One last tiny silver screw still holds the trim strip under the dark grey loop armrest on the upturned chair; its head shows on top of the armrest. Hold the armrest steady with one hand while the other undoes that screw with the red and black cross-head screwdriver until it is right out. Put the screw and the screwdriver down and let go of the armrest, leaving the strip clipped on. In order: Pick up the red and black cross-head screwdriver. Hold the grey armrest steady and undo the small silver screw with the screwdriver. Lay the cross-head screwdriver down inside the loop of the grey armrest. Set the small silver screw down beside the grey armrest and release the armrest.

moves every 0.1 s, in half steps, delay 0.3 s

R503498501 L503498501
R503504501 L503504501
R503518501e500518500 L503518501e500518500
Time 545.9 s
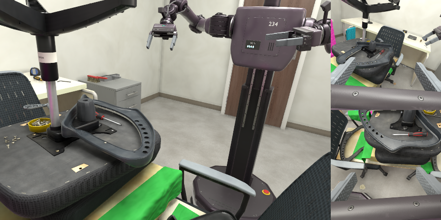C521 R489522529482575437405503531110e546491631 L585502449403518514512488599110e715525461

R501534502e500536500 L503534501e499536498
R501546502e500546500 L503546501e500546500
R503550501e502546499 L501550502e501548504
R503548501e503544501 L501548502e499546504
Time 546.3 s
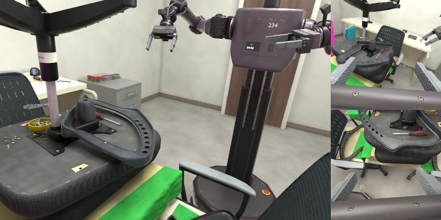C521 R490526529482575437405504531110e546492631 L585505450403519514512488599110e716527462

R501540502e500540500 L503540501e501540502
R501530502e497538499 L503532501e499536496
R503516501e496530499 L503518501e499526492
hold
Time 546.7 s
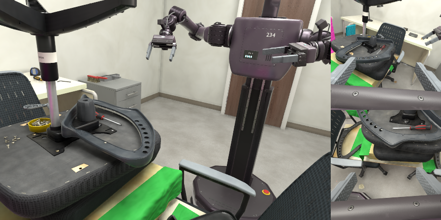C521 R489537529482575437405504531110e546502631 L585516450403518514512488599110e716537462

hold
hold
hold
R502500499500500500462
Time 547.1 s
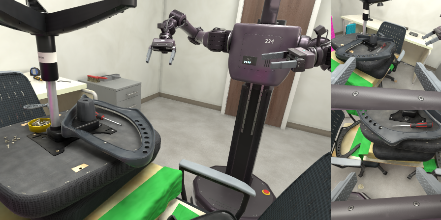C521 R489540529482575437405504531110e546508631 L585519449403518514512488599110e716543461

R498506488500498500500
R495514472503494501500
R490524449504488501500
R485532429506484500500
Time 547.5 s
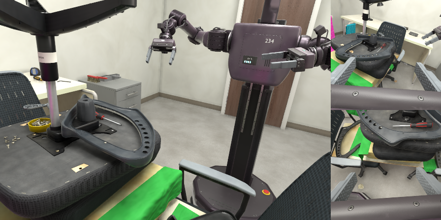C521 R489540529482575437405504531110e546508631 L585520450403519514512488599110e716543461

R486538418507482502500
R487540414508482504500
R489540415508482504500
R494540416506482504500
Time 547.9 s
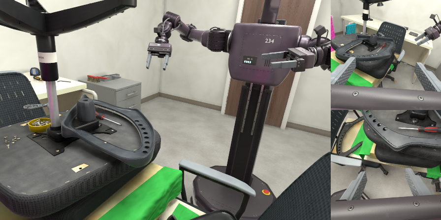C521 R486546516488578438402502522072e532505625 L585520449403519514512488599110e716543461

R496540415506482504500
R498540415506482504500
R501542411504482505500
R501544411504482507500
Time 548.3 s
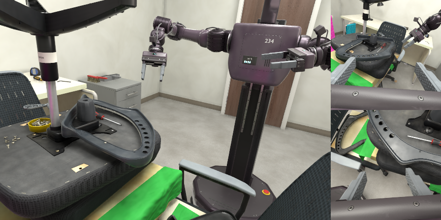C521 R484556496495581441400499508072e511504610 L585520449403519514512488599110e716543461

R503546411504484507500
R503544411504484507500e464530400
R503542413504482505500e472522400
R501540413504484505500e482524399
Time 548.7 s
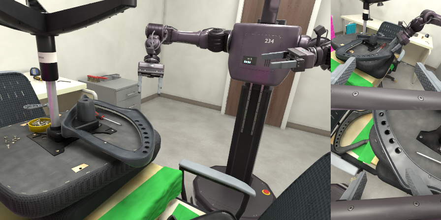C521 R483566476500583445400496493072e496509591 L585520449403519514512488599110e716543461

R500538416503486503500e489522403
R500538422503486503500
R497526440501488504500
R498514463501492502500
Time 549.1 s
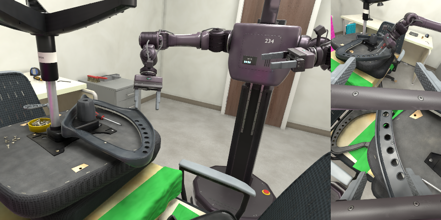C521 R483576456504585448402493480072e490515569 L585519449403519514512488599110e716543461

R499504485
hold
R501500502
R501500502
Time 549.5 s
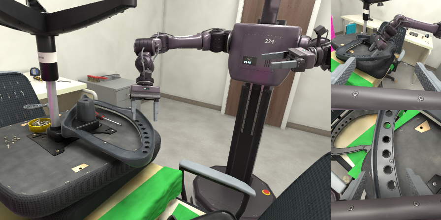C521 R482582444507586450404492472072e490518553 L585520449403519514512488599110e716543461

hold
R504504499
R506510494
R509518489
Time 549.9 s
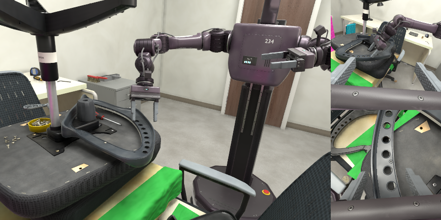C521 R482582444507586450404492473072e490518552 L585520449403519514512488599110e716543461

R510524486
R508524487
R506520487
R504514492
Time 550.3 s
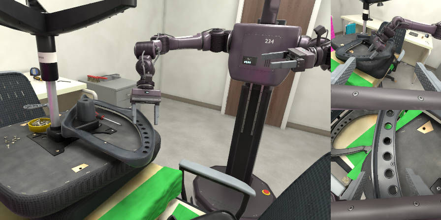C521 R483585442507586450404492473072e490519551 L585520449403519514512488599110e716543461

R503508497
R502502499
hold
R501498502500500500495
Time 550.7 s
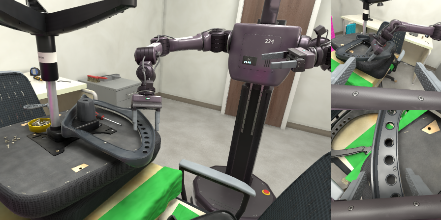C521 R484589439507586450404492473072e490521548 L585520449403519514512488599110e716543461

hold
hold
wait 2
R501498502500500500495
hold
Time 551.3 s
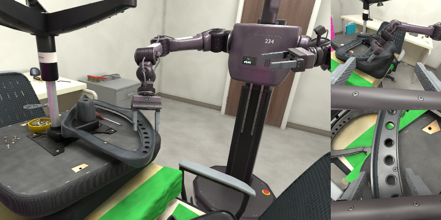C521 R484590439507586450404492473067e491521547 L585520449403519514512488599110e716543461

R503498501500500500495
hold
R501498502500500500495
R501498502
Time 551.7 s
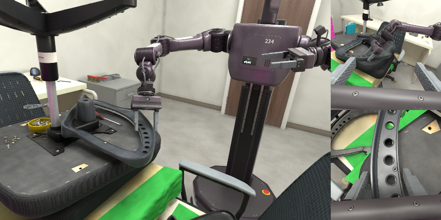C521 R484590439507586450404492473057e491521547 L585520449403519514512488599110e716543461

R501498502500500500495
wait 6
R501496504
hold
hold
hold
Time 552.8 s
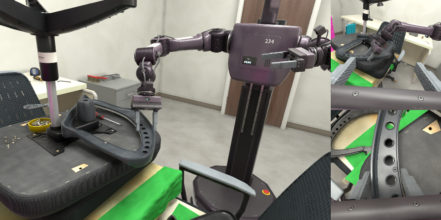C521 R484590439508586450404492472053e491521547 L585520449403518514512488599110e716543461

R502496506
R501496510500498500500
R499494517500494500500
R499494523498492501500
R499494530498490501500
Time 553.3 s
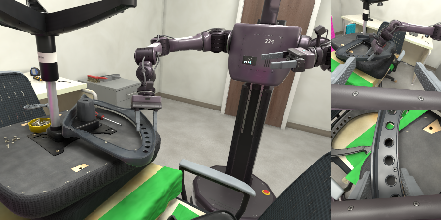C521 R484590440508586450404492471053e490521548 L585520449403519514512488599110e716543461

R498496534500488500500
R497496535500486500500
R498498534500486500500
R497498535500486500500
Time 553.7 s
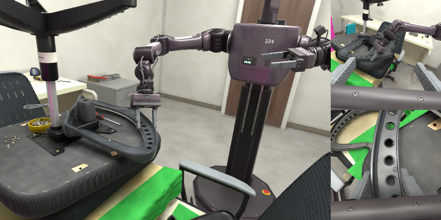C521 R484589446513586450408492463053e490520553 L585520449403519514512488599110e716543461

R496498533500486500500
R495498529502488499500
R497498524502490499500
R499498515500494500500
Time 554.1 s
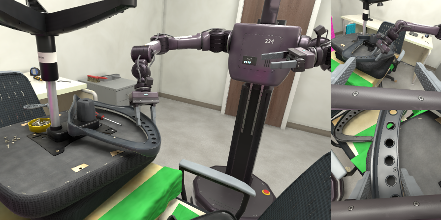C521 R483589452517586452412492454053e490519557 L585520449403518514512488599110e716543461

R499498511500496500500
hold
hold
hold
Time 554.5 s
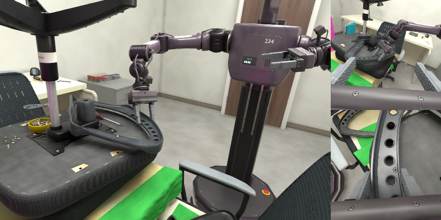C521 R482590457520586453415492448053e489519560 L585520449403519514512488599110e716543461

R503498501499500498513
hold
hold
hold
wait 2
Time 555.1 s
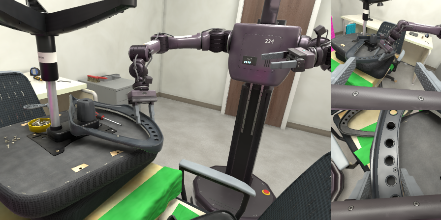C521 R482590457521586453415492447053e490519561 L585520449403519514512488599110e716543461

R501494502
R499486504
R492474509504510499500
R480460515508526498500
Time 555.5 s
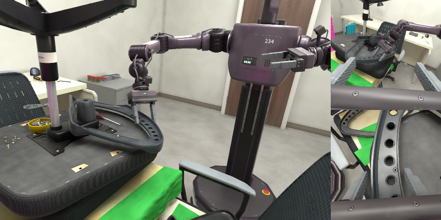C521 R482589457521586453415492447066e490519560 L585520449403519514512488599110e716543461

R457454522511548494477
R435452527514570491500
R417456529513582489500
R407464526510586491500
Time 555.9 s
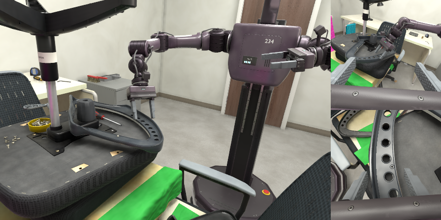C521 R480584459518587454411495455066e489517562 L585520449403519514512488599110e716543461

R404472523505586490500
R404478521501586491500
R406484520499586492500
R409492519497586490500
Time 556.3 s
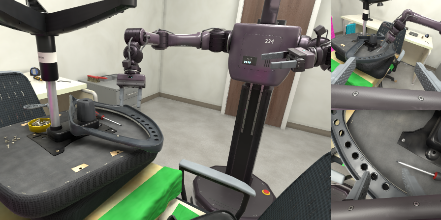C521 R462575465498590457401504513051e489514564 L585520450403519514512488599110e716543461

R417500516495588491500
R425508516496590493500
R438516516496592495500e504500442
R452524515501594496500e510500425
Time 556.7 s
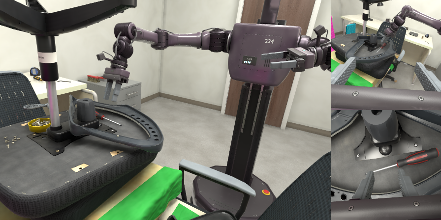C521 R441572470479591465430512571043e489514559 L585520449403519514512488599110e716543461

R467528515504592499500e515498411
R483530514507584502500
R495524512509568503500
R502516508507548502500
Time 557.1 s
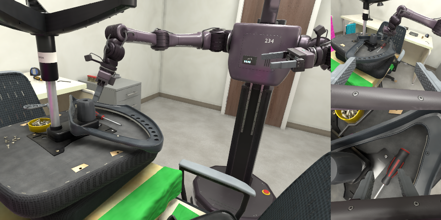C521 R426576473466592483494516599043e490514547 L585520450403519514512488599110e716543461

R504508507504528501500
hold
hold
hold
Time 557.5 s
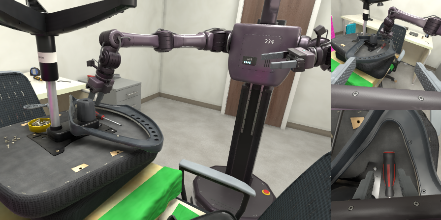C521 R423582475463592507544511589043e495514528 L585520449403519514512488599110e716543461

hold
hold
hold
R507498502
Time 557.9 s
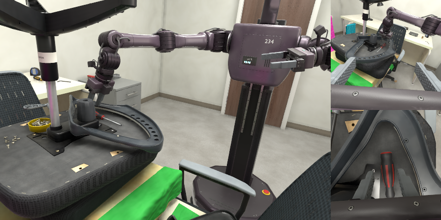C521 R423582476463592510548510587043e496514526 L585520449403519514512488599110e716543461

hold
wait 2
R505506503
R508514499
R510524499501498502500
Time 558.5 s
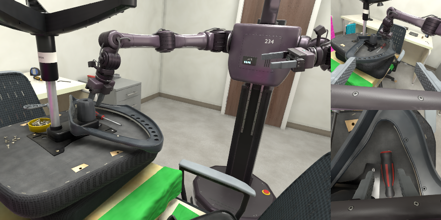C521 R424582476463592510548510587043e496514526 L585520449403519514512488599110e716543461

R511530501
R507530502500498500500
R505526503
R503518501
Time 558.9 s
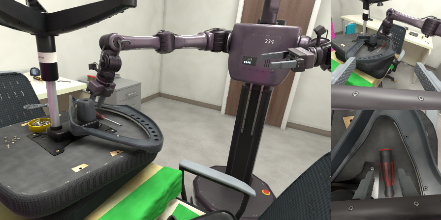C521 R425585475462592510547510588043e496516527 L585520449403519514512488599110e716543461

R503510503
hold
hold
R503498501
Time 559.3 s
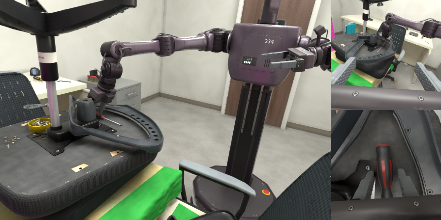C521 R425592475462592510547510588043e496518527 L585520449403519514512488599110e716543461

R503498501498500501460
R503498501498500501460
R503498503500500500460
R503498503500500500460
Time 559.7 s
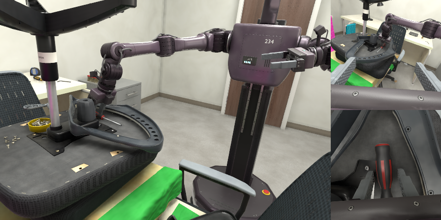C521 R425592475462592509547510588043e496519527 L585520449403519514512488599110e716543461

hold
R503496501
hold
hold
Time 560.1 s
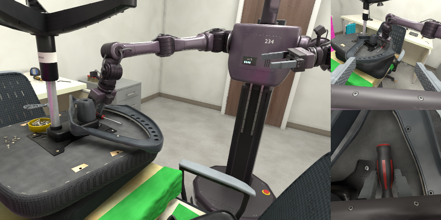C521 R425592475462592509547510588030e496519528 L585520449403519514512488599110e716543461

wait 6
R503496503
hold
hold
hold
R503492503
R503484503497500503500
R503472503489500506500
R504462505482498508500
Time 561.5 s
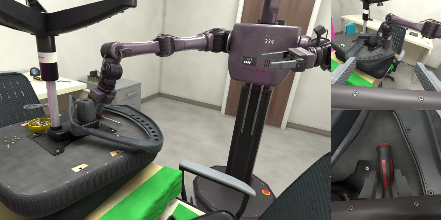C521 R425592475462592509547510588030e496519528 L585520449403519514512488599110e716543461

R505456509473498513500
R507454510468498517500
R514454510464492518500
R525456507464486518500
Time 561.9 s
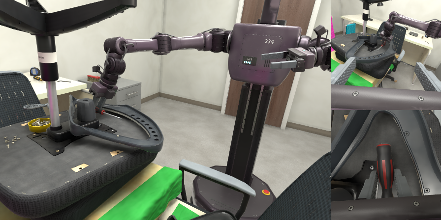C521 R425586475457590499545522586030e492518538 L585520449403519514512488599110e716543461

R546464500469472516500
R566474491477456514500
R581480484484446516500
R589484482488442516500
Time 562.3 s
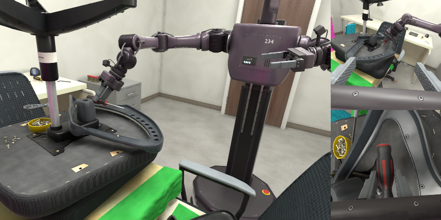C521 R429576477446580473534550580030e490518565 L585520450403519514512488599110e716543461

R591488481489440518500
R589492482487442519500 L503500501500500500460
R589494482484444522500 L493506498503500501460
R587496484485446524500 L483516493505502503460
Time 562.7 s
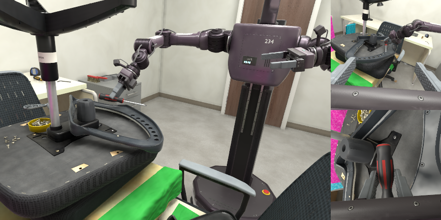C521 R447572474454569444494561579030e494514585 L585520450403519514512488599110e716543461

R587498484483448525500 L467534488509504503500
R587500482479450526500 L451552484514504506460
R587502484476450529500 L447566486516502512460
R592502485474450531500 L451572493515500514463
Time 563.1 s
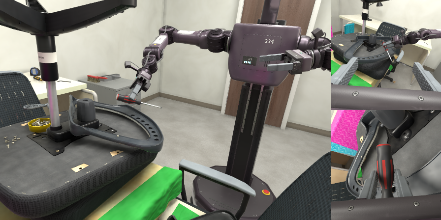C521 R466571470472555422453563561030e499509595 L582522448403517516513486598095e714543460

R592502487471454535500 L461578502511496515500
R594504486469456535500 L470582505506492519500
R593506489467458534500 L480588509500488521500
R591508488465460534500 L485592511494486521500
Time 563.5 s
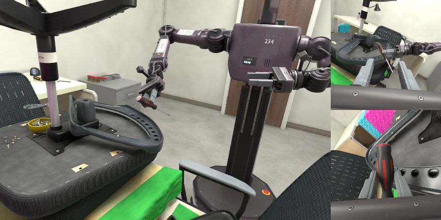C521 R485572466495536407422556526030e500508596 L570537446402507518516475596037e706553460

R589510488463464535500 L490594514486486521500e485540566
R587512491462466533500 L492594513480484521500
R587514491460468534500 L493594511473484521500
R585514491458470533500e493558446 L492592509468486519500
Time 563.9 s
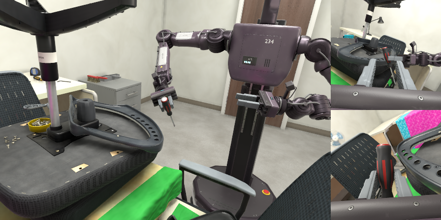C521 R505574463518513403407534487030e497515591 L565558448401492510511479597036e704564472

R585514491457474531500 L492592507462488519500
R585514491455476529500 L489594504457488518500e457520484
R589518494452476528500 L487592500455490517500e449512460
R590518494450478527500 L485588499454492515500e441504441
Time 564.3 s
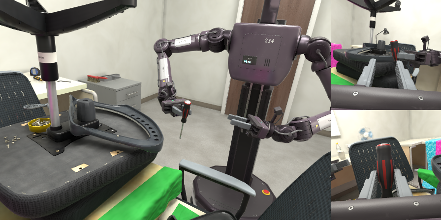C521 R524578461540491409409501459030e495527580 L563579450403477502502501600036e699571482

R588516493450480522500 L489570497461494510500e444500444
R585516496454482519500 L493546498473496507500e455500464
R566510497463486514500 L498524501484498503500e474502483
R544506500475490508500 Le490502495
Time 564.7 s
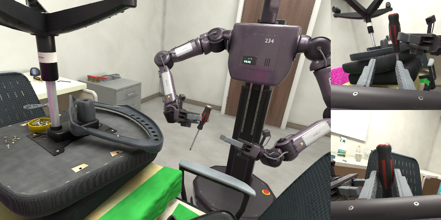C521 R543582459559471425420466451030e497542566 L559599451406466505493534594036e688574475

R521502501489496504500
hold
hold
hold
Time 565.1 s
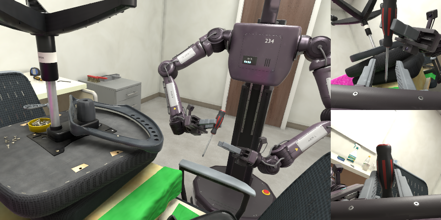C521 R556585458569460440429447454030e503553555 L559604450407464508491543590036e682575470

R502498499
hold
R501498497
hold
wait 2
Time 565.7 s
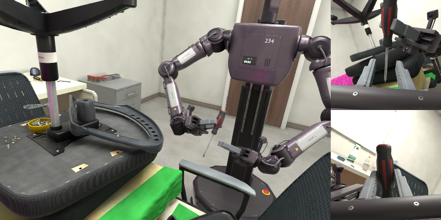C521 R556585457569460439429446455030e503554555 L559604450407464508491543590036e682575470

L492496501503500501490
L480492502
R501500502 L464484505503502501500e470500485
L454480507503502501500e460498475
L455480504503502501500e460498479
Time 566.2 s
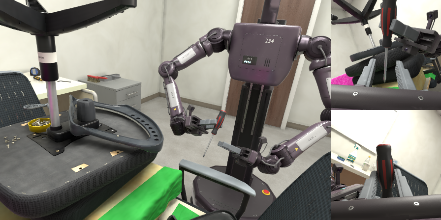C521 R556585457569460439429446455030e503554554 L558603450407464507491542590036e681575470

L461484504503502501500e466500486
L474488504e475500489
L486490502e485498492
L496496501e492498496
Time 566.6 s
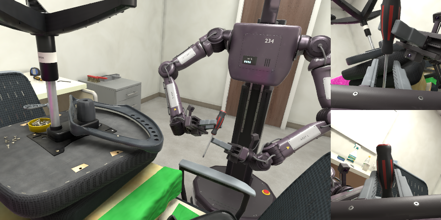C521 R556585457569460439429447455030e504554554 L549600451408463508492540591026e674575466

hold
hold
L503498501500500500474
hold
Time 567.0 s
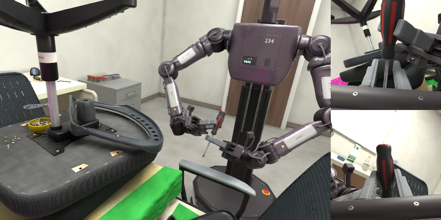C521 R556585457569460439429446455030e504554554 L544598451408462508492540591026e671574465

hold
hold
hold
hold
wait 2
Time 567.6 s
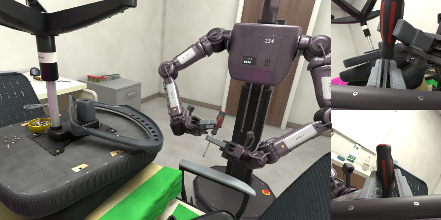C521 R556585457569460439429447455030e504554554 L544598452408463508492540591007e671574465

hold
hold
L503496501
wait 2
R503498501499500503514
hold
R500498500500500500500 L503498501
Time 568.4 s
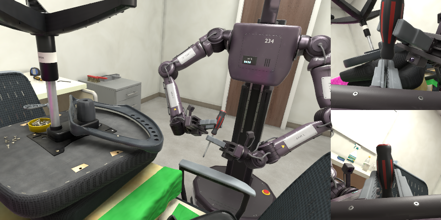C521 R556585457569460439429447454030e504554554 L544598452408463508492540591005e671574465

hold
R503500501
hold
hold
hold
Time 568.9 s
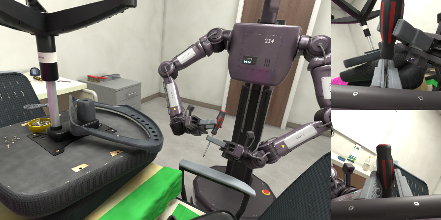C521 R556585457569460440429446454030e503554554 L544598452408463508492540591005e671574465

hold
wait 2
R502498499506504504500
R504496499511510509500
R504496499521518514500
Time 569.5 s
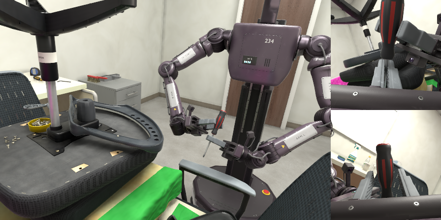C521 R556585457569460440429446454044e503554554 L545598452408463508492540591005e671574465

R503500497531526517500
R503502497534530521500
R504502499536532522500
R502502499536534522500
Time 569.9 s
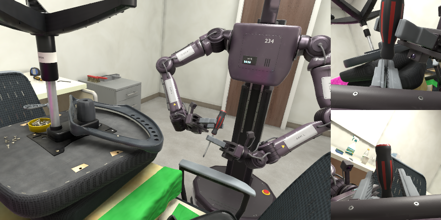C521 R556584457566470431429446455044e499546557 L545598452408463508492540591005e671574465

R499502498533536519500
R499502498535536516500
R499502498534536514500
R497502499533536512500
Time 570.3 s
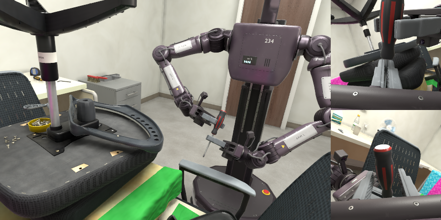C521 R556585456549501413426447458044e494534566 L545598452408463508492540591005e671574465

R497504499533538510500
R497504499535540510500
R498504501536542507500e504522446
R497504503535542505500
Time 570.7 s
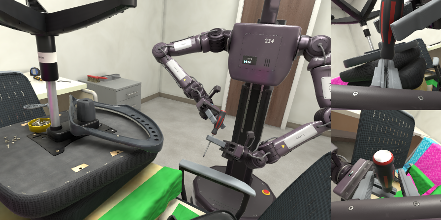C521 R556586456522528407421449466044e493532568 L545598452408463508492540591005e671574465

R499504503532540502500
R499502503525532500500
R501500504519524500500
R499500504517520501500
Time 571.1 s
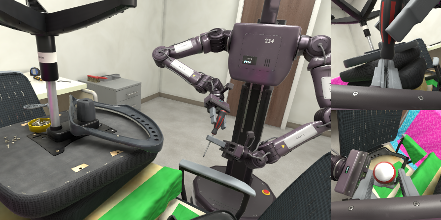C521 R555587455493553415415453478044e494536558 L545598452408463508492540591005e671574465

R497502505517520501500
R495502504520528498500e599614508
R494502502525536494500
R495506504529538493500
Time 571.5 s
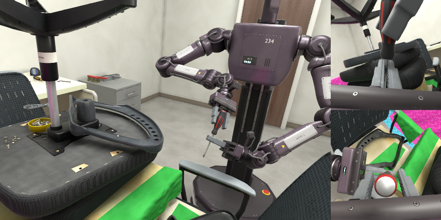C521 R555587455477566428411456488044e502551556 L545598452408463508492540591005e671574465

R499508503527532491500
R497510499517522494500
R494512496508512498500
R494510496
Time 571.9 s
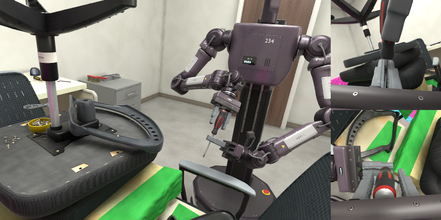C521 R554588456465579449408461502044e524573554 L545598452408463508492540591005e671574465

R497508497500500500460
R497504499500500500460
R500500500500500500460
hold
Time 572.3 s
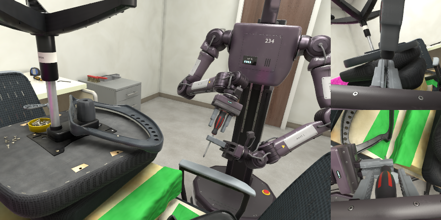C521 R553591455463584460407464510044e531576550 L545598452408463508492540591005e671574465

hold
R501500502498500501468
hold
hold
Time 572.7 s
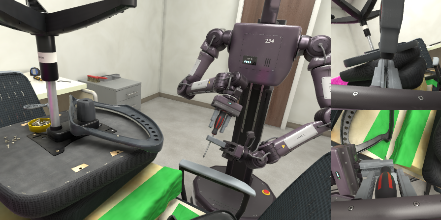C521 R552591455463584460407464509032e531576550 L545598451408463508492540591005e671574465

hold
hold
hold
hold
L501498502500500500526
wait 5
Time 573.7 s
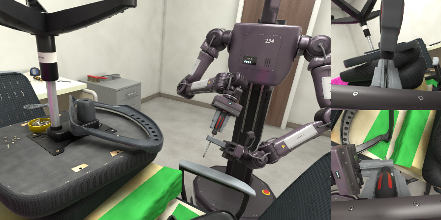C521 R553591455463584460407463509027e530576550 L545598452408463508492540591005e671574465

hold
hold
L504500501
L513504500
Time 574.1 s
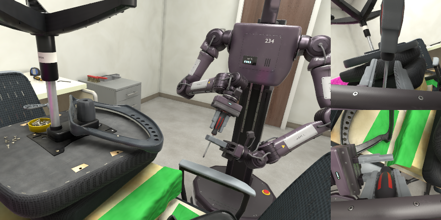C521 R552591455463584460407463510027e530576550 L545598452408463508492540591031e671574465

L523508501e508496498
L535512499e515496495
R497494499500502500500 L541512497e519498500
R489482493497506497500 L534512500e516500503
R478466484494510494500 L521506500501500502500
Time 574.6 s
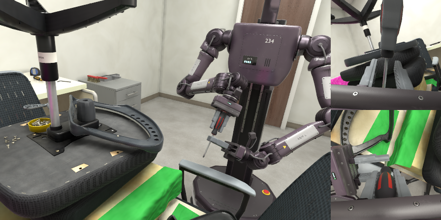C521 R552591455463584460407463510027e530576550 L547599452408463508492540591031e673574464

R462446474488518489500
R451432465485524486500
R445426459484526484500
R440426456484528484500 L498498501504500499527
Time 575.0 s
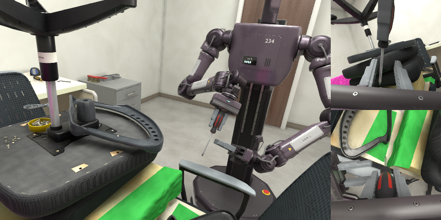C521 R550588453463584459407466514027e532577549 L554602451408462508492540591031e676573465

R436428458484530484500 L492496494511502496500
R432432459486530482500 L483492487521504493500
R428438460488530481500 L470488478535506491500
R426442459488532481500 L460486473544506488500
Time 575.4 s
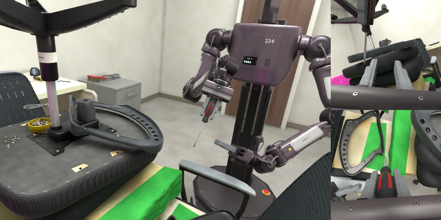C521 R537572444465583457409480536027e538578540 L554602451408462508492539592031e676573465

R422444460489534480500 L453484473548506487500
R419450463491536480500 L450484474548506487500
R417456466493536479500 L448486475548504487500
R416464468495536478500 L448486475548502487500
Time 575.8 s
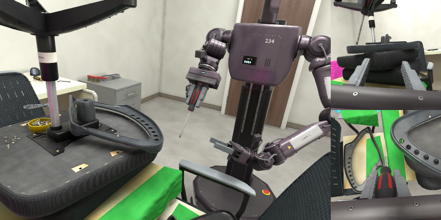C521 R521559435467584457418498558027e540573526 L548600446405468503498515599058e675573464

R415472473497538478500 L448486475546500487500
R412478476501540477500 L447486473544498488500
R408486481505542475500 L447486473546498487500
R403494487508546474500 L449488472547496489500
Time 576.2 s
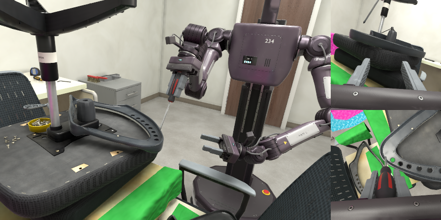C521 R503550426471588461438514577027e536563512 L536597440402478496501477597058e670574463

R403502493513552475500 L452486469545496490500
R414506500511556475500 L454484469548496491500
R438506503505568477500 L457484465550496492500
R460504507500580481500 L460482462552496492500
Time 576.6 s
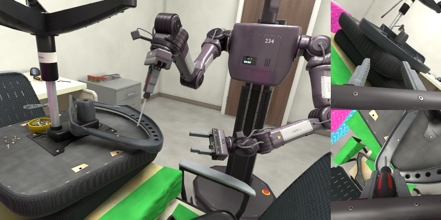C521 R482547422479594473470520593027e529547503 L524595433401491488496445583058e662574463

R481500506495588485500 L466482460554496491500
R497500505489594487500 L472482459553496494500
R503498503488596489500e506468487 L476484457551498494500
R503498503488596489500 L481484460546500493500
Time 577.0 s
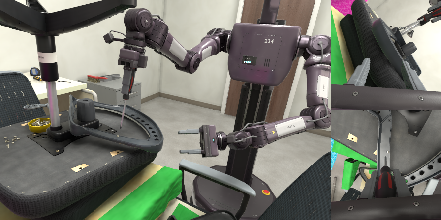C521 R468549421487598486523517596027e522529498 L513591426401503485489418556058e653573462

R503496503490596489500 L488486470534500495500
R504498505489596487500 L494492483522498497500
R504496505487596487500
R504498505487596487500e515454487 L504496499502500499500
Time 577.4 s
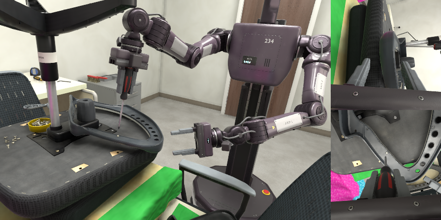C521 R467549421487598487583518553027e523524496 L507588416402514487483404521058e644568458

R506498504487596487500
R506498504487596487500
R506498504487596487500
R504496507487596487500
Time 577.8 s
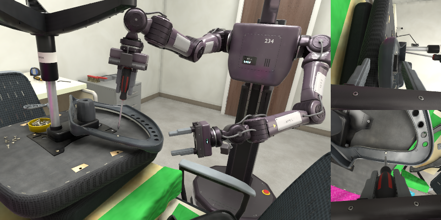C521 R467549421488598487598510481027e525516494 L506587414402518488481402510058e642567457

R504498507489596487500e500492500
R504498505489596487500
R504498505487596487500e498504501
R506496504486598488500
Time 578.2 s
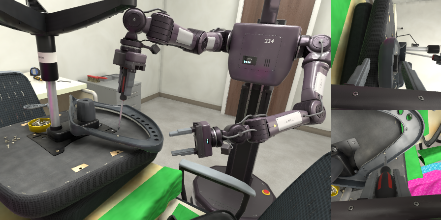C521 R467549421488598487560497420027e527508492 L506587414402518488481402511058e642567457

R504500507487598487500e499502498
R506498504487596487500
R504498505487596487500e498506501
R506496504487596487500
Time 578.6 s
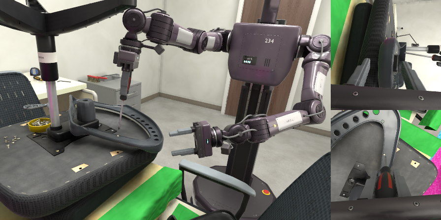C521 R467549421488598487488485402027e527508492 L506587414402518488481402511058e642567457

R504500507487598487500e499502498
R506498504487596487500e499504498
R504498507490594489500e499508503
R504498507490584489500e500496500
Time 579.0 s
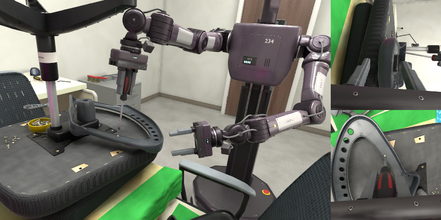C521 R467550421488598487424482437027e527508492 L506587414402518488481402511058e642567457

R504498505491562492500e501494502
R506496504494538496500
R506498504497518499500
R504498505
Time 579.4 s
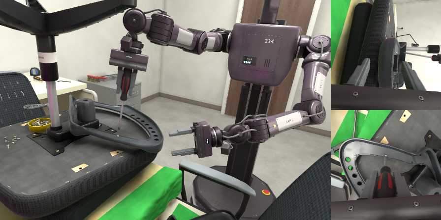C521 R467550421488598487401488503027e527509492 L506588414402518488481402511058e642567457

hold
R504496507
hold
hold
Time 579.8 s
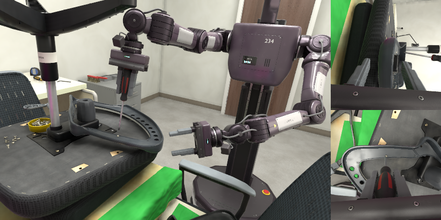C521 R467550421487598487403490521027e527508492 L506587414402518488481402511058e642567457

hold
L496498501
R504496507 L489500499
R505496509 L479500499
R504496511 L470502497498502501500
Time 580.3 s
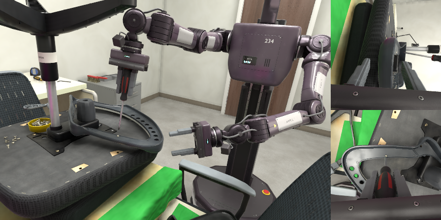C521 R467550421487598487403490521027e527508492 L506587414402518488481402511058e642567457

R504496511 L467502496
R503496510 L470502497
R505496509 L474502498
R505496509 L480500498
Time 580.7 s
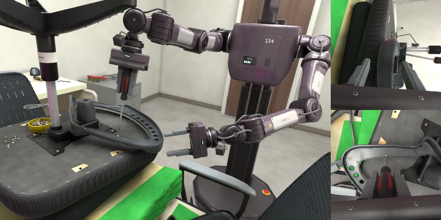C521 R467549422487598486403490521027e527508492 L501588413402517488481402511058e636564457

L489500499
L494498502
hold
hold
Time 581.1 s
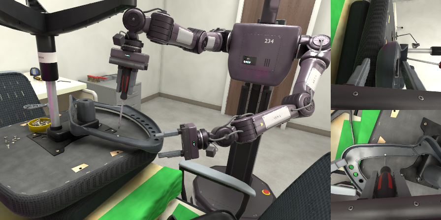C521 R467549423487598486403490521027e527508492 L494589412402517488481402512058e628560457

L504498501500500500460
L504498501500500500460
L503496503500500500460
hold
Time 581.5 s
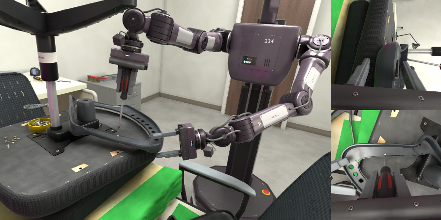C521 R467549423487598487403490521027e527508492 L493589412402517488481402512058e626559457

R506498506498500501500 L505498503500500500460
L504498501500500500490
L504498501500500500490
L504498501500500500490
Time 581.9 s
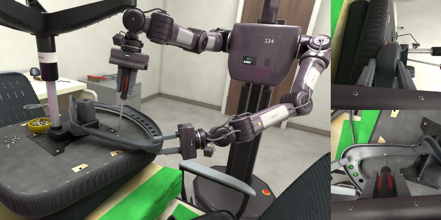C521 R467549423487598487403490521027e527508492 L493589412402518488481402512035e627559457

hold
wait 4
R502516499502500499500
R501532496
R502528499
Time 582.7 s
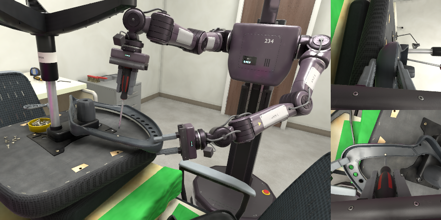C521 R467549423487598486403490521027e527509492 L493589412402517489481402511035e626558457

R503514503
R504508507
R506510506
R504522505
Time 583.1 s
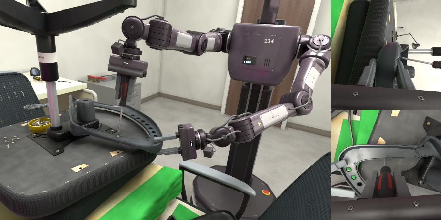C521 R466555422488598487403490521027e527511492 L493590412402517489481402511035e626558457

R503532503
R502530506 L503488501
R502526506
hold
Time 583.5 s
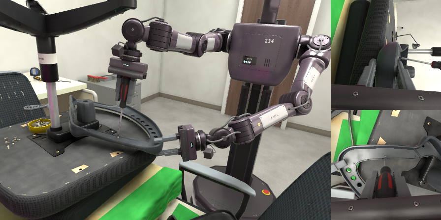C521 R466556422487598486403490521027e527512492 L493591412402517488481402511035e626558457

hold
hold
hold
Re497528503
Re494550508
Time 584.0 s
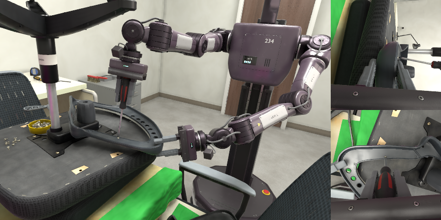C521 R466557422487598486403490520027e527513493 L494591412402518488481402510035e626558457

Re491556511
Re490554514
Re492546513
Re494540513
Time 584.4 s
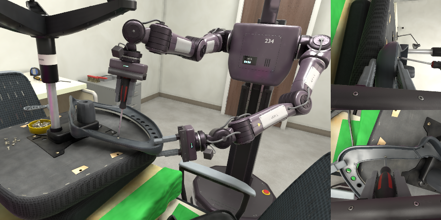C521 R466557422487598486403490520027e526517493 L494591412402518488481402510035e626558457

R502524506502500499500e495534512
R502524506505478503500e497530511
R502524506508450506500
R502524506512420511500
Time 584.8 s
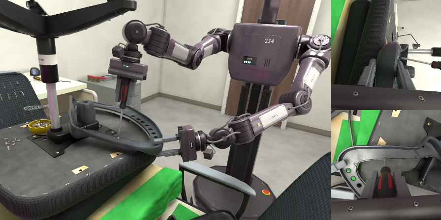C521 R466557422487598486403490520027e524526496 L494591412402518488481402510035e626558457

R502524506515398514500
R502524506516388516500
R501524504516384516500
R503524503516384518500
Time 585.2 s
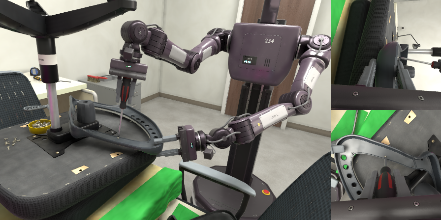C521 R466557422488598486404484476027e523531498 L494591412402518488481402510035e626558457

R503524503516384518500
R501524504516386518500
R501524504518384517500
R503524501518384517500
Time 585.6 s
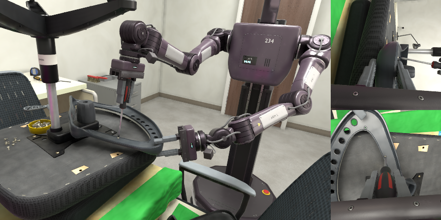C521 R466557422489598485458482411027e522533500 L494591412402518488481402510035e626558457

R503524503516384518500e484476503
R501524504516386516500e480468504
R501524504516384516500e480464504
R503524503516384518500e477452507
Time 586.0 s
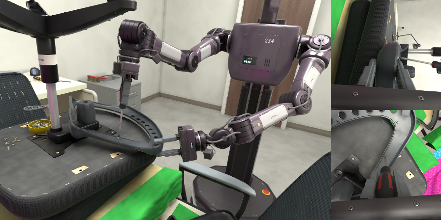C521 R466557422489598487542492409027e521530500 L494591412402518488481402510035e626558457

R504524505514384518500e477446507
R504524505514384518500e487464504
R502524506516386518500e494476502
R502524506516384518500e496480501
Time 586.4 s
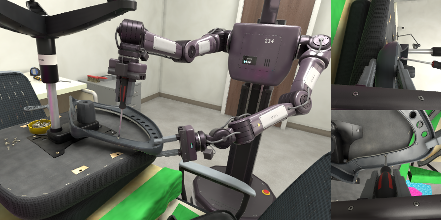C521 R466557422490599487596506472027e517521500 L494591412402518488481402510035e626558457

R502524506514384518500e497500503
R502524506514384518500e502508499
R501524504514384518500e502516499
R502524506516384518500e502520499
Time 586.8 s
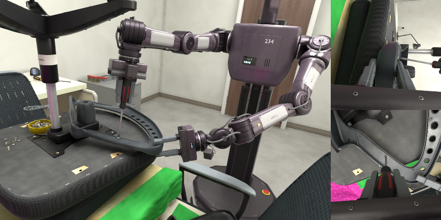C521 R466557422489599487582516555027e515512501 L494591412402518488481402511035e626559457

R501524504514384518500e502516499
R501524504514384518500e500508500
R504524505514384518500e502512499
R504524505514386518500e497498499
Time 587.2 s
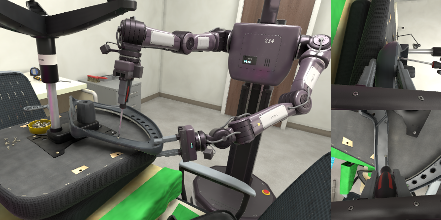C521 R466557422489599487509514599027e515512501 L494591412402518488481402511035e625558457

R501524504514386518500
R501524504514384517500
R501522504514388517500
R504510505511422513500
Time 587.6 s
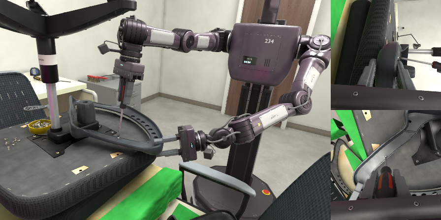C521 R466557422488598487430501571027e514510501 L494591412402518488481402510035e626558457

R504494507
R505478509501492504500
R507462510501500502500
R507464510495530497500
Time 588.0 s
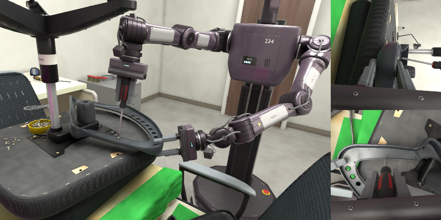C521 R466556422488598486402490514027e514506501 L494591412402518488480403511035e626559457

R509482508491568490500 L506496504
R506494506489594487500
R506498504487606485500 L503498501
R506498504485610486500
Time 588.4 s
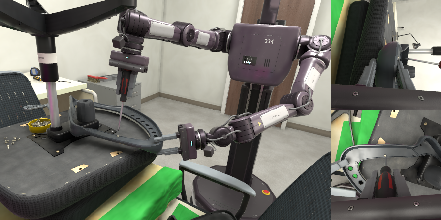C521 R466551422487598486405491529027e514503502 L493589412402518488481403513035e627559457

R506496506485610486500e501516496 L503496503
R506496506487612485500
R506496506487612485500
R508498506487612485500
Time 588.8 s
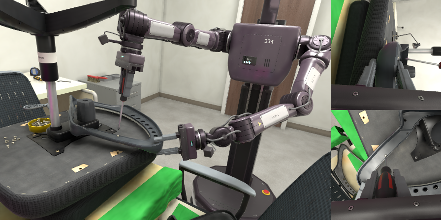C521 R466550422487598486455506589027e514503502 L493589412402518488481403512035e627559457

R508496506487612485500
R506496506487612485500
R506496504485612486500
R508498506485612486500e498504501
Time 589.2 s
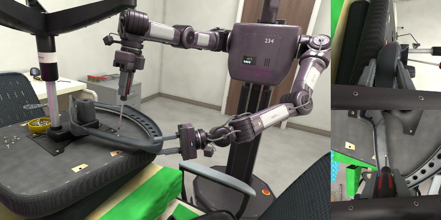C521 R467550423487598488539517591027e514506501 L493589412402518488481403512035e627558457

R508496506484610484500e498496501
R506496506486610483500e499506498
R506496504486612483500e503518495
R508498504487612485500e503514495
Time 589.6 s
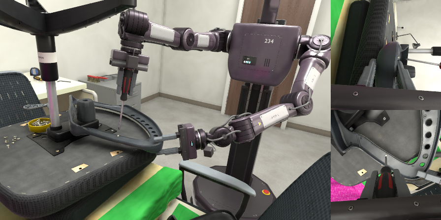C521 R467550423487598488595516527027e515508501 L493590412402518488481403512035e627559457

R508496504485612486500
R506494506485612486500
R506496506487612485500
R506496504487612485500
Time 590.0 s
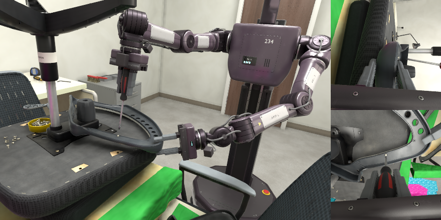C521 R467550423488598487583503445027e515510501 L493590412402518488481403512035e627559457

R508498504485610486500
R506498504485610486500
R505496503487610485500
R503494503487610485500
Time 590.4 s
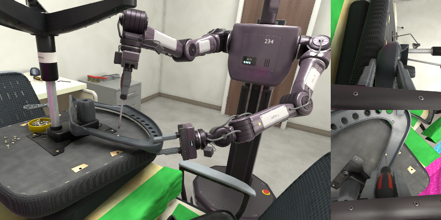C521 R467549423488598487512488401027e518520499 L493589412402518488481403512035e627559457

R503496503485612486500
R505496503485612486500
R505496503487610485500
R503496503487602487500
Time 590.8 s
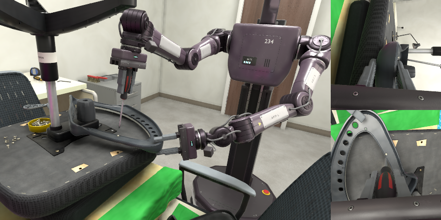C521 R467549423488598486432482429027e521528499 L493589412402518488481403512035e627559457

R503496503488592489500
R503496503492560494500
R503496503497522499500
hold
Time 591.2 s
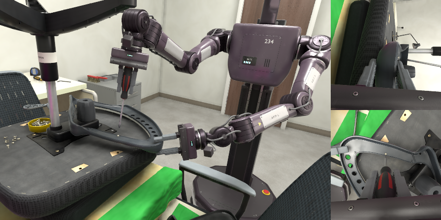C521 R467549423487598486401488503027e522531499 L493589412402518488481403512035e627559457

hold
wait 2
R506496504
R506496506
hold
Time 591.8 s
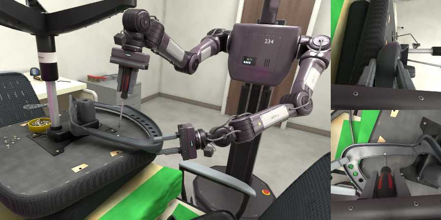C521 R467549423487598486403490521027e522532500 L493589412402518488481403512035e627559457

hold
hold
R500518494499500498500
R498536486
R499530490499500498500
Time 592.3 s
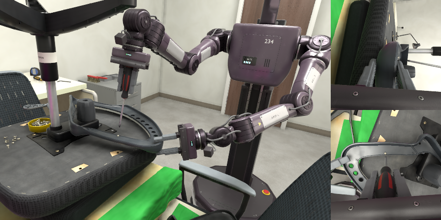C521 R467549424487598486403490521027e522532500 L493589412402518488481403512035e627559457

R502514499
R503506503
R503510503
R503522501
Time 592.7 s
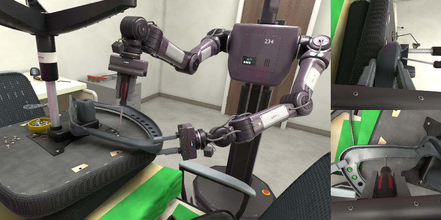C521 R466555422488598486403491521027e522532499 L493590412402518488481403512035e627559457

R500534500501496502500
R500532500504472505500
R500528500507444508500
R500526500511414513500
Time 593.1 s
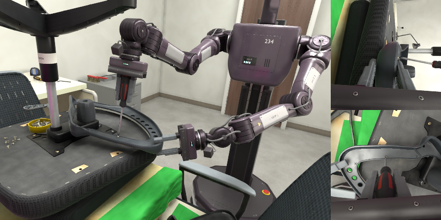C521 R466556422488598486403492521027e522532499 L493590412402518488481402511035e626559457

R501526502513394515500 L502484499
R501526502514386517500
R503526501514384518500
R502526499514384518500
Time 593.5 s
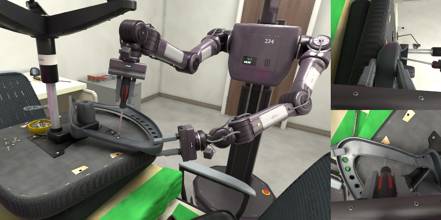C521 R466557422489598486403487482027e522532500 L494591412402518488481402510035e626559457

R503526501514384518500
R503526501514384518500e483470506
R501526502514384517500
R501526502514382517500
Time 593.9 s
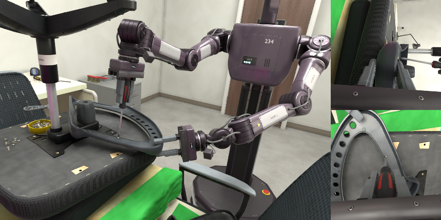C521 R466557422490599487451484414027e520528500 L494591412402518488481402510035e626559457

R503526501514384517500
R503526501514384518500
R503526503512384519500
R503526503512384519500e495494504
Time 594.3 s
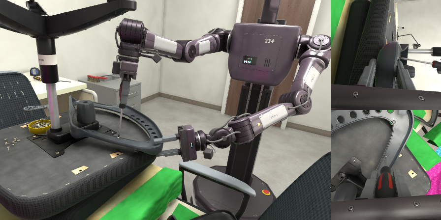C521 R466557422490599488535492407027e517519500 L494591412402518488481402510035e626558457

R501526504514384517500e500502500
R501526504516384516500e502512499 Le497496499
R501526504514384518500e502516499
R501526504514384518500e502516499
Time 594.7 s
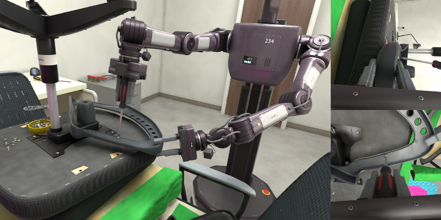C521 R466556422489599488594507466027e515512501 L494591412402518488481402510035e626558457

R501526504514384518500e502520499
R501526504514386518500e502516499
R501526502512384519500e499516503
R501526502512384519500e500514500 Le499496496
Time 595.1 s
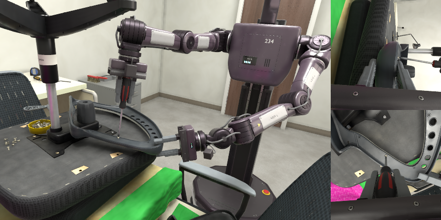C521 R466557422489599488585516550027e515511501 L494591412402518488481402510035e626559458

R501526502512384519500e499520503 L502482499
R503526501512384519500e500514500 Le501502496
R503526501512384519500e497496499
R501526502514386517500
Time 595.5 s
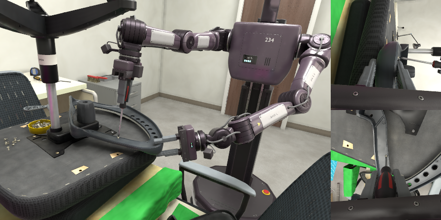C521 R466556422488598487516515598027e515510501 L494591412402518488481402510035e625558458

R501526502514384517500
R501526502512384519500
R501524502512392517500
R503510503508432512500
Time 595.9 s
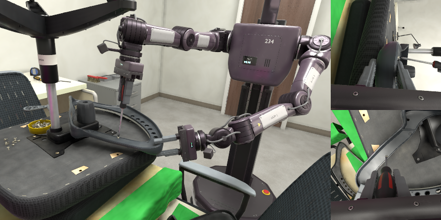C521 R466556422488598487435503576027e515507501 L494591412402518488480402510035e626559457

R503494503502474506500
R504476507
R507464508498504501500
R509468508492538496500
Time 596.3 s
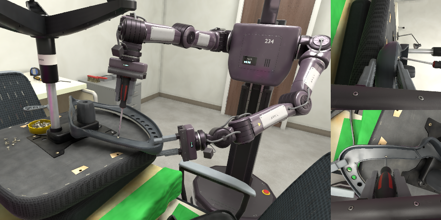C521 R466556421489598486402491516027e515505501 L494591412402519489480403510035e626559457

R509484508491574490500 L507498502
R506496506489596487500
R506498504487608485500
R506496504485612486500 L504498501
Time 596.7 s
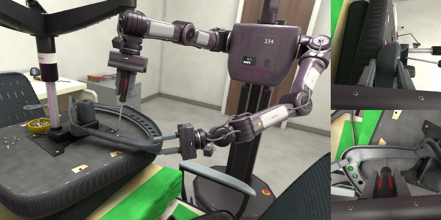C521 R466551422488598485403492525027e514502502 L493589412402518488481403513035e626559457

R506496506487612485500e500512500
R507496508487612485500e500512500 L505496503
R508498506487612485500
R508496504487610485500
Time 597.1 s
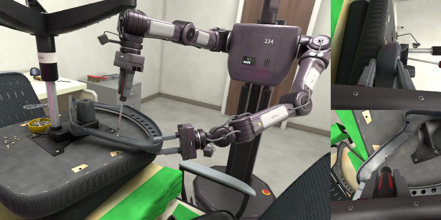C521 R466550422487598485450506586027e515501502 L493589412402517489481403512035e626559457

R506496506485612486500
R506496506485612486500
R506496506487612485500e500522500
R508496506486612483500
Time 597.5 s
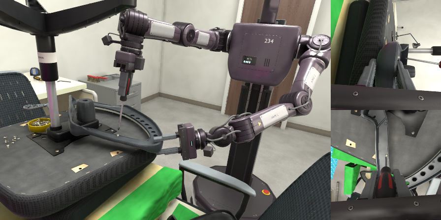C521 R466550422487598487533517593027e515503501 L493589412402517488481403512035e626559457

R508498506486612483500
R508498506487612485500
R508496504485610486500
R508496504485610486500e504518499
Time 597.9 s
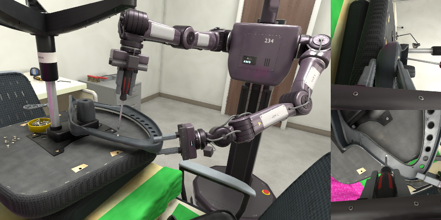C521 R466550422487598488593516533027e515507501 L493589412402517488481403512035e626558457

R506496506487612485500
R506496506487612485500
R508496504485612486500
R508496504485610486500
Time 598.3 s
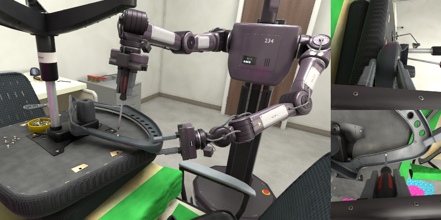C521 R466550422488599488586504450027e516512500 L493589412402517488481403512035e626559457

R506496504485610486500
R506496504485610486500
R505496503487612485500
R505496503487612485500
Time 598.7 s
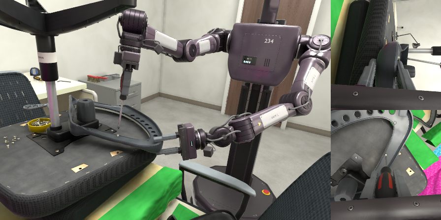C521 R467549423489599487518489402027e519521499 L493589412402517488481403512035e626559457

R505496503485610486500
R505496503485610486500
R503496501487608485500
R503496501487602487500
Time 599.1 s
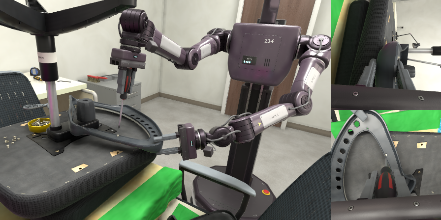C521 R467549423489598486436482425027e521528499 L493589412402517488481403512035e626559457

R503496503488588489500
R503496503494552494500
hold
hold
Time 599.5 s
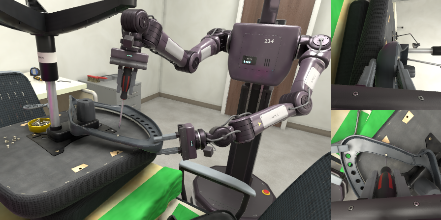C521 R467549423488598485401488498027e522531499 L493589412402517488481403512035e626559457

hold
R502516499
R501532496
R501528496
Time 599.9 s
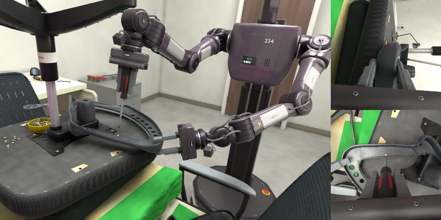C521 R467549423488598486403491521027e522530499 L493589412402517488481403512035e626559457

R502514499
R505508503
R505510503
R503522503
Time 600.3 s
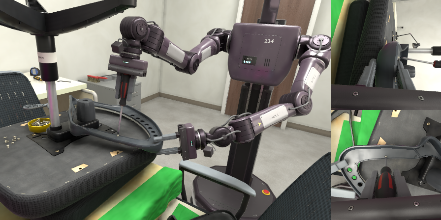C521 R466554422488598486403491521027e522531499 L493589412402517488481403512035e626559457

R501532502501496502500
R500532500504472505500
R500526500509442508500
R500526500510414511500
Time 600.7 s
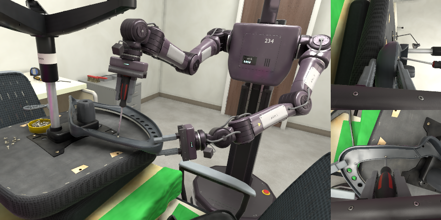C521 R466556422487598485403491520027e523533500 L493591412402517488481402511035e626559457

R503526501513394515500
R503526501514386517500
R503526501514384517500e486482502
R503526501514384517500e482474504
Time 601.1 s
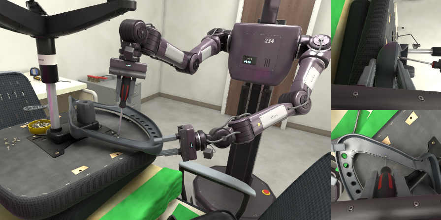C521 R466556422489598485405485472027e522532500 L493591412402518488481402510035e625558458

R504524501514384518500 L502482499
R504526501516384516500
R503526501516384516500
R503526503516384516500
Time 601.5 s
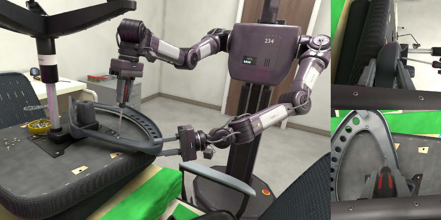C521 R466556422490598486462483409027e520528500 L493591412402518488481402510035e625559458

R505526503514382517500
R506524504514382518500
R504524505516384516500 L502482499
R502526506516384516500e498488501
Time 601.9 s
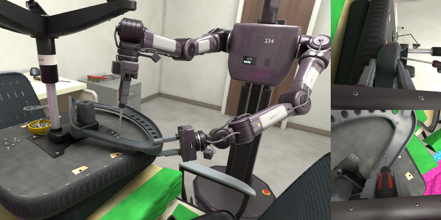C521 R466556422491599487545493411027e517519500 L493591412402518488481402510035e625559458

R504526505514384518500e502514499
R504526505514386518500e502516499
R503524503516384518500e502514499
R501526504516386518500e500512500
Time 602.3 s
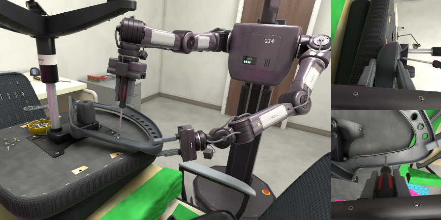C521 R466556422490599488597507477027e515511501 L493591412402518488481402511035e625559458

R501526504514384518500e502516499
R501526504514384518500e502516499
R501524504514384518500e502518499
R501524504515384520500e500514500 Le499490496
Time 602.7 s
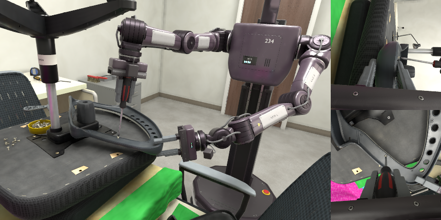C521 R466556422488599488579516559027e515511501 L493591412402518488481402510035e625558458

R501524504512386519500e497516503
R501526502514384517500e498504501
R501526502514384518500e497494499
R501524502512384519500
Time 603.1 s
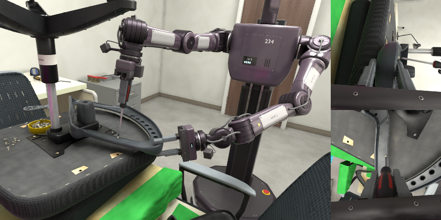C521 R466556422487598488505513599027e515511501 L493591412402518488481402510035e626559457

R501524502512384519500
R501524502514386517500
R501522502511392515500
R503510503508432512500
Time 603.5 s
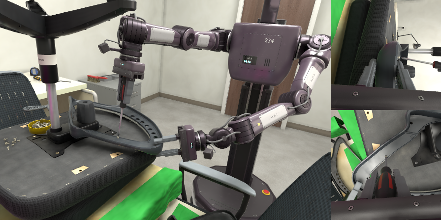C521 R466556422487598486427500568027e514507501 L493591412402518488481402510035e625558457

R505492503502474508500
R506474504
R507462508496504501500
R507468510492538496500 L506496504
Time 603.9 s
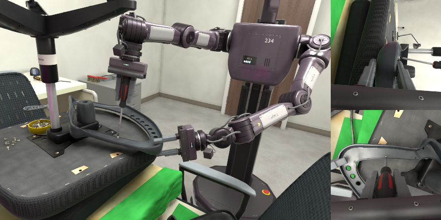C521 R466556421488598486401490514027e514504501 L493591412402518489480403511035e625558457

R507484508491574490500
R508496506489596487500
R508498504487606485500
R506496504485610486500 L503498501
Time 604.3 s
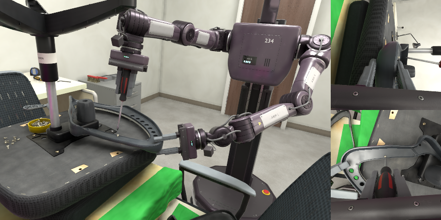C521 R466550422486598485406492533027e514502502 L493589412402518488481403513035e626558457

R506496506485612486500
R506496506487612485500
R506498506486612483500
R506496506485612486500
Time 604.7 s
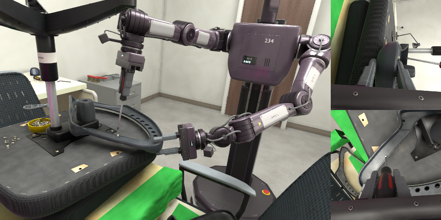C521 R466550422485598486459507591027e515502502 L493589412402517489481403512035e626558457

R506496506485612486500
R506496506486612483500
R506498506486610483500e501520497
R506496506487610485500e501538496 Le492496501
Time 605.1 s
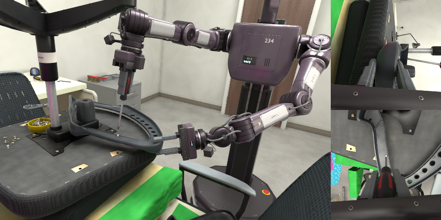C521 R466550422485598488543518589027e515502501 L493589412402517489481403512035e626558457

R508498506487612485500e503530495
R508496504485612486500
R508498506485612486500
R508496506487612485500
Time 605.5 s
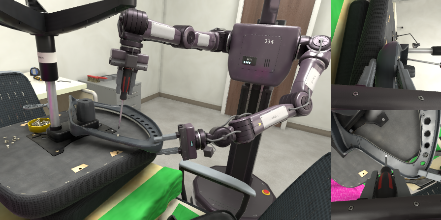C521 R466549422488599489596515524027e515506501 L493589412402517489481403512035e626559457

R508496504486612483500
R506496504485612486500
R506496504485610486500
R508498504487610485500
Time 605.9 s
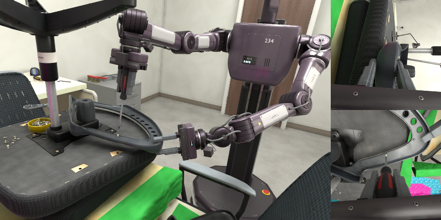C521 R467549422489599488581502441027e516511500 L493589412402517488481403512035e626558457

R508496504487612485500
R507496502485610486500
R503496503485610486500
R503496503487610485500
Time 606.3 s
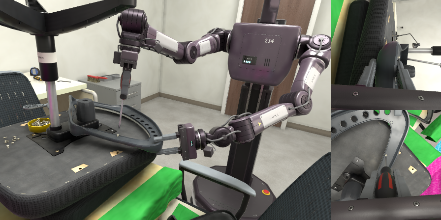C521 R467549423490599487507488401027e519522499 L493589412402517488481403512035e626558457

R505496503487612485500
R505496503485612486500
R503496503486608488500
R501496504487600487500
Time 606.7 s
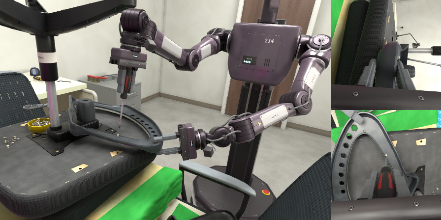C521 R467549423489598485429482432027e522529499 L493589412402517488481403512035e626558457

R503496503490586489500
R503496501494552494500
hold
R503498503500502500500
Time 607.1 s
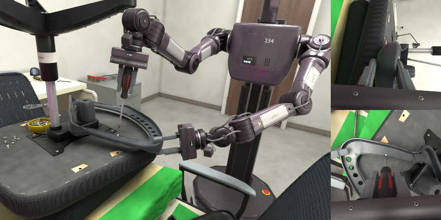C521 R467549423487598485401488506027e522531500 L493589412402517488481403512035e626558457

hold
R505500503
R501516497
R498532494501500497500
R501528496
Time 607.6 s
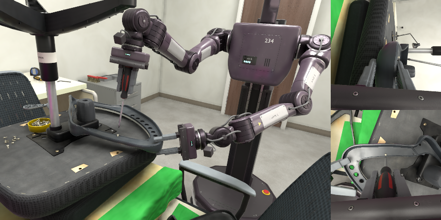C521 R467549423487598485403490521027e522531499 L493589412402517488481403512035e626558457

R502512499
R503508503
R504510505
R503522503
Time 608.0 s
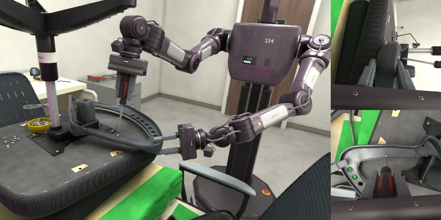C521 R466554422488598486403491521027e522531499 L493589412402517489481403512035e626558457

R501534502501496502500
R500532500504472505500
R500528500509442508500
R500526500511414513500
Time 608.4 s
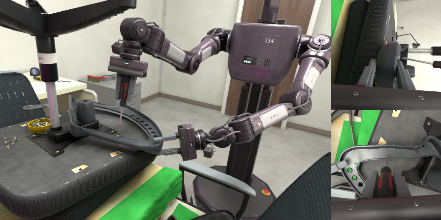C521 R466555422488598485403491521027e523532499 L493590412402517488481402511035e626558457

R501526502513394515500
R503526501514386517500 L502484499
R503526501514384517500e489490504
R503526501514384517500
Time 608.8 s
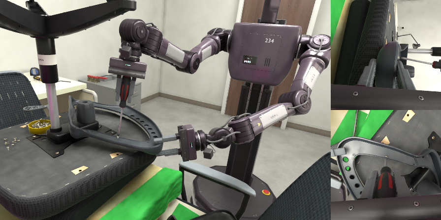C521 R466556422489598486403486482027e522532499 L493591412402518488481402510035e625558458

R503526501514384517500
R503526501514384517500
R503526501514384517500
R504526501514384517500
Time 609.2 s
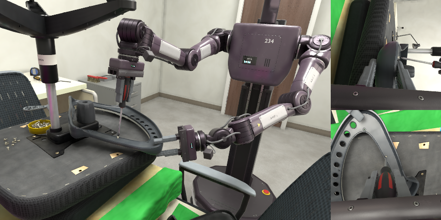C521 R466556422490599486452483414027e520528500 L493591412402518488481402510035e625559458

R504526501514382518500e483456506
R505526503514382518500e487458504
R505526503514384517500
R504526505516386516500e498490501
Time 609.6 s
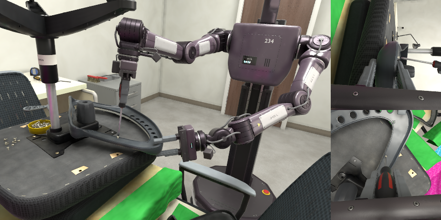C521 R466556422490599487535492407027e517521500 L493591412402518488481402510035e625559458

R504526505516384516500e500502500 L502484499
R503526503516384518500e502516499
R503526503514384518500e502518499
R504524505514384518500e502514499
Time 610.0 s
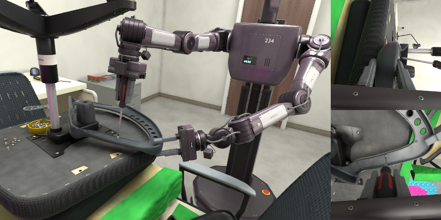C521 R466556422489599488594506466027e515511501 L493591412402518488481402510035e625558458

R501526504514384517500e497510503
R501526504516384518500e500510500
R501526504514384518500e498512501
R503526503514384518500e500520500 Le501498496
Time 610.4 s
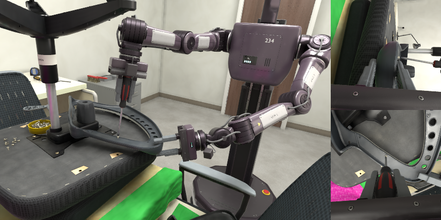C521 R466556422488599488585517549027e515511501 L493591412402518488481402510035e625558458

R503524501514384518500e502522499
R501526502514384518500e498514501
R501526504514384518500e496500499
R501526502514384518500e500492500
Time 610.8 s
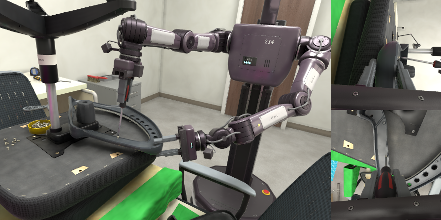C521 R466556422487598487515515598027e515510501 L493591412402518488481402510035e626559457

R501524502514384518500
R503524503512384519500
R501524504511394515500
R501510504507432510500
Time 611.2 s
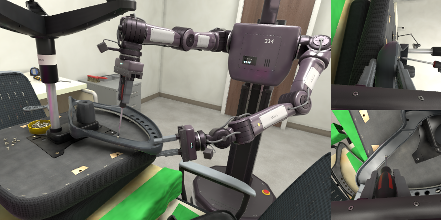C521 R466556422488598486435503576027e514507501 L493591412402518488481402511035e625559457

R503494503
R506474504
R509464508499504503500
R509468510493536498500 L506498504
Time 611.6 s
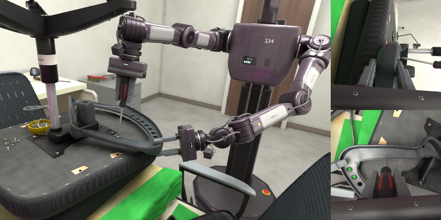C521 R466556422489598485402491515027e514504502 L493591412402518489481402511035e626558457

R507486508491572490500
R506496506487596485500
R506496504487608485500
R506496504487612485500
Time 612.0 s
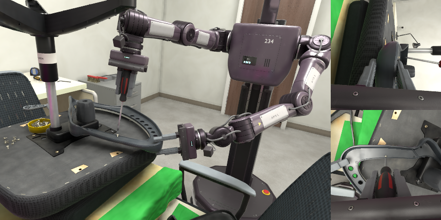C521 R466550422487598485404491525027e514502502 L493589412402518488481403513035e626559457

R508496506485612486500
R506496506485612486500
R504496507487612485500e503512495
R506498506487612485500
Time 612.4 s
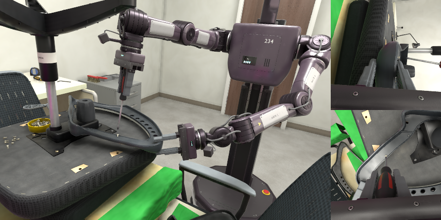C521 R466550422486598486450505586027e515502502 L493589412402517488481403513035e626559457

R506498506485610486500
R506496506484612484500
R506496506486612483500e501522497
R508496506487612485500e503514497
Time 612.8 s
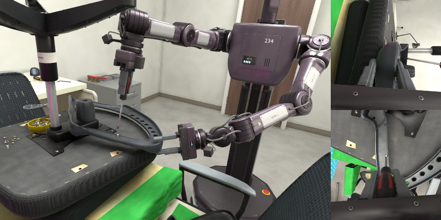C521 R466549422486598488533517593027e515503501 L493589412402517488481403512035e626559457

R508498506487612485500
R508496504485610486500
R508496504485610486500
R508498506487612485500
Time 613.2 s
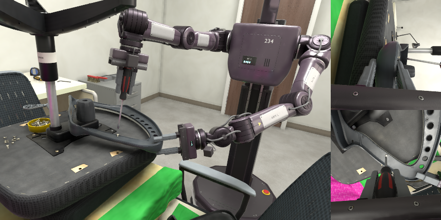C521 R466549422487598488593516533027e515506501 L493589412402517488481403512035e627559457

R508496506486612483500
R508496506485612486500
R506496504485612486500
R508496504485610486500
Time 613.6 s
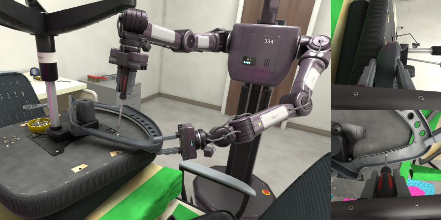C521 R466549422488599489586505450027e516511500 L493589412402517488481403512035e627559457

R506496504487610485500
R507496502487610485500
R505496503485610486500
R505496503485612486500
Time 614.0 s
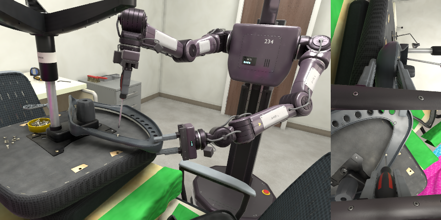C521 R466549423489599487518489402027e519521499 L493589412402517488481403512035e627559457

R505496503487612485500
R503496503487610485500
R503496503486608488500
R503496501487602487500
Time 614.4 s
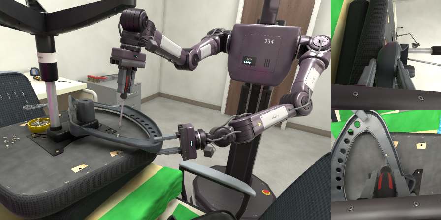C521 R467549423489598486437482425027e521529499 L493589412402517488481403512035e627559457

R503496501490588489500
R503496503494552494500
hold
hold
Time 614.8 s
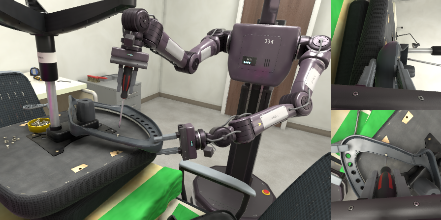C521 R467548423488598485401487498027e522531499 L493589412402517488481403512035e627559457

hold
R501516497500500500500
R499532492
R501528496
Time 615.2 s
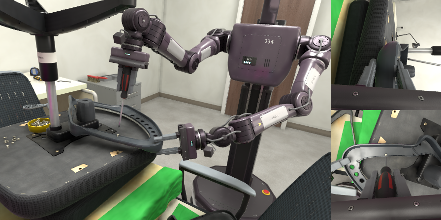C521 R467548423487598485403491521027e522531499 L493589412402517488481403512035e627559457

R503514501
R503506503
R503510503
R503522501
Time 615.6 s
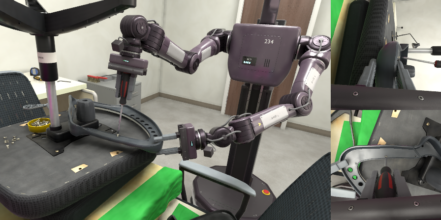C521 R466554421488598485403491521027e522531499 L493589412402517488482402512035e627559457

R502534499503494501500 L503494501
R500532500506464504500
R500526500509428510500
R501526502511402513500
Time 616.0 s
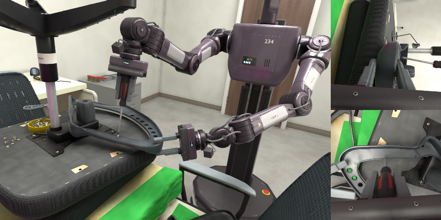C521 R466555422488598485403491521027e522532499 L493590412402517488481402511035e626559457

R503526501514388517500
R502526499514382518500e490488503
R502526499514380518500
R503524501514380517500
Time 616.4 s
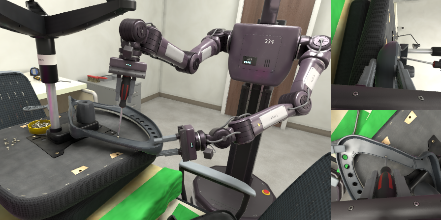C521 R466556422489598485404486475027e522532499 L494591412402518488481402510035e626559457

R503524501514382518500
R503526501514382518500
R503526501516380516500
R503526501516382518500
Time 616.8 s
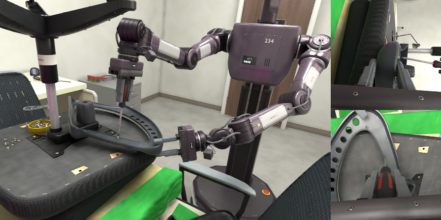C521 R466556422490599486461483409027e520527500 L494591412402518488481402511035e625558457

R503526503514382518500
R503524503514380518500
R504524505514380518500e496482501
R502526506516382516500e499504503
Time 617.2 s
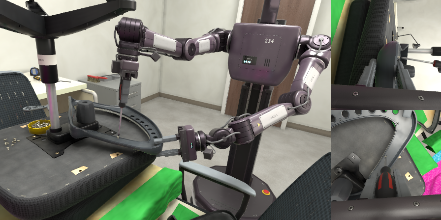C521 R466556421491599488546493412027e516517500 L494591412402518488481402511035e625558458

R501526504516382518500e502514499
R503526503515382520500e502516499
R504526505514382518500e500512500
R501526504514382518500e499514503
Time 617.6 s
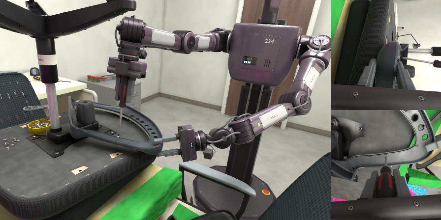C521 R466556421490599488598508480027e515511501 L494591412402518488481402511035e625558458

R499526504514384518500e500512500 Le499494498
R499526503514384517500e499516503
R501526502514384518500e500514500 Le501504497
R501524502514384518500e498514501
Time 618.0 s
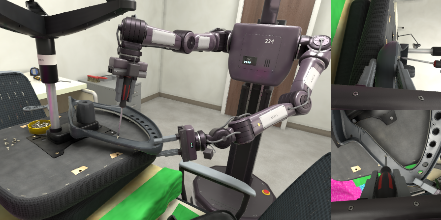C521 R466556421488599488575517564027e515511501 L494591412402518488481402511035e625558458

R501526504514384517500e497522503
R501524502514384517500e497522503
R501524502512384517500e499500503
R501526504512384517500
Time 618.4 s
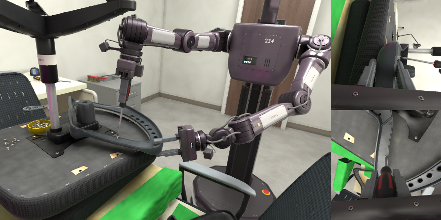C521 R466556421487598488496512599027e515510501 L494591412402518488481402511035e625559457

R501524504512384517500
R501524502514384517500
R501522502513392515500
R503508503507432510500
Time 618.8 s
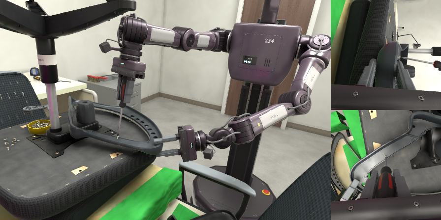C521 R466556421487598486420498560027e514507501 L494591412402518488481402511035e625558458

R504492505501476504500
R504476507
R507464508496506501500
R509466508492544496500 L506496504
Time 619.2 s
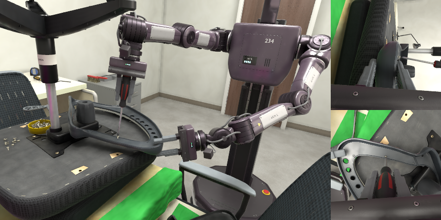C521 R466555421488598486401487492027e515504501 L493591412402518488481403511035e625558457

R509484508490584489500
R506496506487604485500
R506498504485612486500
R506498506485614486500
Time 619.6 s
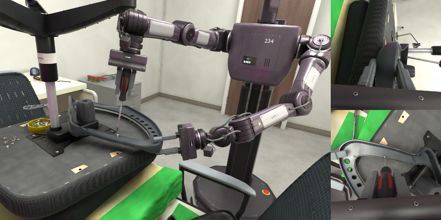C521 R466550422487598485401488505027e514501502 L493589412402518488481403513035e626559457

R506496506486614483500
R506496506486614483500e502508499
R506496506485614486500e501516497
R506498506485614486500 L503498501
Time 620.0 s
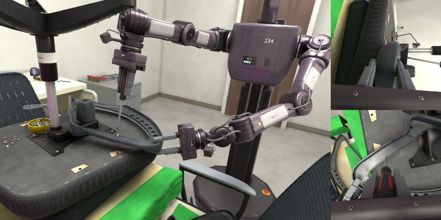C521 R466549422486598485437502577027e515502502 L493589412402517488481403513035e626559457

R506496506486616483500
R508496506486616483500
R508496506487614485500
R506498506485614486500
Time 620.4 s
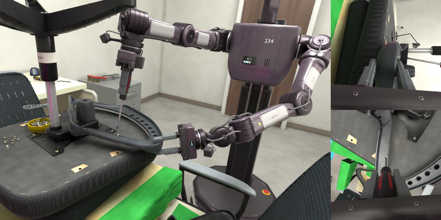C521 R466549422485598487519516597027e515504501 L493589412402517489481403512035e626559457

R506498506485614486500e500510500
R506496506484614484500
R508494504484616484500
R508496504486614483500 L505498503
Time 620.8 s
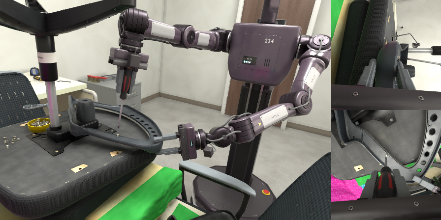C521 R466549422486598489588517544027e515506501 L493589412402517489481403512035e626558457

R508498506486614483500e503516497
R506496506485614486500
R506496506485614486500
R508498504486614483500
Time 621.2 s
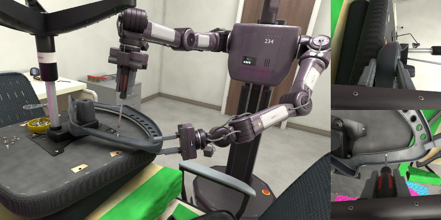C521 R466549422489599488591506458027e515509501 L493589412402517488481403512035e626559457

R507496502486614483500 L503496501
R508496504485614486500
R506496504485614486500
R505496503487612485500
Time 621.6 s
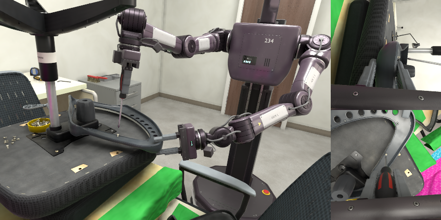C521 R466548423490599487525490404027e517517500 L493589412402517488481402512035e626559457

R503496503487614485500
R505496503485614486500
R505496503485612486500
R503496501487606487500
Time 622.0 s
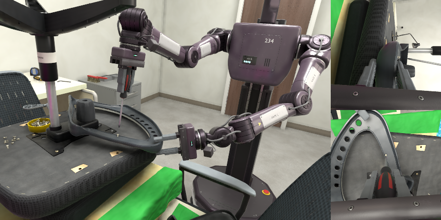C521 R467548423490598486441482421027e521527499 L493589412402517489481403512035e626558457

R501496502488594489500
R503496503492556494500
R503498503497518499500
R503496503
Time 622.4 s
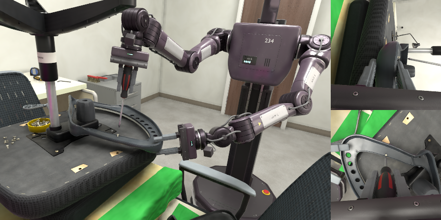C521 R467548423488598485401487495027e522531499 L493589412402517488481403512035e626558457

hold
R504500501
R501518497501500497500
R500532494
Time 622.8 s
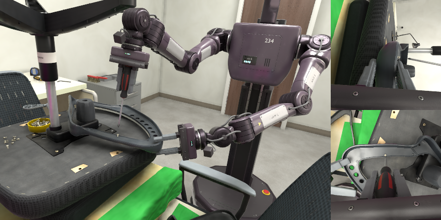C521 R467548423486598485403490521027e522531499 L493589412402517489481403512035e626558457

R501526497
R503514501
R503508503500500500500
R503510503
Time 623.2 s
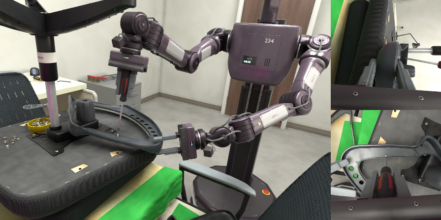C521 R466552422488598485403491521027e522531499 L493589412402517488481403512035e626558457

R503522501
R503532501503494501500
R503530501506468504500
R503526501509436508500
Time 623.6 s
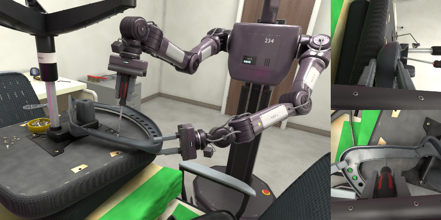C521 R466554422488598485403491521027e522532499 L493590412402517488481402512035e626558457

R501526502512412511500
R501526502514398512500
R503526501515392514500
R503526503516390516500
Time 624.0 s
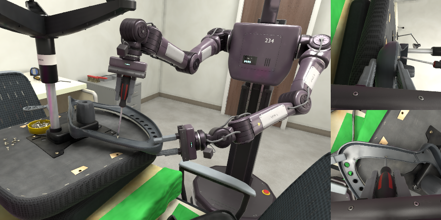C521 R466555422488598485401487496027e522532500 L493591412402518488481402510035e625558458

R503526503515390514500
R501526504515390514500
R501526504515390514500e482464502
R502526506516390516500e478458505
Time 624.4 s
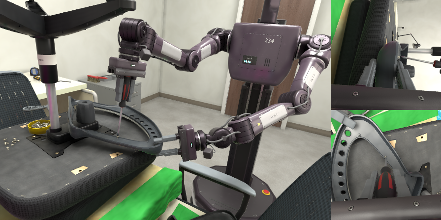C521 R466556421489598486436482426027e521530500 L493591412402518488481402510035e625558458

R504526505516390516500e481456506
R502526506516392516500e485458505
R502524506516392516500e490466503
R502524506518390515500e493472504
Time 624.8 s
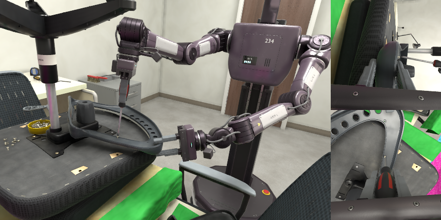C521 R466556421489599487514488402027e518522500 L493591412402518488481402510035e625558458

R502524508518390515500e498488501 L504486499
R502526508516392516500e500502500
R501524508516392516500e502510499
R501524508516390516500e502514499
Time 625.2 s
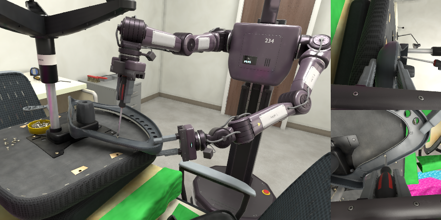C521 R466555421488599488583503444027e515512501 L493591412402518489481402510035e625558458

R501524508516390516500e500512500
R501524508516392518500e502510499
R502524508516392518500e502514499
R503512510518392517500e500504500
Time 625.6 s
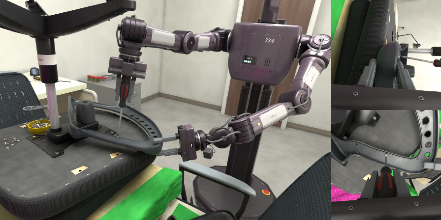C521 R466555421488598487596515523027e515511501 L493591412402518489481402510035e625558458

R506512511518390515500e500502500
R506512511518390515500e498498501
R505512509518392515500e498500501
R505512509518392515500e500504500
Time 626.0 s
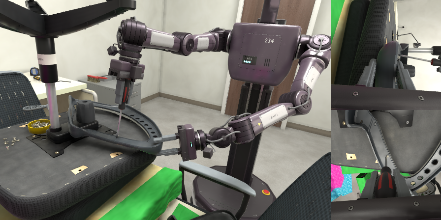C521 R465557420487598486545519587027e515513501 L493590412402518489480403511035e626558457

R505512509518390515500
R505512509518390515500e500502500
R506512511516392516500e500506500
R506512511516392516500e500502500
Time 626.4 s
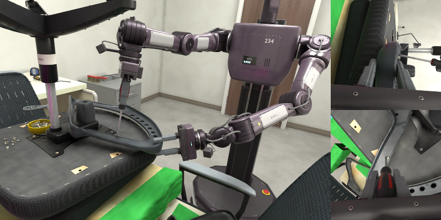C521 R465557421487598485464510593027e514512501 L493590412402518489480403511035e626558457

R505512509518390515500e499494498
R506510511518398515500e499494498 L504490501
R507496510511438509500e501492497
R508480512507478502500
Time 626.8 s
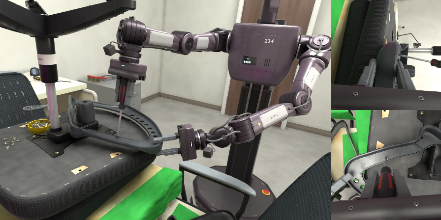C521 R465557421488598484407495537027e514512502 L493590412402518489480403511035e626558457

R508470512
R508462512501500502500 L506498500
R512464511499500503500
R510468511
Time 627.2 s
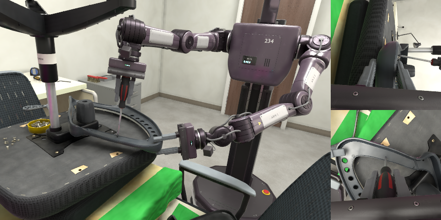C521 R466555421489598485402487488027e514510501 L493589412402518489481403513035e626559457

hold
R506494506
hold
hold
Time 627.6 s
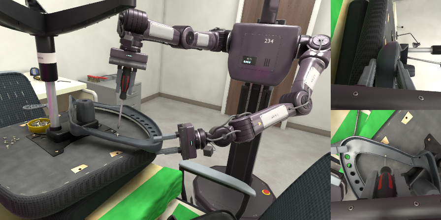C521 R466548422488598485402486488027e514506502 L493589412402517489481403513035e626559457

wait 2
R508498506
hold
R508498506
hold
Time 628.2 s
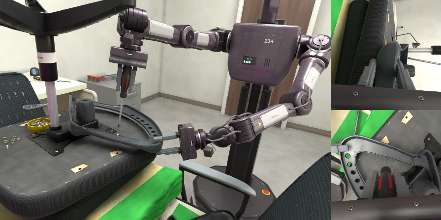C521 R466548423488598485402486488027e514505502 L493589412402517489482403513035e626559457

hold
hold
R508496504e501518496
Re506536492
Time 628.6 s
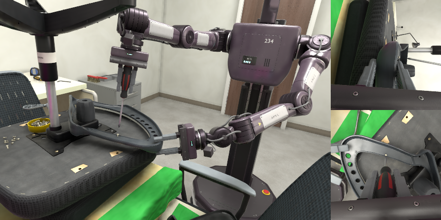C521 R467548423488598485402486488027e514506502 L493589412402517489482403513035e626559457

Re508538493
Re508532493
R506498506497524499500
R507498508490560495500e511542496
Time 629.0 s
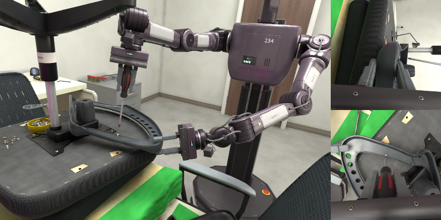C521 R467548423488598485402486488027e515509501 L493589412402517489482403513035e626558457

R507500508484586490500e517554494
R509502508483600487500e520554496
R508500506485606486500e516544499
R506498504485608486500e511536503
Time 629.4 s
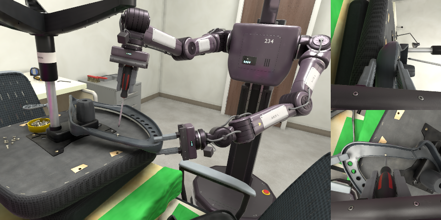C521 R467548423486598484402490519027e517518500 L493589412402517489482403513035e626559457

R506498504482608485500
R506498504482606485500
R503498503482606485500
R503498503482608483500
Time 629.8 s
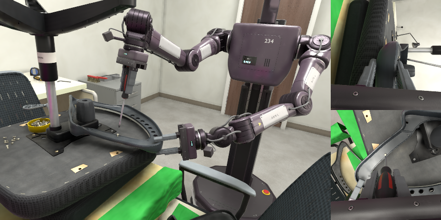C521 R467549424484597484447506585027e522530499 L493589412402517489482403513035e626559457

R504498505482608483500
R505498503484606482500
R505498503484606482500
R505498503484608482500
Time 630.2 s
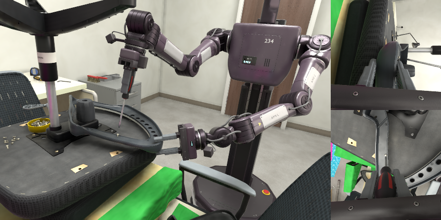C521 R468549424484597483528521594027e523535500 L493589412402517489482403513035e626559457

R503498503483608480500
R503498503483606480500
R505498503484600482500
R505496503491562490500
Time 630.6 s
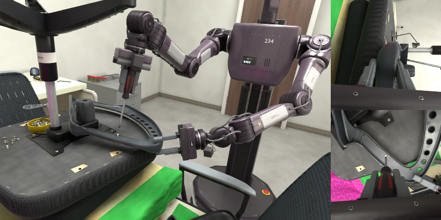C521 R468549425484597484590521539027e523536501 L493589412402517489482403513035e626559457

R503496501497520497500
R503496501
R505496503500500500500
hold
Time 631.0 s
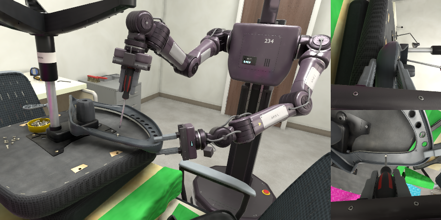C521 R468549425485598484597512481027e522535501 L493589412402517489482403513035e626559457

hold
R503498501
R502500499
R501508496501494502500
R498516492501488502500
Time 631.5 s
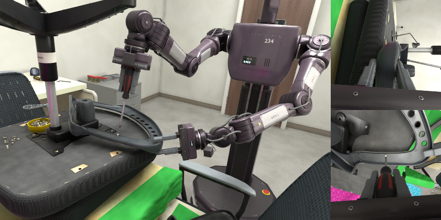C521 R468549425485598484597512480027e522535501 L493589412402517489482403513035e626559457

R498516494
R499510498
R502508499
R503506501
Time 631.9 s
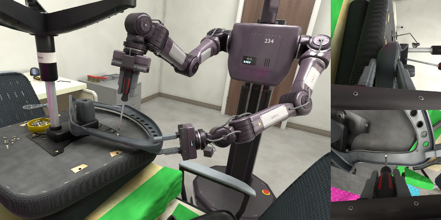C521 R467552423485598484598513485027e522534500 L493589412402517489482403513035e626559457

R503506503
R503510503
R503522501
R500530500503492501500
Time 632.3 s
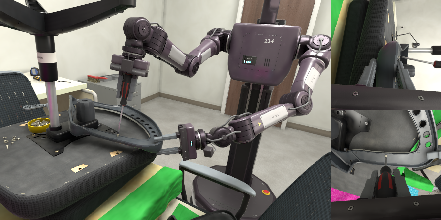C521 R467554423485598484598513486027e523535500 L493589412402517489482403513035e626559457

R500528500508464506500
R500524500512434511500 L502486499
R500524500516408516500
R500524500518394517500
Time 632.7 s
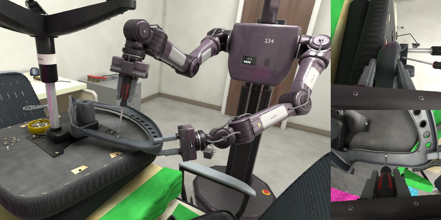C521 R467556423485598484598513488027e523535501 L493591412402517489481402511035e626559458

R500524500518388517500
R500524500518386517500
R500522500518388517500
R500522500518390517500e492488501
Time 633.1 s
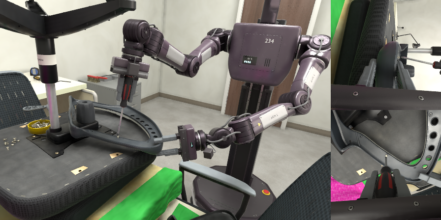C521 R466556422485598484585521549027e523536501 L494591412402518489481402511035e625558458

R503524501518390517500
R503524501518388517500
R501522502518388517500
R501522502518388517500
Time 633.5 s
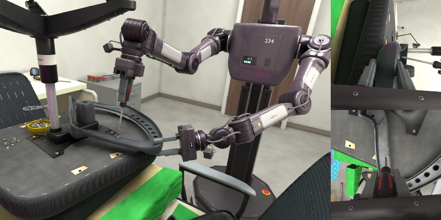C521 R466556422486598484516518597027e522533500 L493591412402518489481402511035e625558457

R501522502518388517500
R501522504518390515500
R500518506518390515500e483454506
R503506510517398513500e490462503
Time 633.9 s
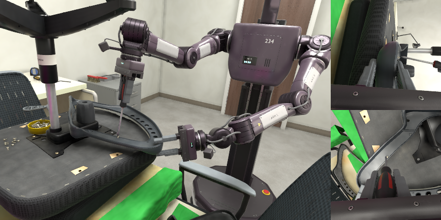C521 R466556421487598485436503576027e519526500 L493591412402518489481402511035e625558457

R506494511511440509500e496468499 L504488501
R507480510506480504500e499470496
R507470510e501478497
R508460512
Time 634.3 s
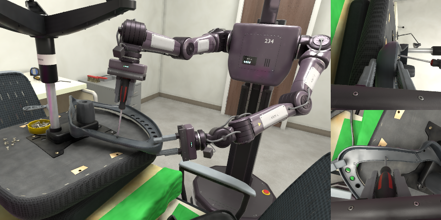C521 R466557421488598485401489506027e515517501 L493590412402518489480403511035e626558457

R512464511
R509470510e498472501
R507482508e496476501
Re498492501
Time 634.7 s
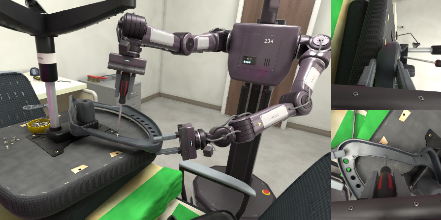C521 R466552422487598486401487497027e515512501 L493589412402517489481403513035e626558457

hold
hold
R505494503497502503500
R503494503492506507500e498514501
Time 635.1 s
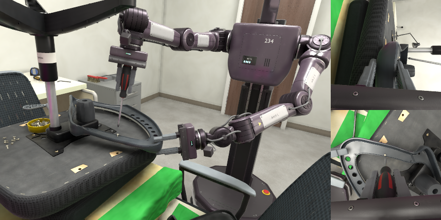C521 R466548423487598486401487497027e515508501 L493589412402517489481403513035e626559457

R500494506485510511500
R496490508480512515500
R495492510476514516500e506580506
R495494512474516517500e514600510
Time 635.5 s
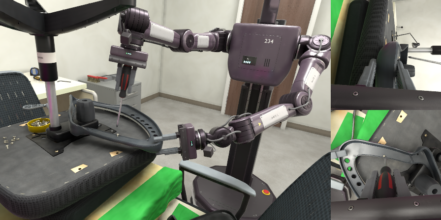C521 R466548422485597483401484499027e514510501 L493589412402517489482403513035e626559457

R499500515472516517500e514606523
R499500517470516518500e507604542
R499502521468518517500e495596563
R500504525467518515500e478580581
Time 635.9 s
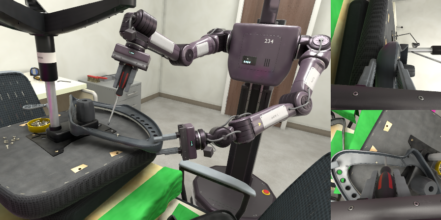C521 R463547424470590469405473514027e516528503 L493589412402517489482403513035e626559457

R504508526467516515500e466564597
R506512525466516513500e460552612
R507516529466516511500
R509520533466514511500
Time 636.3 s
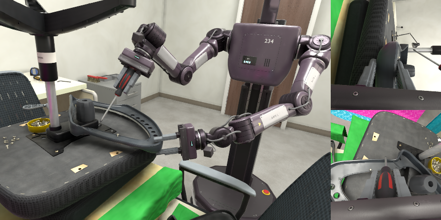C521 R462548428454576454412467534027e517549515 L493589412402517489482403513035e626559457

R512528536463514510500
R515532539463516508500
R515536539464516505500
R515538539466516505500
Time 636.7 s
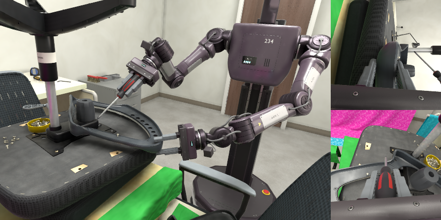C521 R463553434441558444420470552027e509558542 L493589412402517489482403513035e626559457

R515544541465516503500e482462550
R517550545466516500500
R515554541472516498500
R512556530479512499500
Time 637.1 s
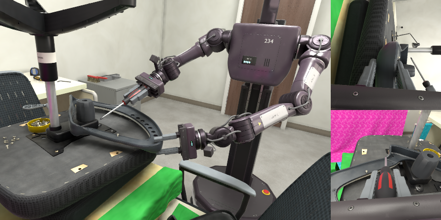C521 R467562442432539438428483567027e501549567 L493589412402517489482403513035e626559457

R510554518487508500500
R505548509
R503538501
R502528499
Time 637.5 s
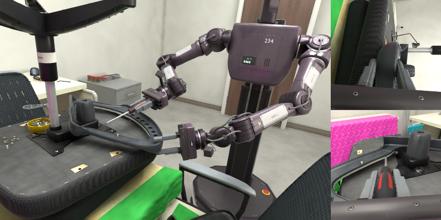C521 R470575450426526438435498576027e501548571 L493589412402517489482403513035e626558457

R503518501
R503508501
R504502501
R504498501
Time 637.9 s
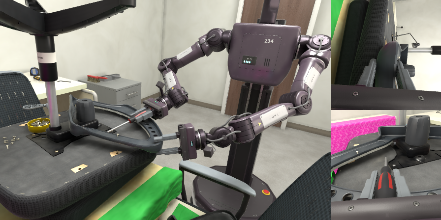C521 R470584451425525439437500577027e503552569 L493589412402517489482403513035e626558457

hold
hold
hold
hold
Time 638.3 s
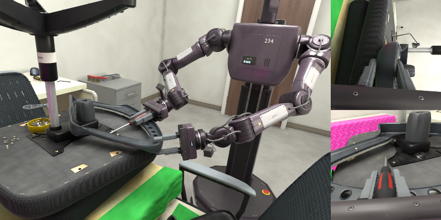C521 R470586451425525439437500577027e504553568 L493589412402517489482403513035e626558457

R499496498
hold
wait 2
R502500499
R502502499500500500516
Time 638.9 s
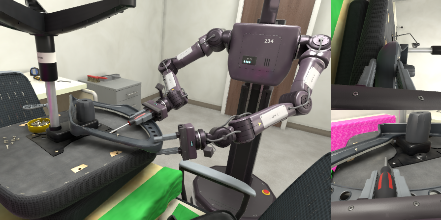C521 R470585451425525439437500577027e503553568 L493589412402517489482403513035e626558457

hold
hold
hold
hold
hold
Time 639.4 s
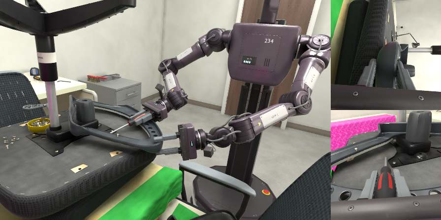C521 R470586451425525439437500577032e504553568 L493589412402517489482403513035e626558457

R503494503
R506490504
R508480504
R508472504
R507460502
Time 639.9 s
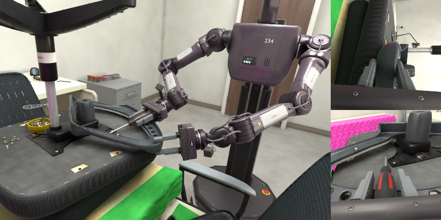C521 R470586451425525439437500577043e503553568 L493589412402517489482403513035e626558457

R506454498501498497500
R500458487508496493500
R498466475518494490479
R498476467523490486500e506514494
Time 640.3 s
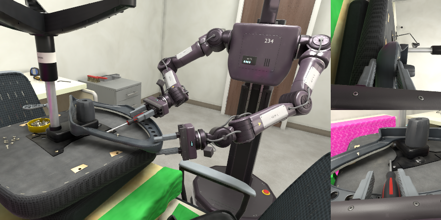C521 R471580452425525439437500577043e502551569 L493589412402517489482403513035e626558457

R495482464524488484500e522540478
R493488466526488483500
R493490466526488483500
R493494466524488484500
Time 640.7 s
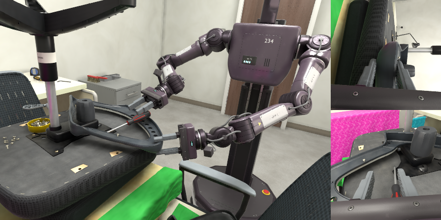C521 R470573446430537439433497574041e501549570 L493589412402517489482403513035e626559457

R495496466523488486500
R495498464525486486500
R495500464524484484500
R497504463524484484500
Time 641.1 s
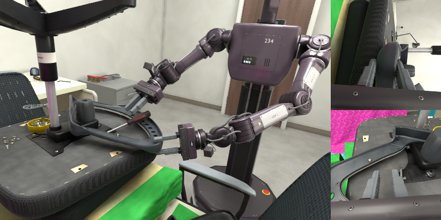C521 R467571439442557442426493567022e508560557 L493589412402517489482403513035e626558457

R496510461524484484500
R496514461524484484500
R495516464524482484500
R495518466524482484500
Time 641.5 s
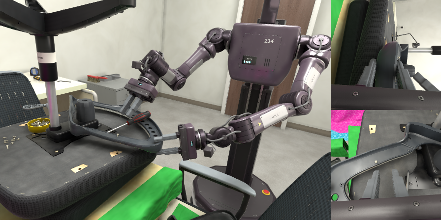C521 R465572430456573448418491557022e513560535 L493589412402517489482403513035e626559457

R496520470520484485500
R500516479515488489500
R501510489510492493500
hold
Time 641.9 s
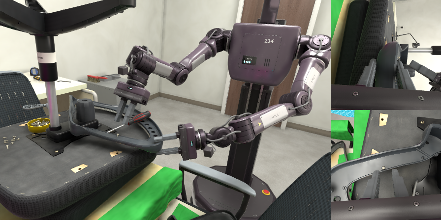C521 R463576421473587458410493544022e513547517 L493589412402517489482403512035e626559457

R503498501
hold
hold
R503498503
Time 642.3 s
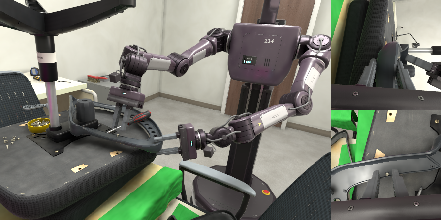C521 R463579417482591464407496537022e512537511 L493589412402517489482403512035e626559457

hold
R504498505
hold
hold
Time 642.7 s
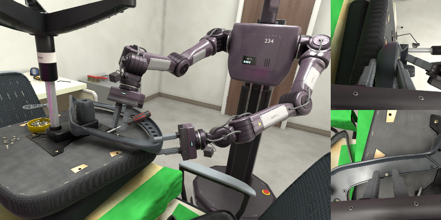C521 R462579417481591464407496537022e512537511 L493589412402517489482403512035e626559457

hold
hold
hold
hold
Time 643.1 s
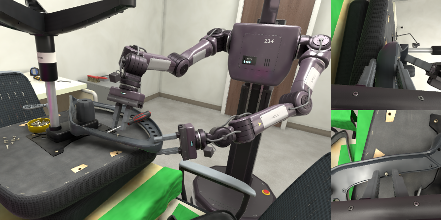C521 R462579418481591464407496537022e512537511 L493589412402517489482403512035e626559457

hold
hold
hold
hold
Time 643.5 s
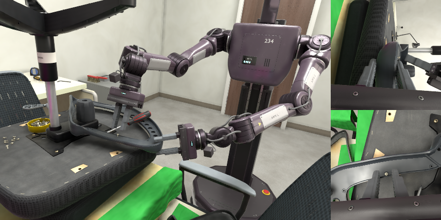C521 R462579418481591464407496537022e512537511 L493589412402517489482403512035e626559457

hold
hold
hold
hold
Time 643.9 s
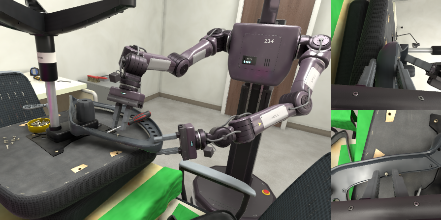C521 R462579418481591464407496537022e512537511 L493589412402517489482403512035e626559457

hold
hold
hold
hold
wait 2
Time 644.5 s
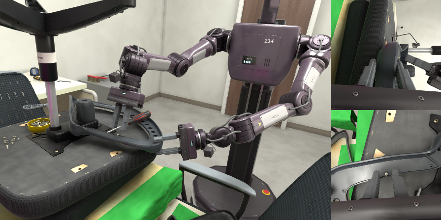C521 R462579418481591464407496537022e512537511 L493589412402517489481403512035e626559457

hold
hold
R505500503
R505504503
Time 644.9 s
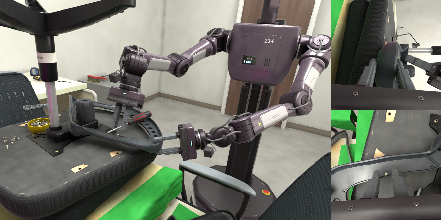C521 R462579418481591464407496537022e512537511 L493589412402517489481403512035e626559457

R503510501
R503514501
R503514503
R503512503
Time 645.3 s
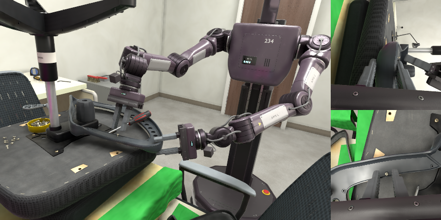C521 R463580418481591464407496537022e512537511 L493589412402517489481403512035e626559457

R503508501
R504502501
R505498503
R505498503500500500495
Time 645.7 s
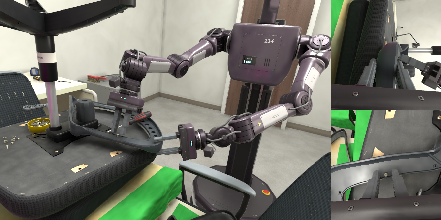C521 R462583418481591464407496537022e512538512 L493589412402517489481403512035e626559457

hold
hold
hold
R505496503500500500495
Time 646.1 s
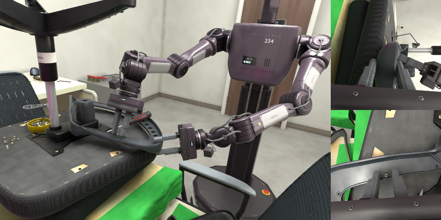C521 R462584418481591464407496537022e512538512 L493589412402517489481403512035e626559457

hold
R504496501500500500497
hold
R505496503500500500497
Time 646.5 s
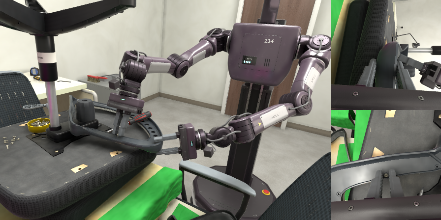C521 R462584418481591464407496537012e512538512 L493589412402517489481402512035e626559457

hold
R505498503
hold
hold
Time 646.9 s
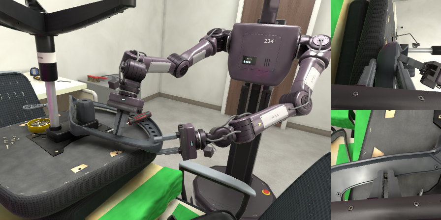C521 R462584418481592464407496538006e512538511 L493589412402517489481403512035e626559457

hold
R505496503
R505492503
R505488503
R505484503
R508476504
R508470504
R506476504
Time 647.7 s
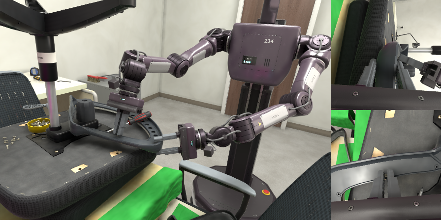C521 R462584418481592465407496538005e512538511 L493589412402517489481403513035e627559457

R505488503
hold
hold
R503496503
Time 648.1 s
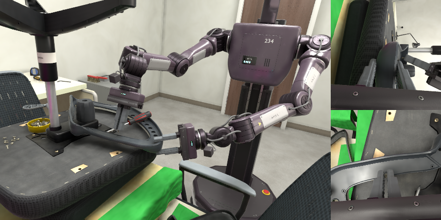C521 R462579418482592464407496537005e512536511 L493589412402517489481403512035e626559457

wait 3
R507498510e505512503
R509500520e503522510
R511506534
R513508546
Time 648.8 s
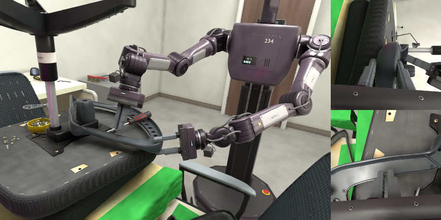C521 R462579418482592464407496537005e512536511 L493589412402517489481403512035e626559457

R514516544
R512526532
R509534520
R506538511
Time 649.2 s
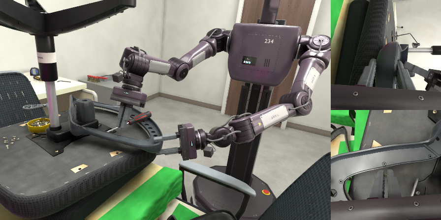C521 R464580424481591464407496538005e513544515 L493589412402517489481403512035e626559457

R506532504
R505524503
R504512501
R503504501500500500519
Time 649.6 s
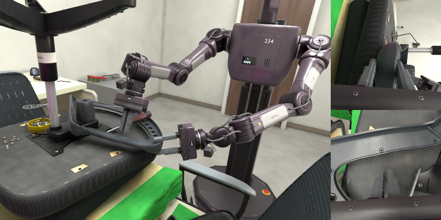C521 R465588429482592464407496537005e513550519 L493589412402517489481403512035e626559457

R503500501
hold
hold
hold
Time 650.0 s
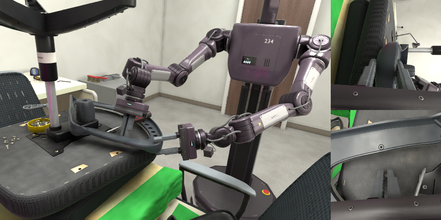C521 R465592429482592464407496537005e513551521 L493589412402517489481403512035e626559457

hold
hold
hold
hold
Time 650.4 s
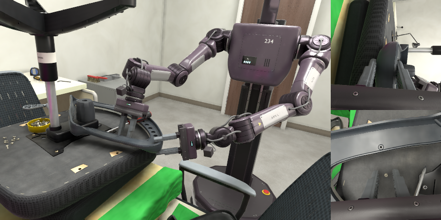C521 R465592429482592464407496537024e513551521 L493589412402517489481403512035e626559457

hold
R504496501
hold
hold
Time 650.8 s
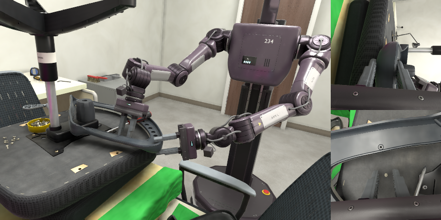C521 R465592429482592464407496537024e513551521 L493589412402517489481403512035e626559457

hold
hold
hold
hold
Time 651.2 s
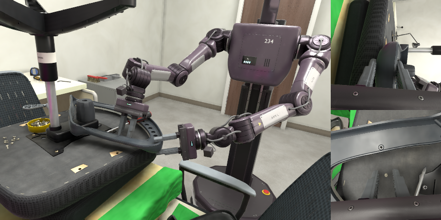C521 R465592429482592464407496537024e513551521 L493589412402517489481403512035e626559457

hold
hold
hold
hold
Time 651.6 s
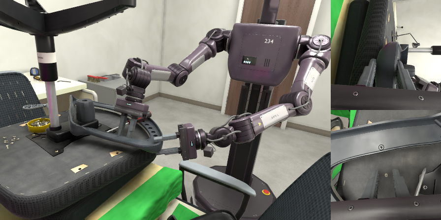C521 R465592429482592464407496537024e513551521 L493589412402517489481403512035e626559457

hold
hold
L503498501502500499523
hold
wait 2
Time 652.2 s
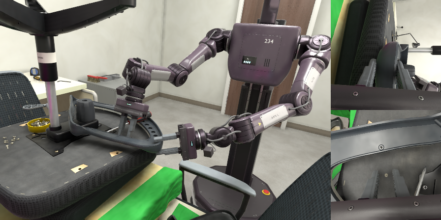C521 R465592429482592464407496537024e513551521 L493589412402517489481403512035e626559457

L505496503
hold
R503494503 L507498502
R503488501 L512496505
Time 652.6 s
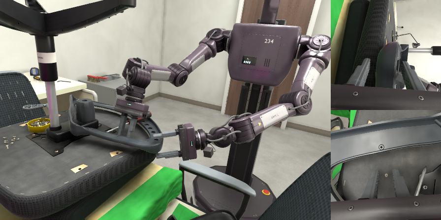C521 R465592429482592464407496537024e513551521 L493589412402518489481402512058e626559457

R504480501 L523494505
R505468503 L535492505
R505458503 L544486507500496500500
R506452504498500501500 L545472511501492496500
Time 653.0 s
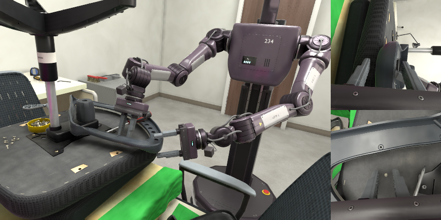C521 R465591429482592464407496538024e513550520 L494589412402518489481403512058e627560457

R507448510496502501500e510498486 L542458514503488491500
R512444519492504501500e525510481 L539444517504482486500
R516444524490504501500e546522473 L535436518503478484500
R513446527490504501500e572526456 L533438517503478484500
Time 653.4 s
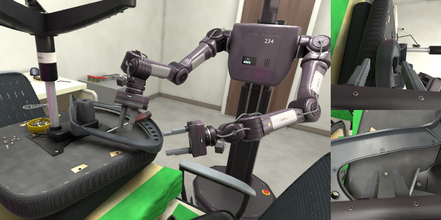C521 R466583429481591464407496538024e513548518 L503586413403519486479403511058e638566457

R514454529491504499500e578518449 L532444515506482486500
R514468525494504500500e558506466 L526458510505486488500
R510476518496502501500e532502481 L518470509501490491500
R506486511e511500494 L508484506501494496500
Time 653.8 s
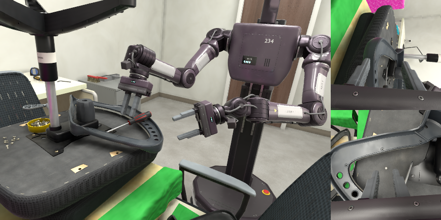C521 R467571434479588457409498540024e524553511 L510573417409531472467406504058e646569459

Re496500501
hold
hold
hold
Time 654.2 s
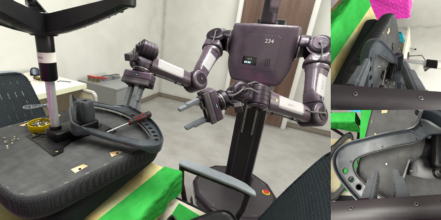C521 R469566437479587455409500542024e534554505 L514567419414538466460408499058e646569459

R503496503
hold
hold
hold
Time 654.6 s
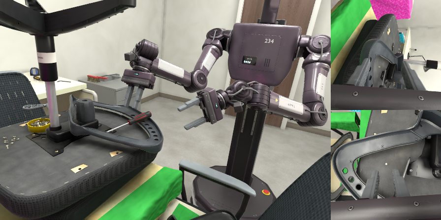C521 R469567437479587455409500542024e534554505 L514567419414538466460408499058e646569459

hold
hold
hold
hold
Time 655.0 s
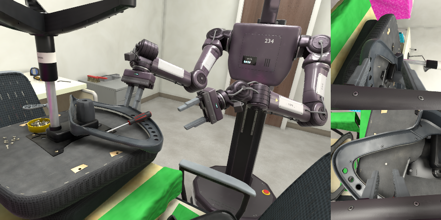C521 R469567437479587455409500542024e534554505 L514567419414538466460408499058e646569459

done
